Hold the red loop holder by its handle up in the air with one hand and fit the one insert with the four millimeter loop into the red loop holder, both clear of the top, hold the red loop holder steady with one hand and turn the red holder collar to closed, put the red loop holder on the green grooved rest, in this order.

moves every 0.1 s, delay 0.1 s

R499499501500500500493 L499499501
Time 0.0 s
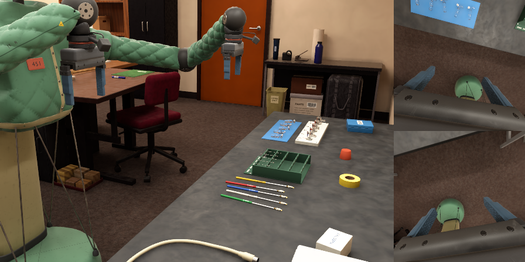C518 R427557499500600500458500409110e329554441 L533565637500600500458500409110e483561741

R506501501e508497501
R518505502500500500485e513488500
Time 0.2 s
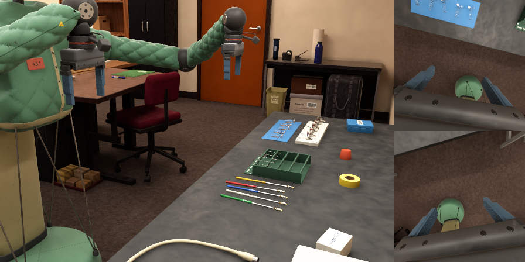C518 R428557499500600500458500409103e329554441 L533565637500600500458500409110e482561741

R532511504e523481501 L499498500
R543516506500499500488e532478503
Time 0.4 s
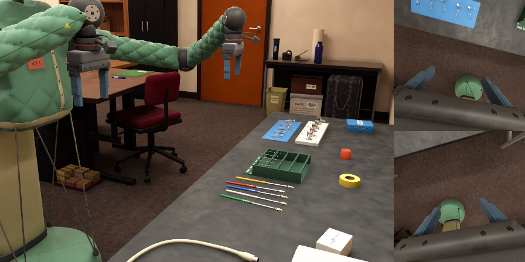C518 R433558499500600500458500409091e331551440 L533565637500600500458500409110e482560741

R550518506e537475505
R551517506500499499488e541482508
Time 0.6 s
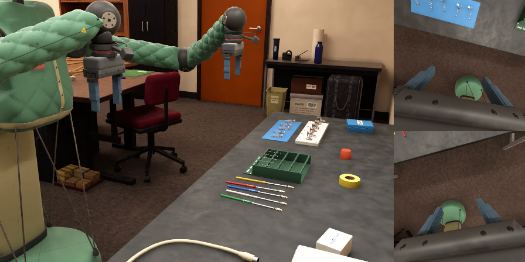C518 R443563500499600500459500409079e337546441 L533565637500600500458500409110e483561741

R551518506e544495511
R550518506500499499488
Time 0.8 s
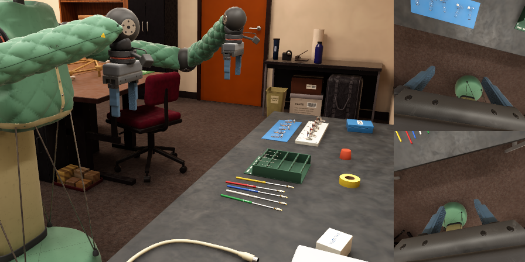C518 R454567502499600500459500409067e344541442 L533565637500600500458500409110e483561741

R551518506
R550519505500499499490
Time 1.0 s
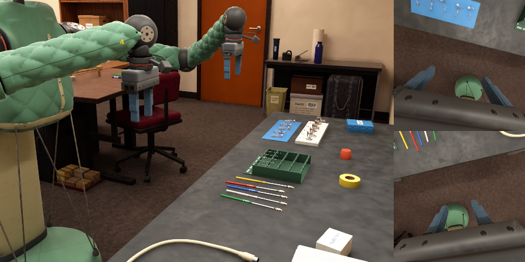C518 R465571503499600500460500408055e353542445 L533565637500600500458500409110e483561741

R550520505
R551521506499499499491
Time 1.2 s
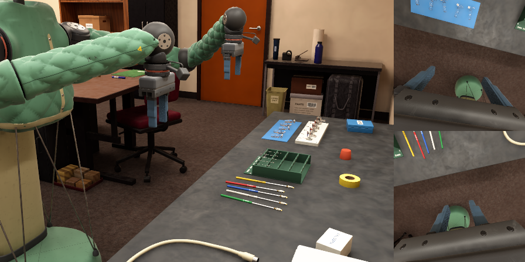C518 R475575503499600501460500408045e362544448 L533565637500600500458500409110e483561741

R550521506
R549521506500500499494e543509525
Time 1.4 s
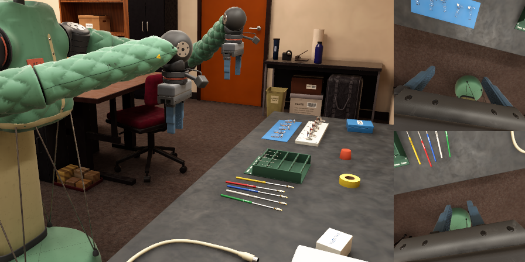C518 R486580505499600500461499408036e371546452 L533565637500600500458500409110e482561741

R549523506e543509527
R549525505500499499500e542510529
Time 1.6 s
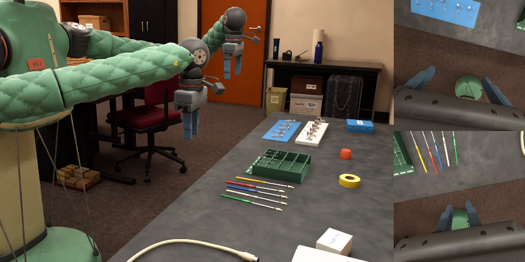C518 R497584506499600500461500408030e379548457 L533565637500600500458500409110e482561741

R547527504e542512531
R547529505e541512533
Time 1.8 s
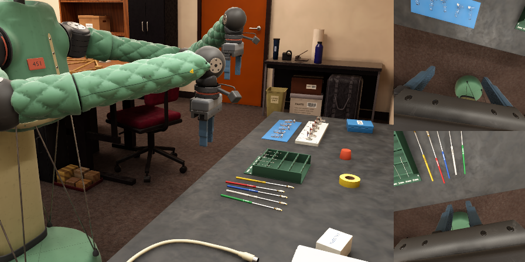C518 R508590507499600500462500408030e387549462 L533565637500600500458500409110e482561741

R545530505
R543530505500499499497
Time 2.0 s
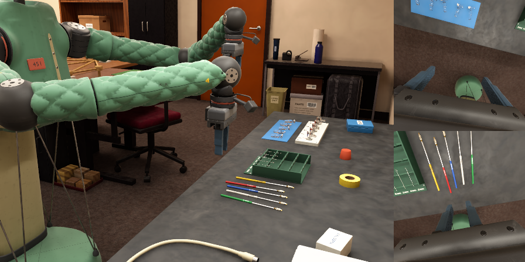C518 R518597508499600500462500408030e395551468 L533565637500600500458500409110e482561741

R538528504
R529522503
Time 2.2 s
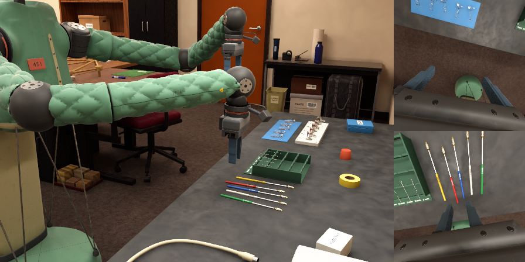C518 R527603509499600501462500407030e403553475 L533565637500600500458500409110e483561741

R518513502
hold
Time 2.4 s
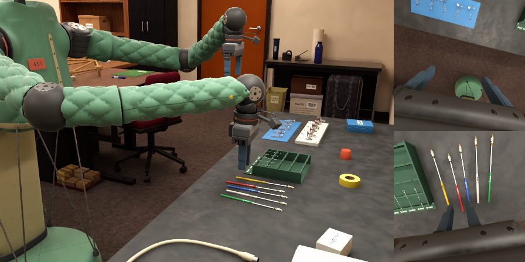C518 R533607509499600500462500407027e408555480 L533565637500600500458500409110e483561741

R500500499 L498498499
hold
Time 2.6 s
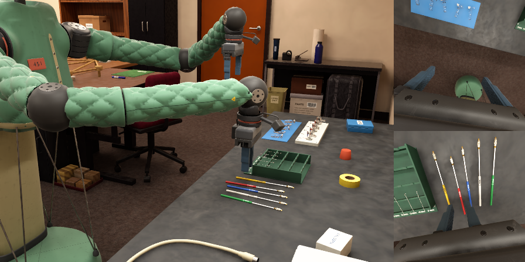C518 R534608509499600500462500407027e409555482 L533565637500600500458500409110e483561741

hold
hold
hold
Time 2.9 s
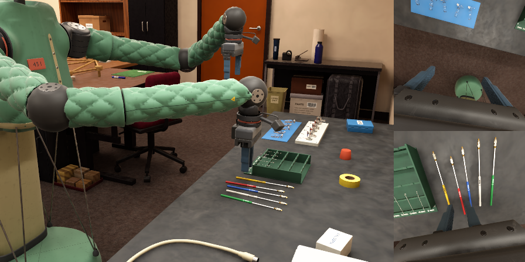C518 R534608509500600500463500407027e409555482 L533565637500600500458500409110e482561741

L499498500
R497498500
R497497499
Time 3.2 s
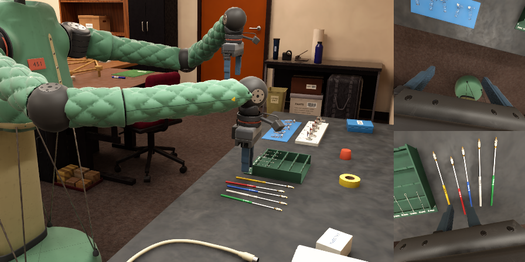C518 R534608509500600500463500407027e409555482 L533565637500600500458500409110e482561741

R497497499
hold
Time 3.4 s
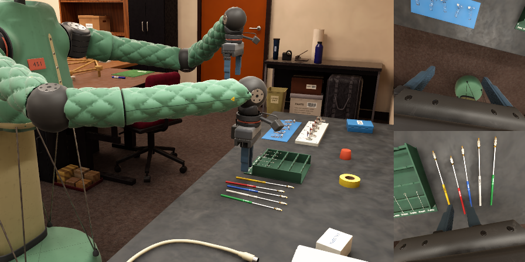C518 R533608509500600500463500407027e409555481 L533565637500600500458500409110e483561741

hold
R499505499500500499495
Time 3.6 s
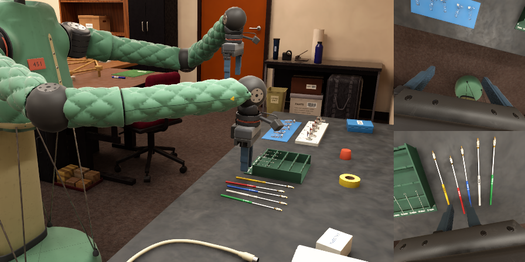C518 R533608509500600500463500407027e409555481 L533565637500600500458500409110e483561741

R499511498500500499489
R498518497 L498498499
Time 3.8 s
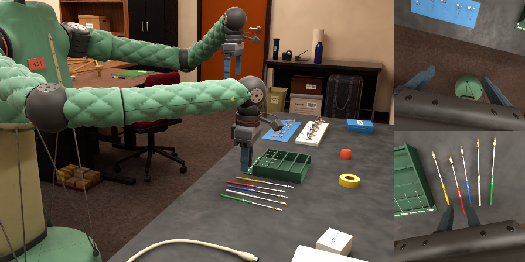C518 R533609509500600500463500407027e409556481 L533565638500600500458500409110e483561741

R499519497e508509510
R499518498
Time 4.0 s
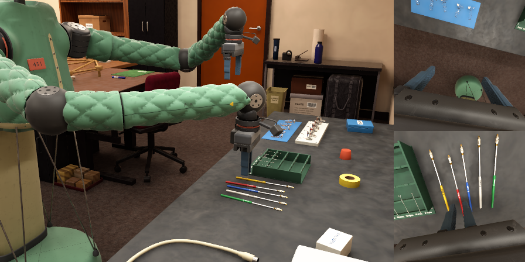C518 R533612509500600500463500407016e408558481 L533565637500600500458500409110e482561741

R499513499
R498510500
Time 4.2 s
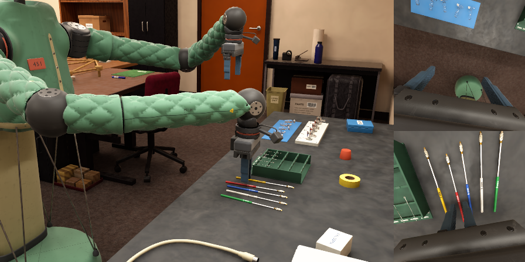C518 R533617508500600500462500407016e408559482 L533565637500600500458500409110e482561741

R498507500
R499503499
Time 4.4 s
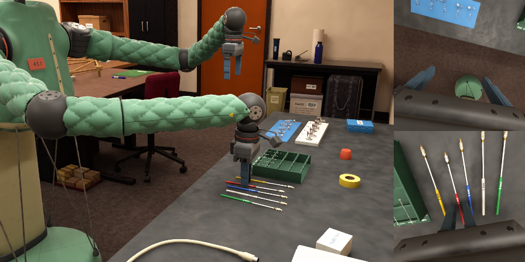C518 R533620508500600500462500407016e408560482 L533565637500600500458500409110e482561741

hold
hold
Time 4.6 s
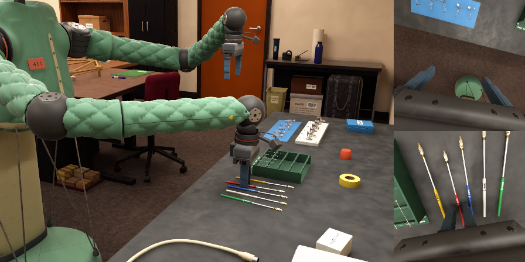C518 R533621508500600500462500407016e408561482 L533565637500600500458500409110e482561741

R498498500500500500484
hold
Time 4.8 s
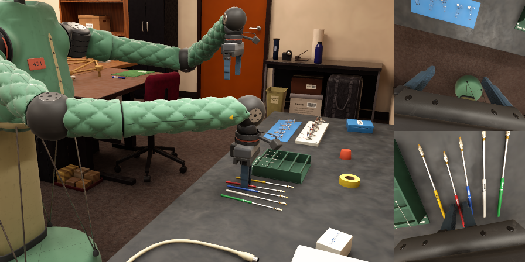C518 R533621508500600500462500407016e408561482 L533565637500600500458500409110e482561741

hold
R499498500
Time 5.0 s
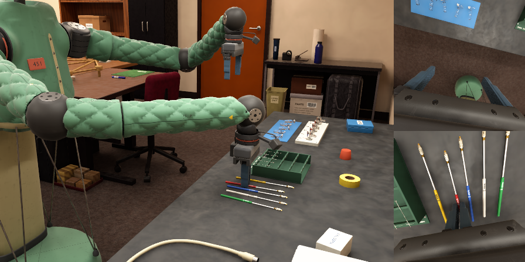C518 R533621508500600500462500407005e408561482 L533565637500600500458500409110e482561741

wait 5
R499498500
hold
hold
R499490500 L501502488500500500493e506497489
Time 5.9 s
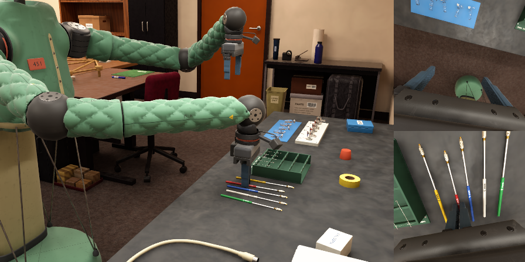C518 R533621508500600500462500407004e408561482 L533565637500600500458500409110e482561741

R498481500500499500500 L504506475500500501481e511489481
R493471500500497498500 L507509463501500501500e516480472
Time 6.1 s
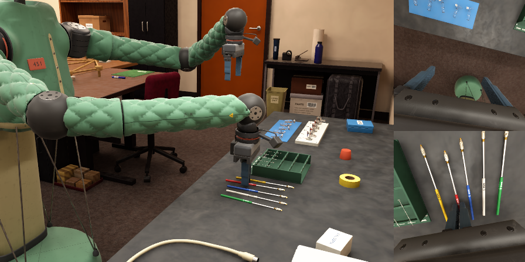C518 R533618508500600500463500407004e408561482 L534566634499600500458500409110e483560740

R486466501500494496500 L509511455501500501475e518472468
R477465502500490493500 L510512450e519470462
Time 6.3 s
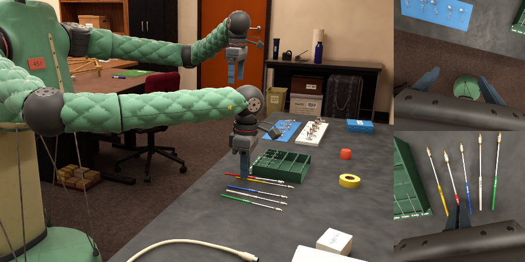C518 R532612508502600500465500406004e407558480 L536569626498600501458500409081e486555736

R470467505500486491500 L511511451500500501488e518472458
R465469506500483490500 L510512450500500501500e517484451
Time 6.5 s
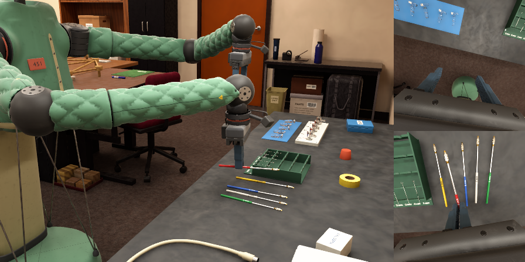C518 R527605509508600500474502404004e402556475 L539572615497600502458500409069e490548729

R465471506500483491500 L510512451500500501488e514497449
R466471506500484491500 L511514450500500501500
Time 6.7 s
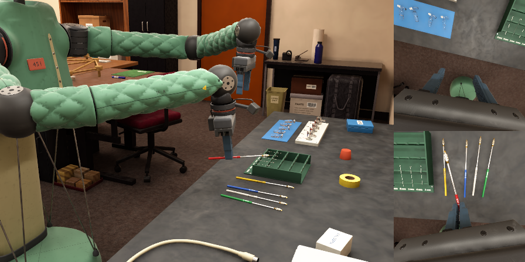C518 R520599510515599501486503401004e394555468 L541574605496600502458500409057e493544721

R466470506501483490500 L512514449500500501489
R466471506501483490500 L510515450500500501500
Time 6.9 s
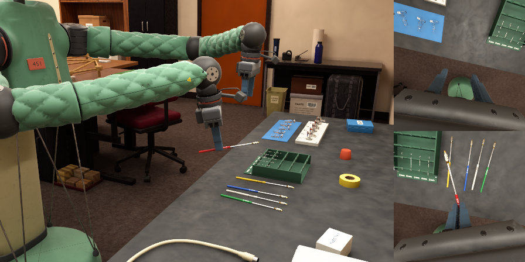C518 R513593512522598502498503400004e386553462 L544578594495600502458500409045e495544711

R465470506500484490500e468497481 L510515451500500501491
R465470507500484490500e469496483 L510516451501500501500
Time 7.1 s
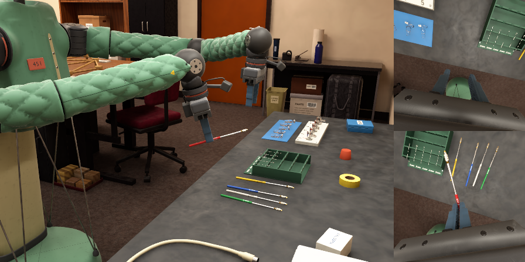C518 R506587513529596506511503401004e378553457 L546581584494600503458500409035e497545700

R467470507501484491500e470498485 L510516452501500500494
R472475506501486493500e476500489 L510517452500500500500
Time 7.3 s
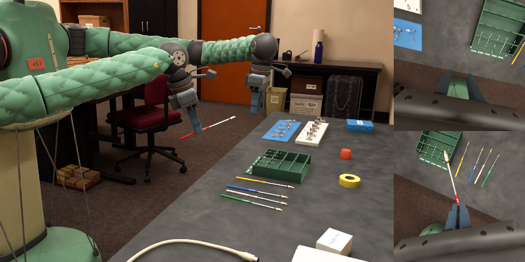C518 R498581514535593509522501402004e370551452 L548585573492600504458500409029e498546688

R479482505500490494500e484499493 L511518453500500501497
R488489504500494496500e494501498 L511521453
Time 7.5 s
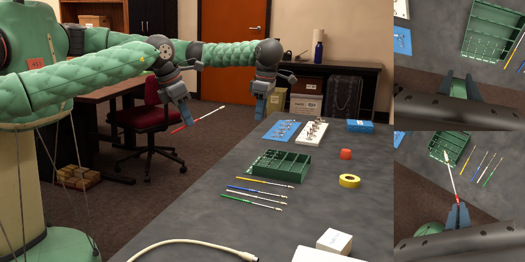C518 R493576515539591513531501405004e364550449 L551589563492600504458500409026e498547677

L511523454500500501500
L511524455
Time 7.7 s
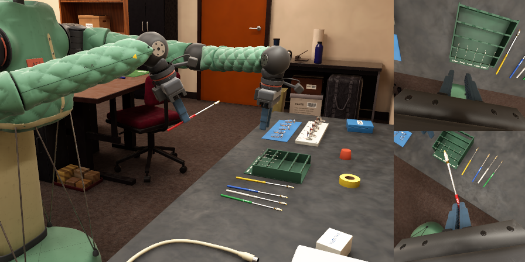C518 R491575516540590514534500406004e360550448 L553593553491599505458500409026e496547665

L509524458500500501500
L507519465
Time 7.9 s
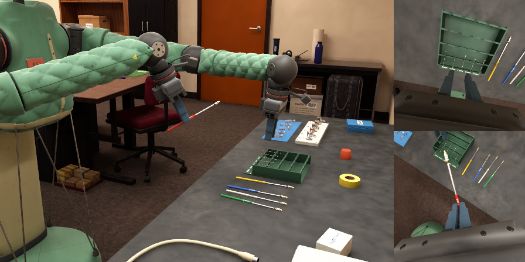C518 R491575515540590515534500406004e360550448 L556599543489599505458500409026e494548652

R499497501 L505514474
L502506488
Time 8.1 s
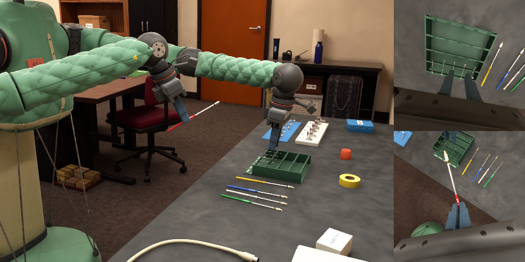C518 R491575515540590515534500406004e360550448 L557603536488599505458500409026e490549640

L500502497
R500498503
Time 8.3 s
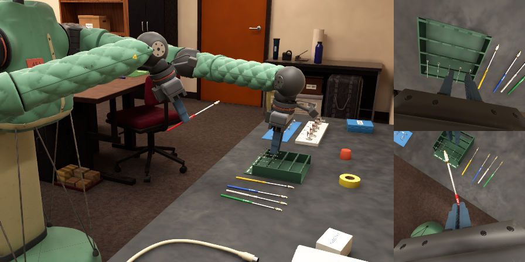C518 R491575515540590515535500406004e360550448 L558604534489599505458500409026e488549635

hold
L498498501
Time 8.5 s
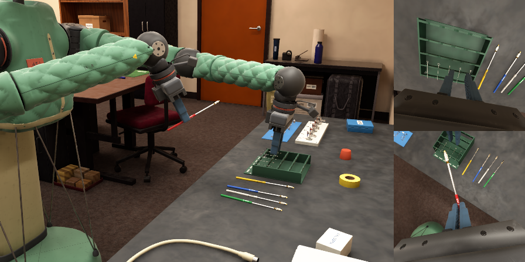C518 R491575516540590515534500406004e361550448 L558604533489599505458500409026e488549634

R499499501
hold
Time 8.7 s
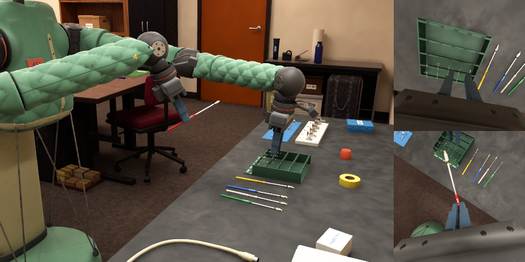C518 R491575516540590515534500406004e361550448 L558604533489599505458500409026e488549634

R500499502
hold
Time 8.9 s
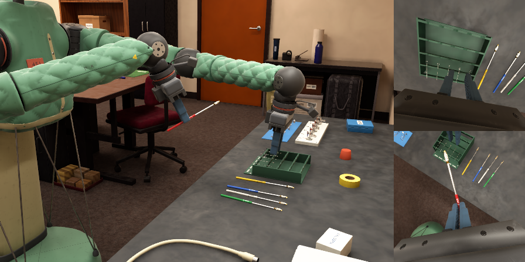C518 R491575515540590515534500406004e360550448 L558604533489599505458500409026e488549634

hold
hold
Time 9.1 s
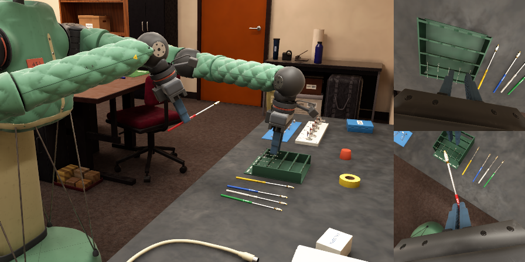C518 R491575516540590515534500406004e361550448 L558604533489599505458500409026e488549635

R499498502 L499504501500501500492
L499510500500501500484
L498515500
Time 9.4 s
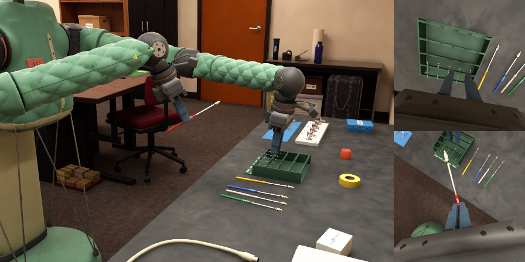C518 R491575516540590515534500406004e361550448 L558605533489599505458500409026e488550634

L499516501
L499515502
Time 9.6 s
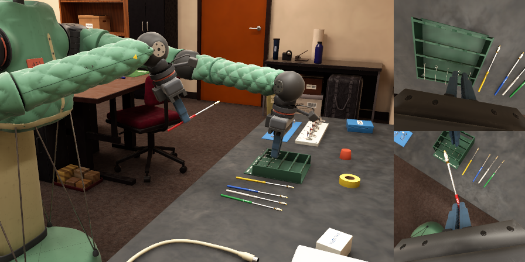C518 R491575516540590515534500406004e361550448 L558608533489599505457500410010e488551633

L499512502e491503479
L499507502500500500500
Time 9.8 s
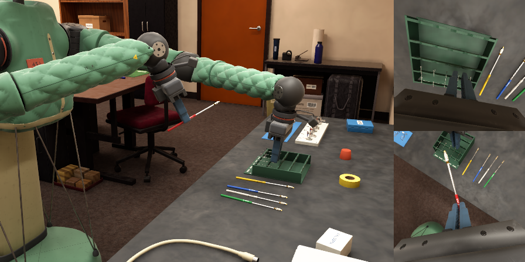C518 R491575516540590515534500406004e361550448 L558612533489599505457500410010e487553633

L499503502
L498502502
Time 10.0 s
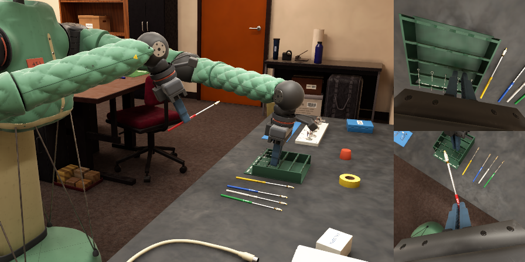C518 R491575516540590515534500406004e361550448 L558614533489599505457500410010e487553632

hold
hold
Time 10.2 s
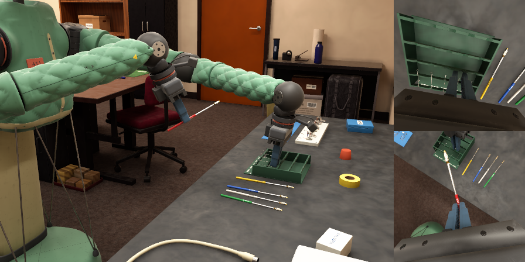C518 R491575516540590515534500406004e361550448 L558615533489599505457500410010e487553632

hold
L498498501500500500497
hold
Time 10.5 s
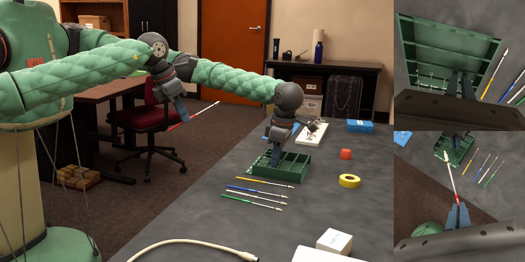C518 R491575516540590515534500406004e361550448 L558615533489599505457500410010e487553632

hold
L499498502
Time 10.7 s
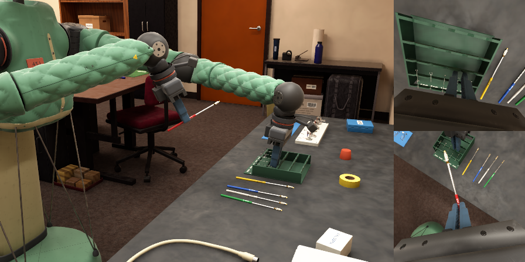C518 R491575516540590515534500406004e361550448 L558615533489599505457500410004e487553632

L499498502500499500497
hold
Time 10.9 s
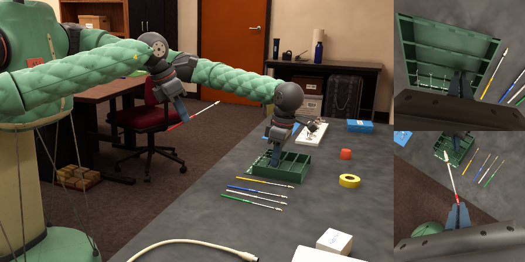C518 R491575516540590515534500406004e361550448 L558615533489599505458500409000e487553632

hold
hold
L498492502
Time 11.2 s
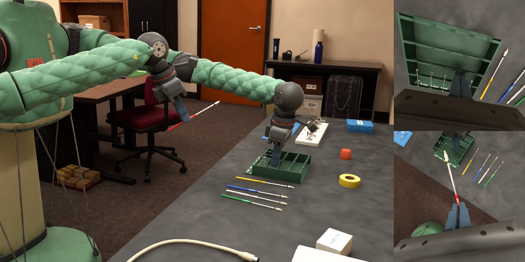C518 R491575516540590515534500406004e361550448 L558615533489599506458500409000e487553632

L498484502
L497473502499499499500
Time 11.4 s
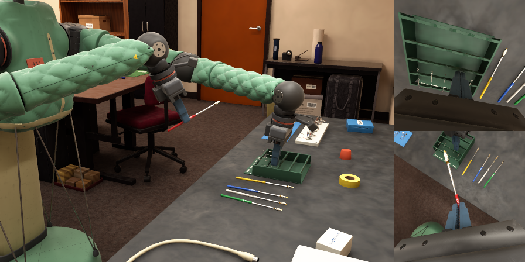C518 R491575516540590515534500406004e361550448 L558613533489599506458500409000e487553632

L494467501499496497500
L490463501500491495500
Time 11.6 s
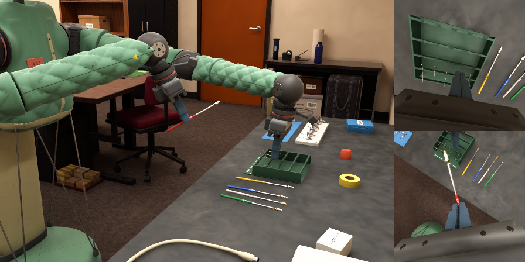C518 R491575516540590515534500406004e361550448 L558608533490599505459500409000e488551634

L485461500500487493500e504487507
L484461501500485491500e505485509
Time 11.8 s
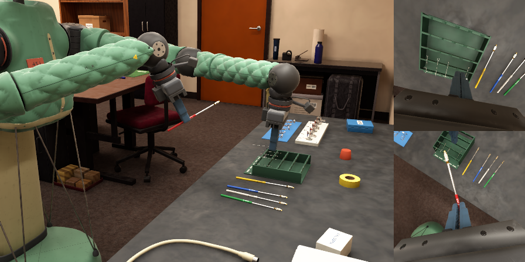C518 R491575516540590515534500406004e361550448 L555600533494600504467502406000e489549637

L483462501499484491500e504487509
L483461501499484491500e503486505
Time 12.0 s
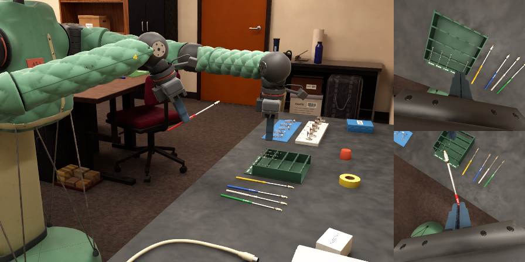C518 R491575516540590515534500406004e361550448 L552592533501600504478504403000e492545643

L483463501500485492500
L483462500500485491500
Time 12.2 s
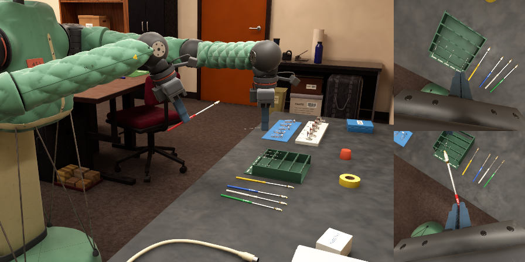C518 R491575516540590515534500406004e361550448 L548584533507600504489505401000e493542647

L483462501499484491500
L483462502499485492500
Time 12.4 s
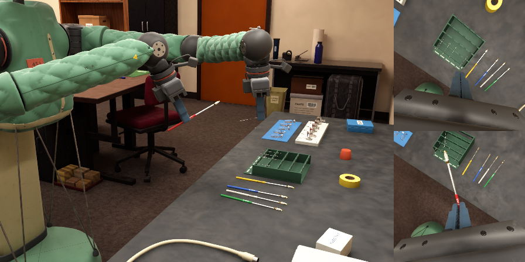C518 R491575516540590515534500406004e361550448 L545577532514599505501505400000e494538648

L483461502500485492500
L483462502500485491500e498481490
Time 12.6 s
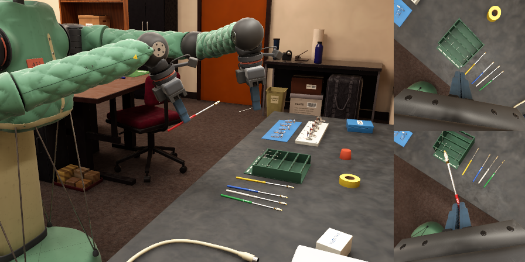C518 R491575516540590515534500406004e361550448 L541569533519598506513503401000e494535650

L482464501500485491500e497481490
L479475499500488494500
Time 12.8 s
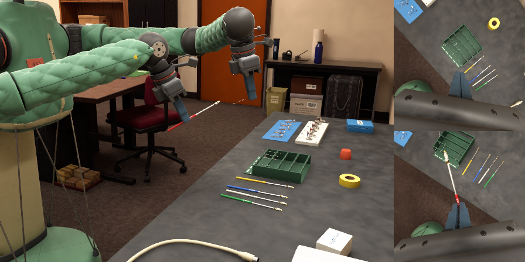C518 R491575516540590515534500406004e361550448 L538561533525596508524502403000e494530650

L477489496500493496500
L481498496500497498500e497499490
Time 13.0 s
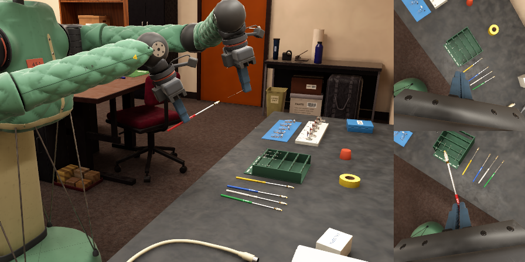C518 R491575516540590515534500406004e361550448 L533557532528595510532501405000e494527649

L487502498e498497491
L493501500e498499492
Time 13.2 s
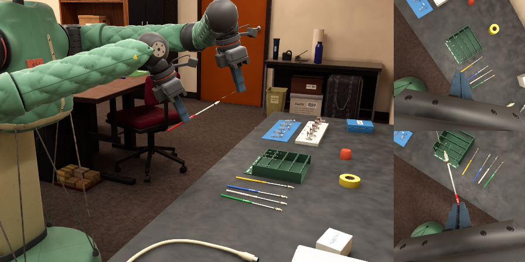C518 R491575516540590515534500406004e361550448 L530557531529595511533501406000e494526649

L497499501e498501492
hold
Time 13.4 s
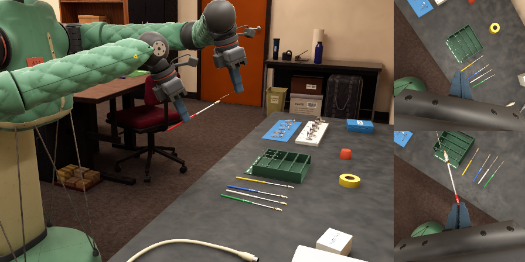C518 R491575516540590515534500406004e361549448 L529557530529595511533501406000e494525649

hold
hold
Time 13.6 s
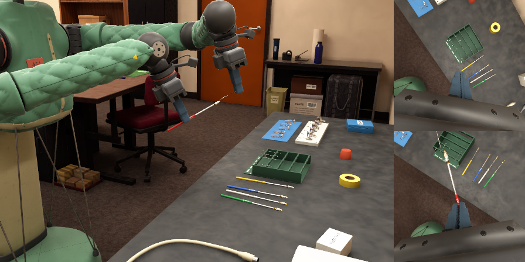C518 R491575516540590515534500406004e361550448 L529557530529595511533501406000e494525649

hold
L499498502
L499497503
hold
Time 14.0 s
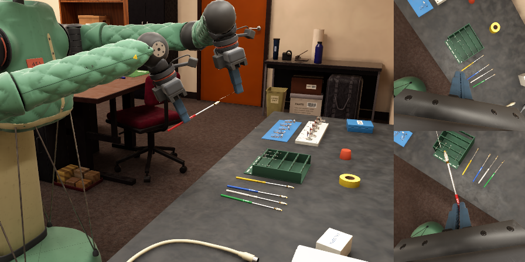C518 R491575516540590515534500406004e361550448 L529557530529595511533501406000e494525649

hold
hold
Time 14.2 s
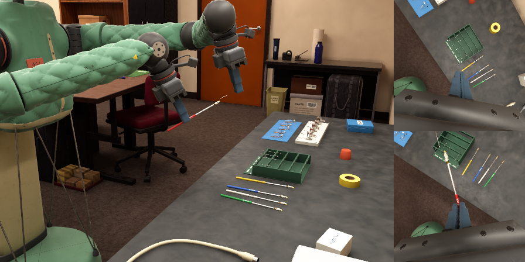C518 R491575516540590515534500406004e361550448 L529557531529595511533501406000e494525649

L499499500500500499500
L499499499501499497500
L499498498501499497500
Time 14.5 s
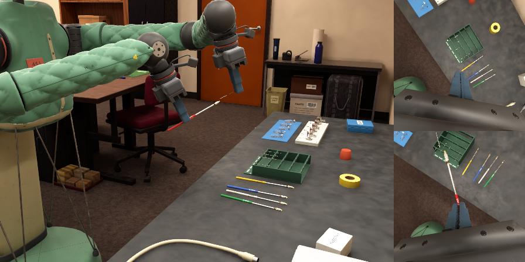C518 R491575516540590515534500406004e361550448 L529557531529595511533501406000e494525649

L500498499501500497500
L500499500
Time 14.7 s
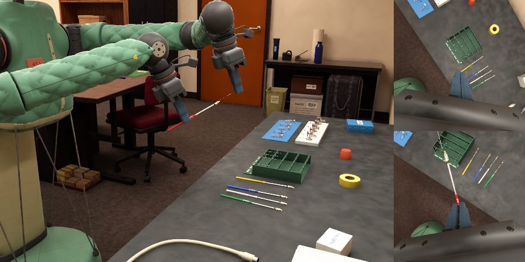C518 R491575516540590515534500406004e361550448 L529557530532594512534501406000e493524648

hold
hold
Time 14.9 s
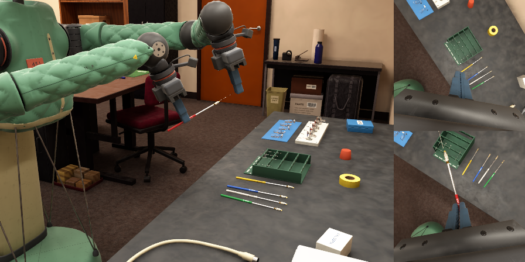C518 R491575516540590515534500406004e361550448 L529557529533593513534501406000e493524647

L499498502
hold
L499499501
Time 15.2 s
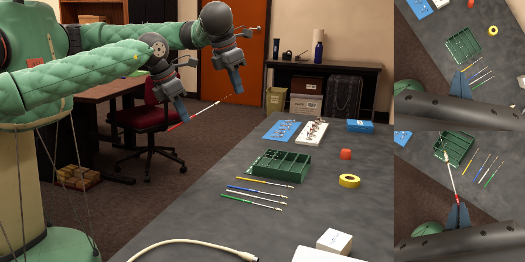C518 R491575516540590515534500406004e361550448 L529557530533593513534501406000e493524647

hold
L498499501
L497499501
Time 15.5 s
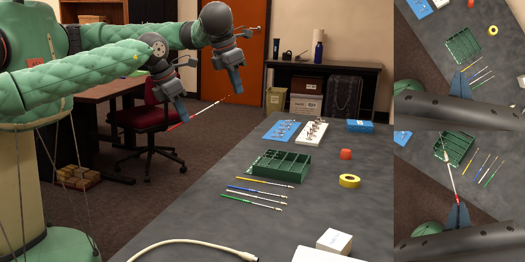C518 R491575516540590515534500406004e361550448 L529558529533593513534501406000e493524647

hold
L498499501
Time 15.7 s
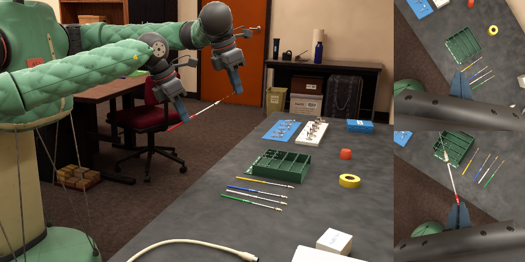C518 R491575516540590515534500406004e361550448 L528558529533593513534501406000e493524647

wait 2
L500498502
L501498502
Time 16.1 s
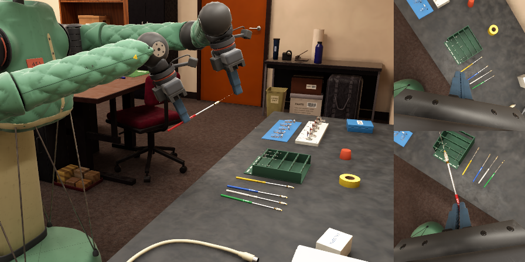C518 R491575516540590515534500406004e361550448 L528558529533593513534501406000e493524647

L500498502
hold
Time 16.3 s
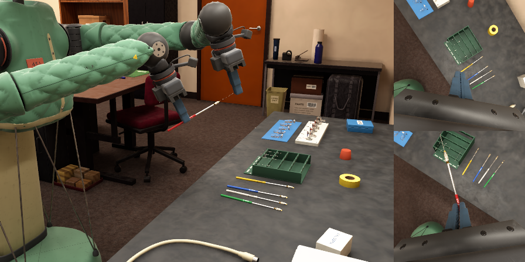C518 R491575516540590515534500406004e361550448 L528558529533593513534501406000e493524647

L498499501
L498499501
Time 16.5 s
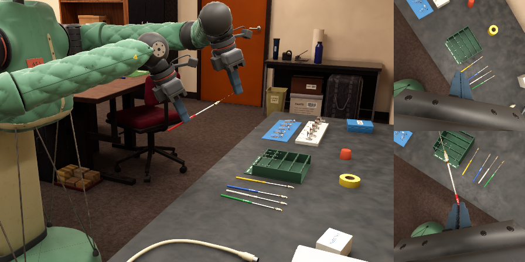C518 R491575516540590515534500406004e361550448 L528558529533593513534501406000e493524647

L498499501
hold
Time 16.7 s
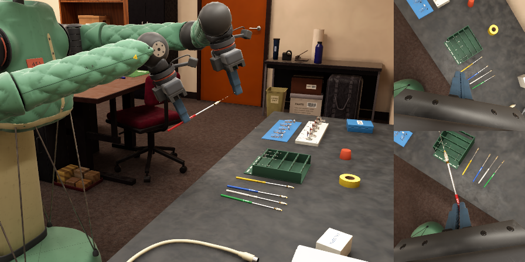C518 R491575516540590515534500406004e361550448 L528558529533593513534501406000e493524647

hold
L497499500
L495500500
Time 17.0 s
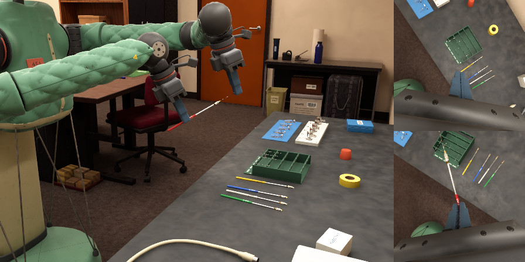C518 R491575516540590515534500406004e361550448 L528558529533593513534501406000e493524647

L494501500
L495501500
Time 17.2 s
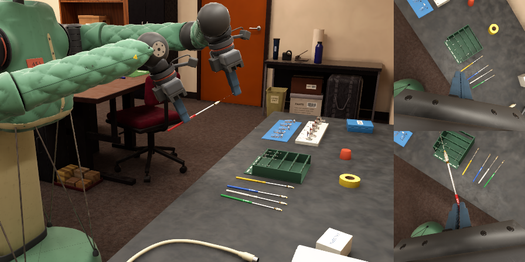C518 R491575516540590515534500406004e361550448 L527558529533593513534501406000e493525647

L496500500
L496499500
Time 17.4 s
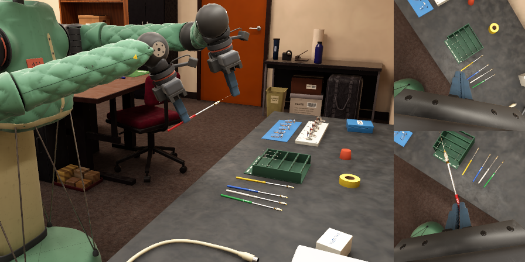C518 R491575516540590515534500406004e361550448 L526559528533593513534501406000e493525647

L497499501
L498499501
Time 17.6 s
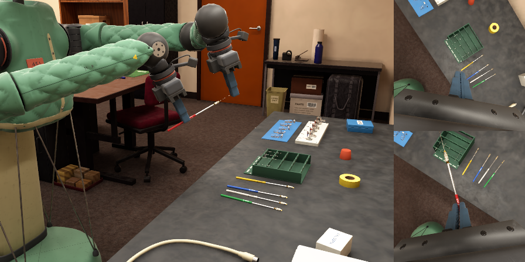C518 R491575516540590515534500406004e361550448 L526559528533593513534501406000e493525647

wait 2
L498499501499500500522
hold
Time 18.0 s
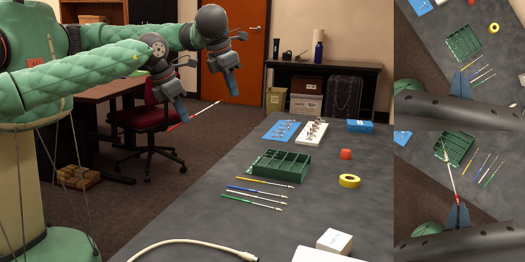C518 R491575516540590515534500406004e361550448 L525559528533593513534501406000e493525647

hold
L499498501
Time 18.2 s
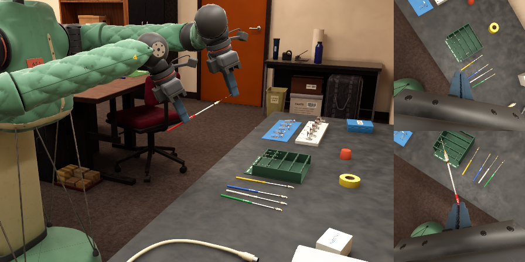C518 R491575516540590515534500406004e361550448 L525559528533593512534500406012e493526647

hold
hold
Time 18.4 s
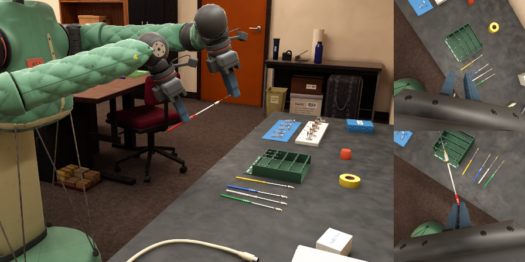C518 R491575516540590515534500406004e361550448 L525559528533594512534500406022e493526647

L498499501500499503500e497497492
L496500501501498508500e496492488
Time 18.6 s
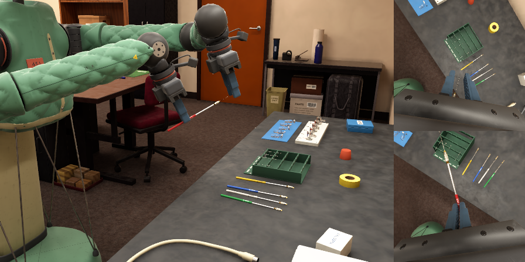C518 R491575516540590515534500406004e361550448 L525559528533594512534500406022e493526647

L495499500501497513500e495491485
L494500500501496516500e494492485
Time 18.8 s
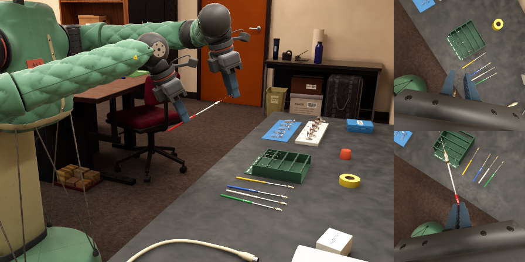C518 R491575516540590515534500406004e361551448 L524560528526596514536504407022e493523646

L494501500501495517500e493494484
L494501500500495517500e494495482
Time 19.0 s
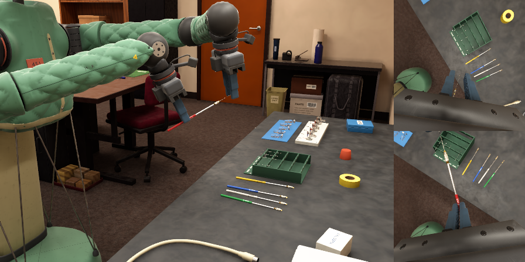C518 R491575516540590515534500406004e361550448 L523560528514598515538509408022e492520644

L493500500500494518500e494501481
L493501500500494518500e494507479
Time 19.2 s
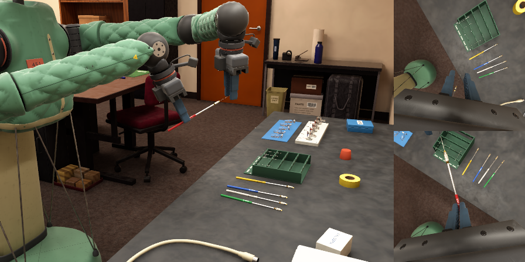C518 R491575516540590515534500406004e361550448 L522561527501599516540514409022e491518643

L493501500500493518500e494507478
L494500500500492517500e494508479
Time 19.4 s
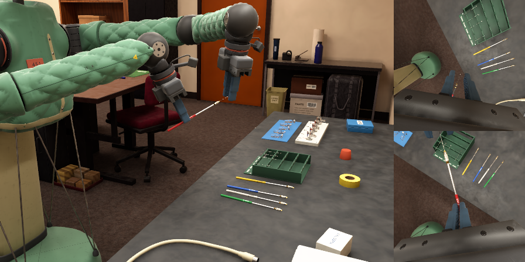C518 R491575516540590515534500406004e361550448 L521561527487598516542520411022e491519640

L494500500500492516500e494510479
L493502500500492516500e494509479
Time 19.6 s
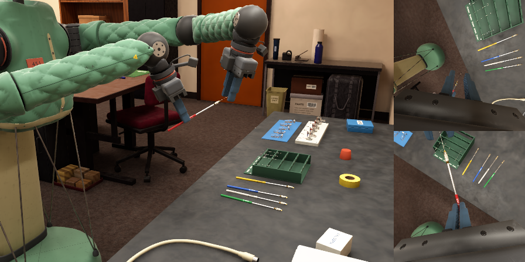C518 R491575516540590515534500406004e361550448 L520561527474595515544525414022e490519639

L493501500500492516500e493509482
L494500500499491516500e495515481
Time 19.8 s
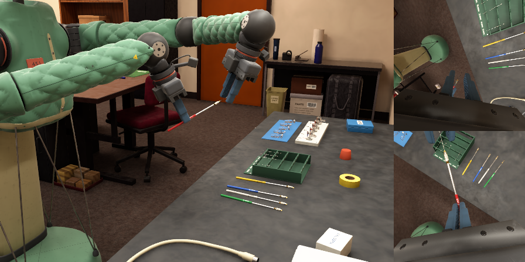C518 R491575516540590515534500406004e361550448 L519562526462592513546531417022e489520637

L494500500499490516500e496521482
L494500500499490516500
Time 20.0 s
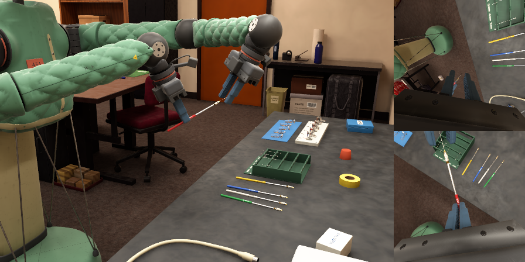C518 R491575516540590515534500406004e361550448 L517562526451586510548536420022e489522636

L493501500499490515500
L493501500499489515500
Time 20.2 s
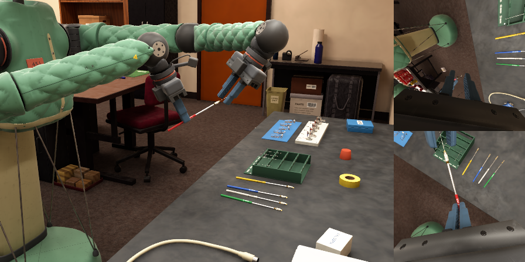C518 R491575516540590515534500406004e361550448 L516563525441580505549541423022e490526636

L494500499499489515500
L494500499499488514500
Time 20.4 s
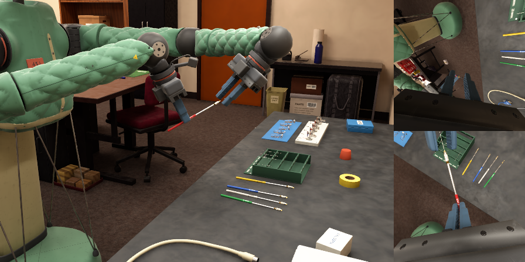C518 R491575516540590515534500406004e361550448 L515563525432573500550546427022e490530637

L493500499499488514500
L493500500498488514500
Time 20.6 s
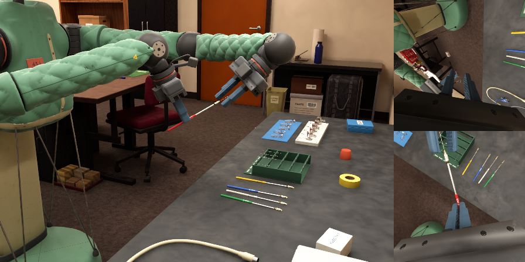C518 R491575516540590515534500406004e361550448 L514563524425566493552551431022e491534638

L494501499498487514500
L494500499498487513500
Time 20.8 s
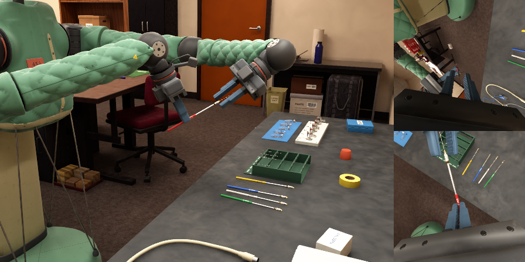C518 R491575516540590515534500406004e361550448 L513564524420558485552555435022e492539641

L494500499499488512500
L495500500499489511500
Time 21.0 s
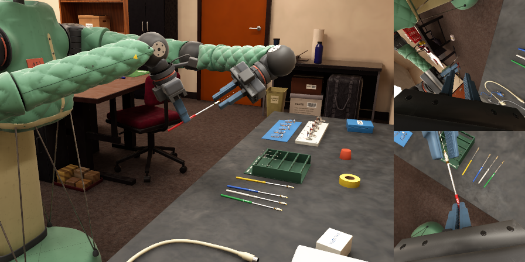C518 R491575516540590515534500406004e361550448 L512564523417550477553560439022e492544645

L497499500499492507500
L498499501499496503500
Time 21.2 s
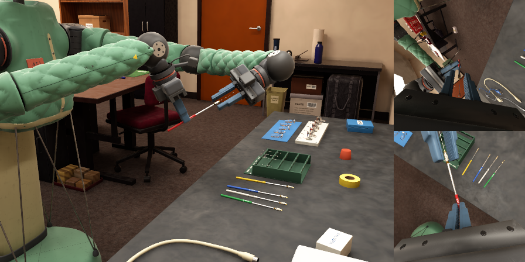C518 R491575516540590515534500406004e361550448 L511564523415544471553563443022e493548649

hold
hold
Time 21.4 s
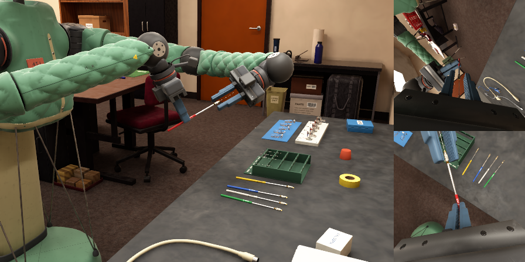C518 R491575516540590515534500406004e361550448 L511565523415543469553564444022e493550650

hold
L499498501500500500490
L499497501500500500484
hold
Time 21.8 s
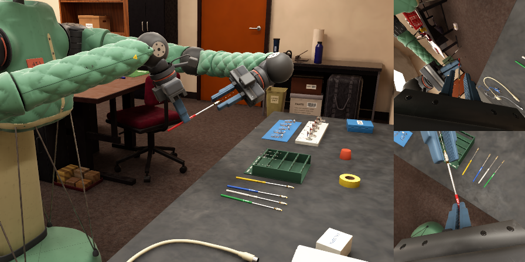C518 R491575516540590515534500406004e361550448 L511564523415543469553564444022e493550650

hold
hold
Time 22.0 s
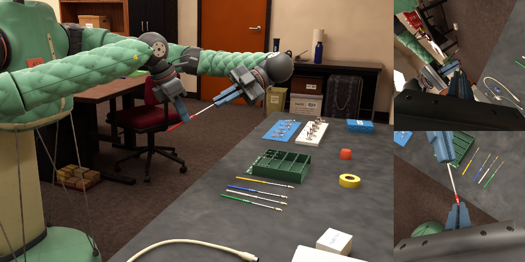C518 R491575516540590515534500406004e361550448 L511564523415543469553564444005e493550650

L500498502
hold
L500498502500500500508
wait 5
L499498502487506495500
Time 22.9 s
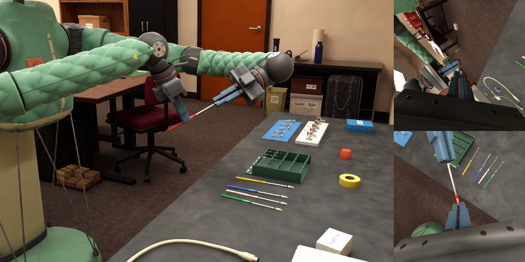C518 R491575516540590515535500406004e361550448 L511564523415543469553564444005e493549650

L499498502473513490500
L499499502463519486500
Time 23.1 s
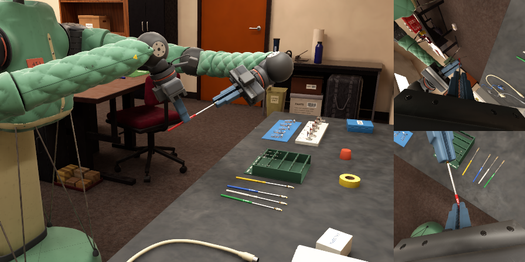C518 R491575516540590515535500406004e361550448 L511564523415543468552554434005e493550650

L500499502458522485500
L500499502456522484500
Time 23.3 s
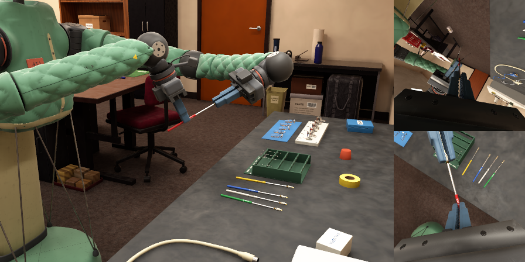C518 R491575516540590515534500406004e361550448 L511564523415543469545527415005e493553650

L500499502456522484500e493513484
L499498502456522484500
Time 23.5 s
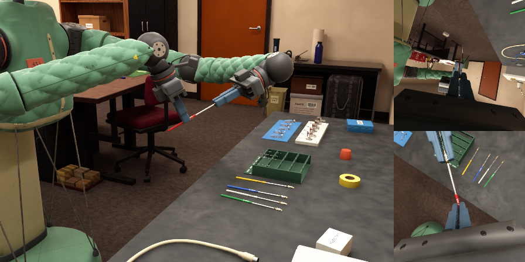C518 R491575516540590515534500406004e361550448 L511564523415543468531492405005e492557648

L499498501456522483500
L499498501456522484500e493509483
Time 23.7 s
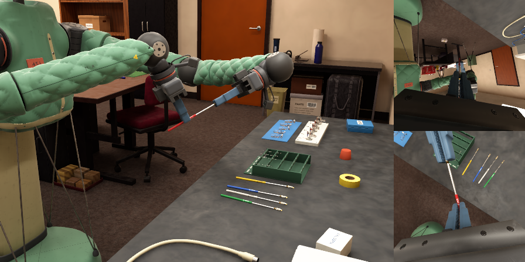C518 R491575516540590515534500406004e361550448 L511564523415543468513459410005e491560648

L499498501456523484500
L500498502455523483500
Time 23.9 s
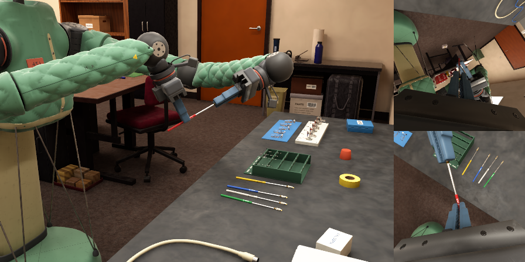C518 R491575516540590515534500406004e361550448 L511564523415543469493432427005e490562646

L499498501455522483500
L499498501456522484500e493507484
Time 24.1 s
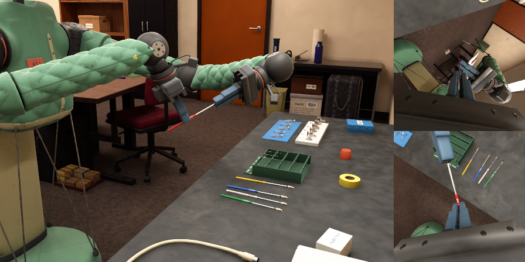C518 R491575516540590515534500406004e361550448 L511564523415543469473415455005e489565645

L499498501456522484500
L499498501455523483500
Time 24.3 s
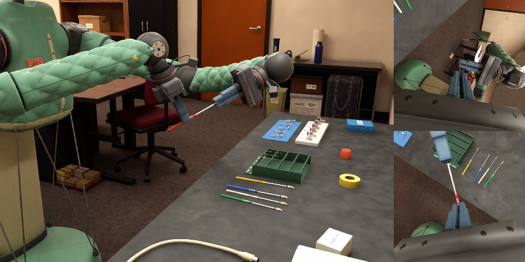C518 R491575516540590515534500406004e361550448 L511564523415543469458410490005e488567644

L499498502456522484500
L499498501460520486500e494502486
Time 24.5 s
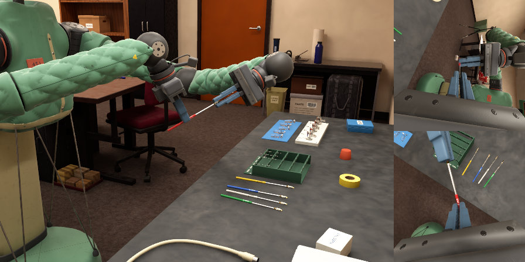C518 R491575516541590515534500406004e360550448 L511564523415543469449418526005e487569642

L499498501463519486500
L499497501469516488500
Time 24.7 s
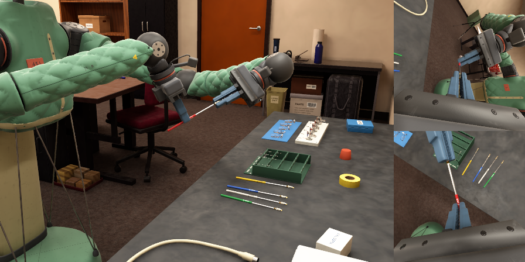C518 R491575516540590515534500406004e361550448 L511564523415543469447435555005e486571641

L499498502474513491500
L499498502485507495500
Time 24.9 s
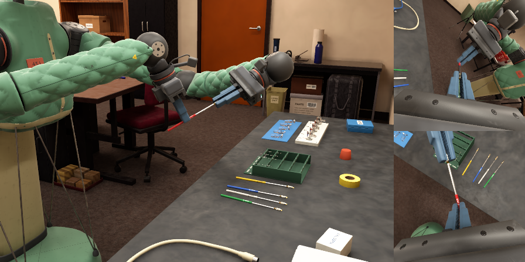C518 R491575516541590515534500406004e360550448 L511564523415543469450454573005e486572640

hold
hold
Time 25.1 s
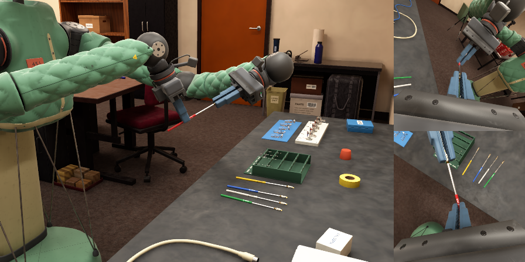C518 R491575516540590515535500406004e361550448 L511564523415543469452462579005e485573640

L499498501
L499498501500500500517
hold
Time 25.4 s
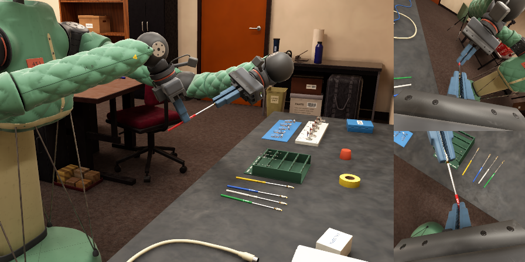C518 R491575516540590515534500406004e360550448 L511564523415543469452462579005e485573640

hold
hold
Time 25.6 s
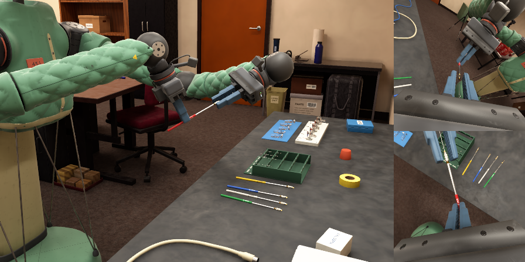C518 R491575516540590515534500406004e360550448 L511564523415543469452462579022e485573640

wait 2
L499497501
L499491498
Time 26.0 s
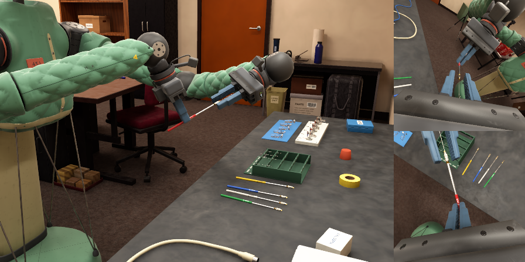C518 R491575516540590515534500406004e361550448 L511564523415543469452462579022e485573640

L499484496
L502473499501500497500e503473488
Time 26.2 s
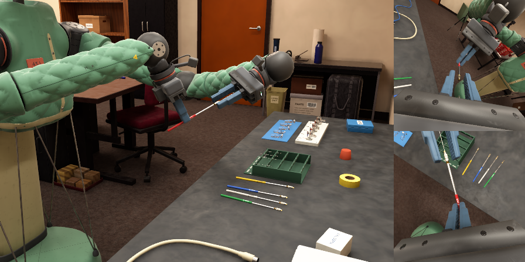C518 R491575516540590515534500406004e361550448 L511563522415543469452462579022e485572639

R501499502 L508465506502500494500e509459496
R508502504500503502500 L515458517503500491500e512451504
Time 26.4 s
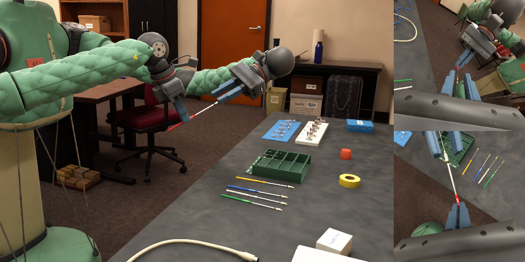C518 R491575516540590515534500406004e361550448 L511558521416544469451462579022e486568638

R518506506500507505500 L521458526504500489500e513446510
R529510509500512507500 L524457531504500488500e511446512
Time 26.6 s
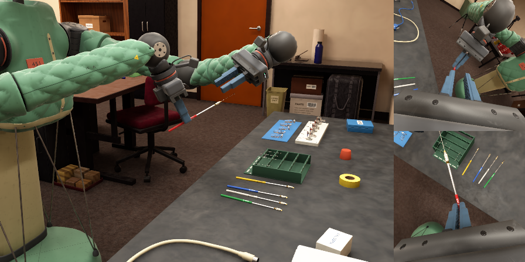C518 R492576516540591514533501406004e362550449 L514550524419550470449463578022e489559641

R536512510499514508500 L524458531504500488500e508444512
R539514510499515508500 L522458529504500488500e506445507
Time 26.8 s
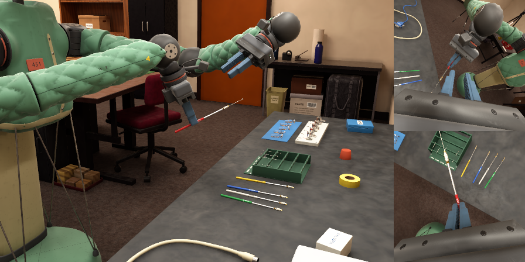C518 R498578518536593512525502403004e370550452 L520541530423558472446465577022e492547646

R539515510500516508500 L522458528504500488500e501446506
R538514510500516508500 L517465524504500490500e499456500
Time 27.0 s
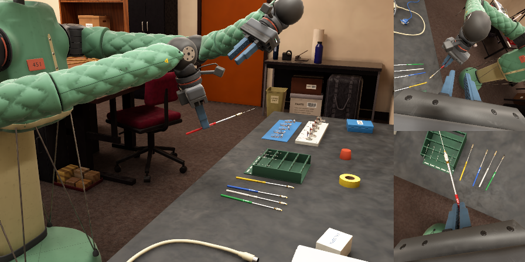C518 R507581519530595508514503401004e380550457 L525533536429565474443468576022e494536650

R538514510500516509500 L513473519503500492500e497469496
R538513510500516509500 L507486511
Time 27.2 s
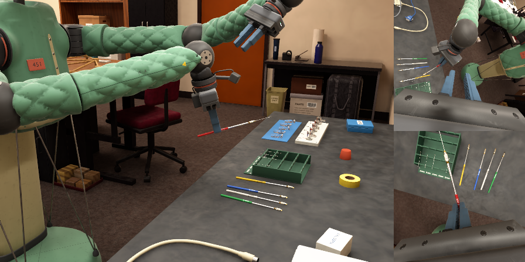C518 R515585521525597505502504400004e389550463 L529525541434571476441470575022e495526653

R538514511500515508500
R539515512500515508500
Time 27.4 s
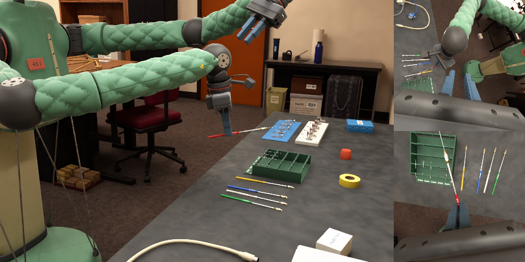C518 R523588523518598503490505401004e398550471 L531522544436574477440472575022e495522654

R538515511500515508500
R536515511499514508500
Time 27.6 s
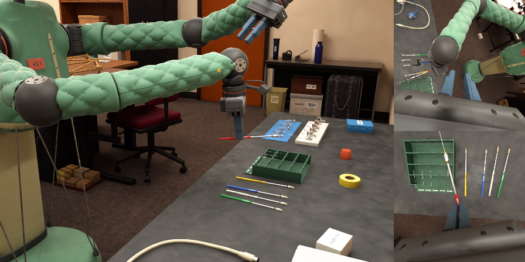C518 R532592526512599501479504402004e408550479 L531522544436573477440471575022e495522654

R536515511499513507500
R532515509499510505500
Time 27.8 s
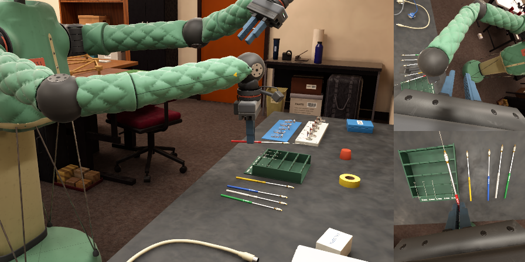C518 R540595528506600500469502405004e416550488 L531522544436573477440471575022e495522654

R528517508500507503500 L498498501
R523519506e525503544
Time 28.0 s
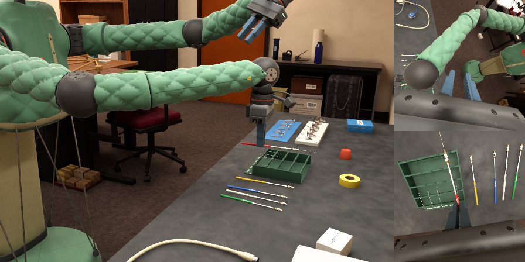C518 R548599530501600500461500408004e423550498 L531522544436573477440472575022e495522654

R519519505
R515515503500501499500
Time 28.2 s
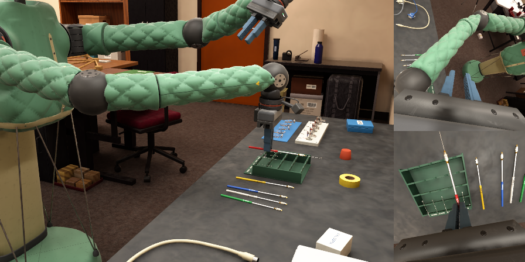C518 R553603531499600500459500409004e428550505 L531522544436573477440472575022e495522654

R510511503
R505505501
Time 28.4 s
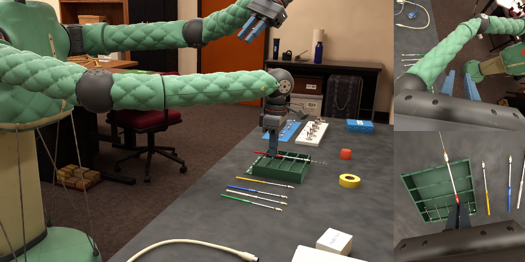C518 R557607532500600500458500409004e431551510 L531522544436573477440472575022e495522654

hold
hold
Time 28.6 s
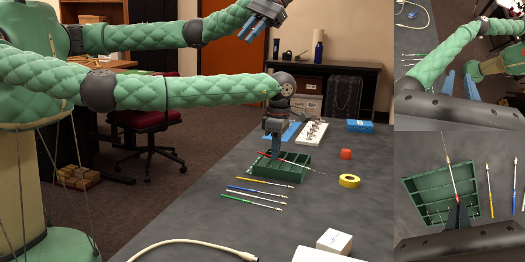C518 R559609533500600500458500409005e432551513 L531522544436573477440472575022e495522654

hold
R498501500498500497500
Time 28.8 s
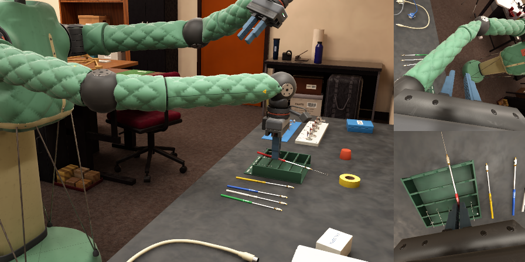C518 R559609532500600500458500409005e432551513 L531522544436573477440472575022e495522654

R498504501497500493500
R498505500497500492500
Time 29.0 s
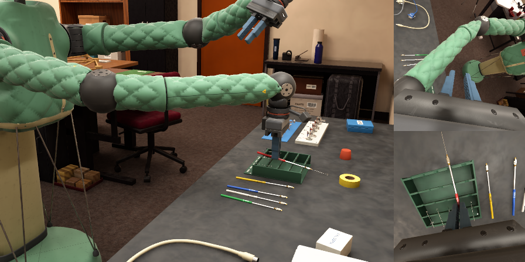C518 R559609533502600499458500409005e431551512 L531522544436573477440472575022e495522654

R498504500497500493500
R498503501498500495500
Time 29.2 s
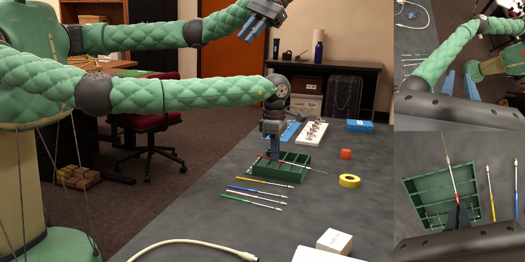C518 R558611533508600496458500409005e429553508 L531522544436573477440472575022e495522654

R498501501499500496500
hold
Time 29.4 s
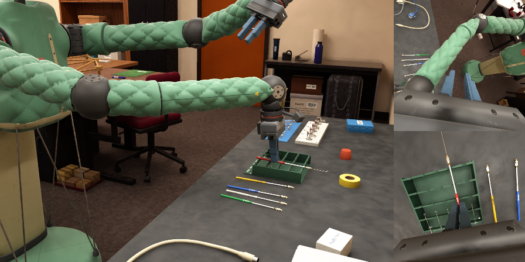C518 R558612533512599494458500409005e428554506 L531522544436573477440472575022e495522654

R499498500
hold
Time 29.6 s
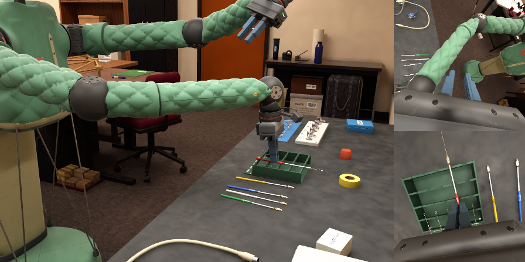C518 R558612533513599494458500409005e427554505 L531522544436573477440472575022e495522654

hold
hold
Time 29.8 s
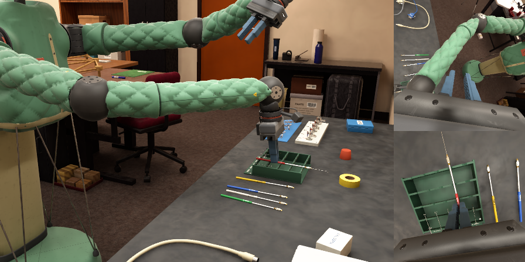C518 R558612533513599494458500409005e427554505 L531522544436573477440472575022e495522654

hold
R498497499
R498497499499500500500
hold
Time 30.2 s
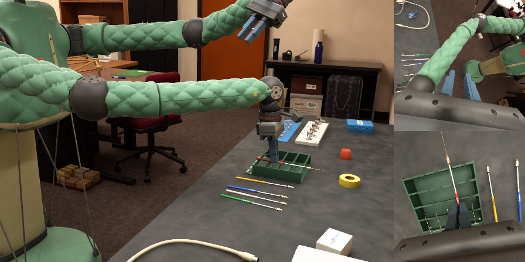C518 R558612533513599494458500409005e427554505 L531522544436573477440472575022e495522654

hold
R498498500500500500510
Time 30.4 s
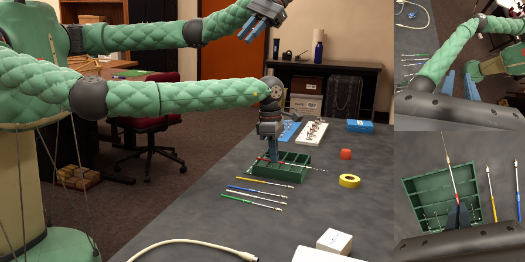C518 R558612533513599493458499409005e427554505 L531522544436573477440472575022e495522654

R498498500500500499506
hold
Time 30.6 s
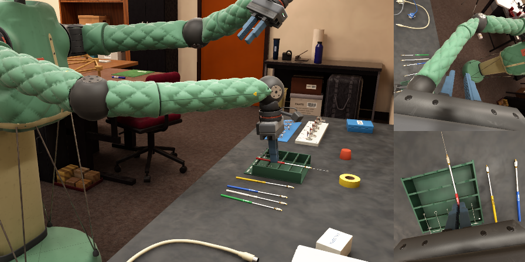C518 R558612533513599493458499409011e427554505 L531522544436573477440472575022e495522654

hold
R499496500
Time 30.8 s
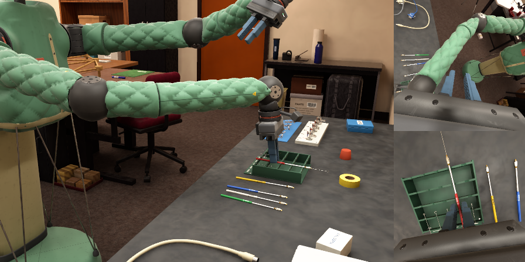C518 R558612533514599493458500409011e427554504 L531522544436573477440472575022e495522654

R499492500
R498485500500500500503
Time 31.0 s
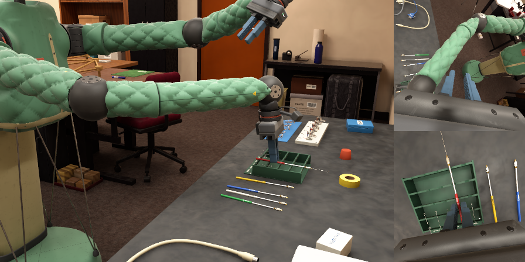C518 R558611533514599493458500409011e427554504 L531522544436573477440472575022e495522654

R497478500
R496471501500500500511e507488508
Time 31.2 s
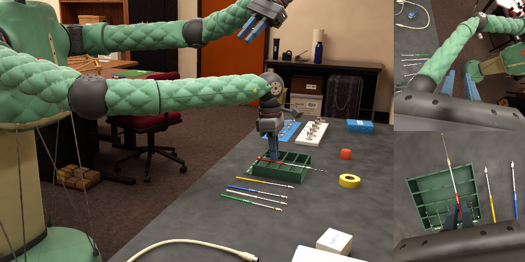C518 R558608533514599493458500409012e427553504 L531522544436573477440471575022e495522654

R494466502e506485506
R494465503500500500504
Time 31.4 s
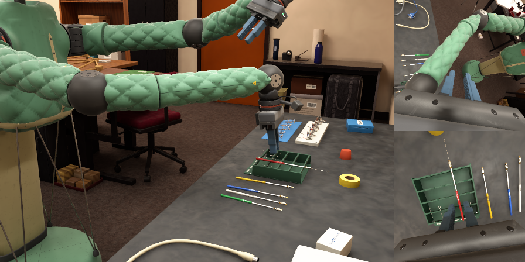C518 R557602533514599493458499409022e427550503 L531522544436573477440472575022e495522654

R494471502
R496481502
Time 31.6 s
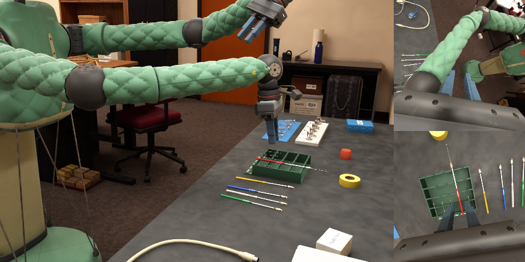C518 R556595534514599493458500409026e426546502 L531522544436573477440472575022e495522654

hold
hold
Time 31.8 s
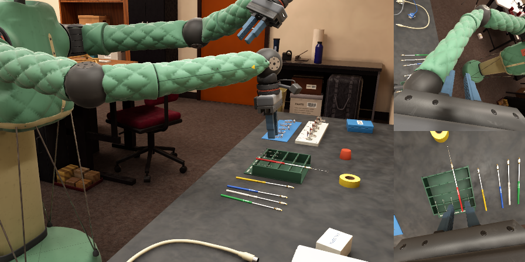C518 R556592534514599493458500409026e426545501 L531522544436573477440472575022e495522654

hold
R498498500
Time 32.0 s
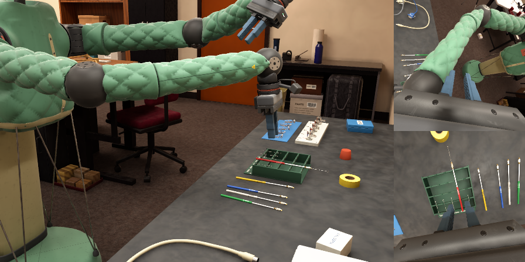C518 R556592534514599493458499409026e426545501 L531522544436573477440471575022e495522654

hold
hold
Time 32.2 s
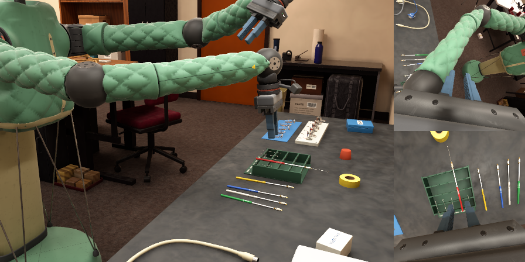C518 R556592534514599493458499409026e426545501 L531522544436573477440471575022e495522654

hold
hold
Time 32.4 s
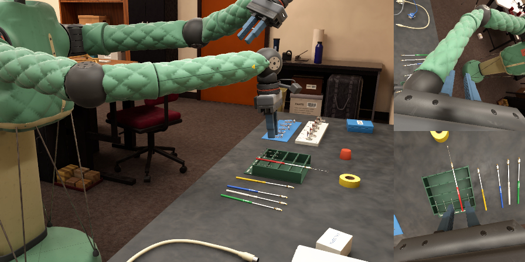C518 R556592534514599493458499409026e426545501 L531522544436573477440472575022e495522654

hold
hold
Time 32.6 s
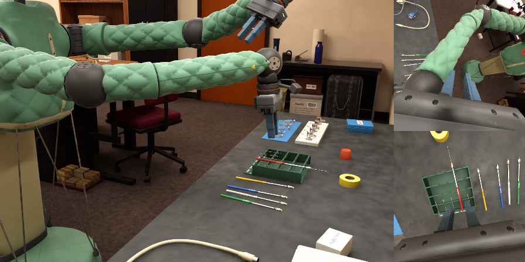C518 R556592534514599493458499409026e426545501 L531522544436573477440472575022e495522654

done
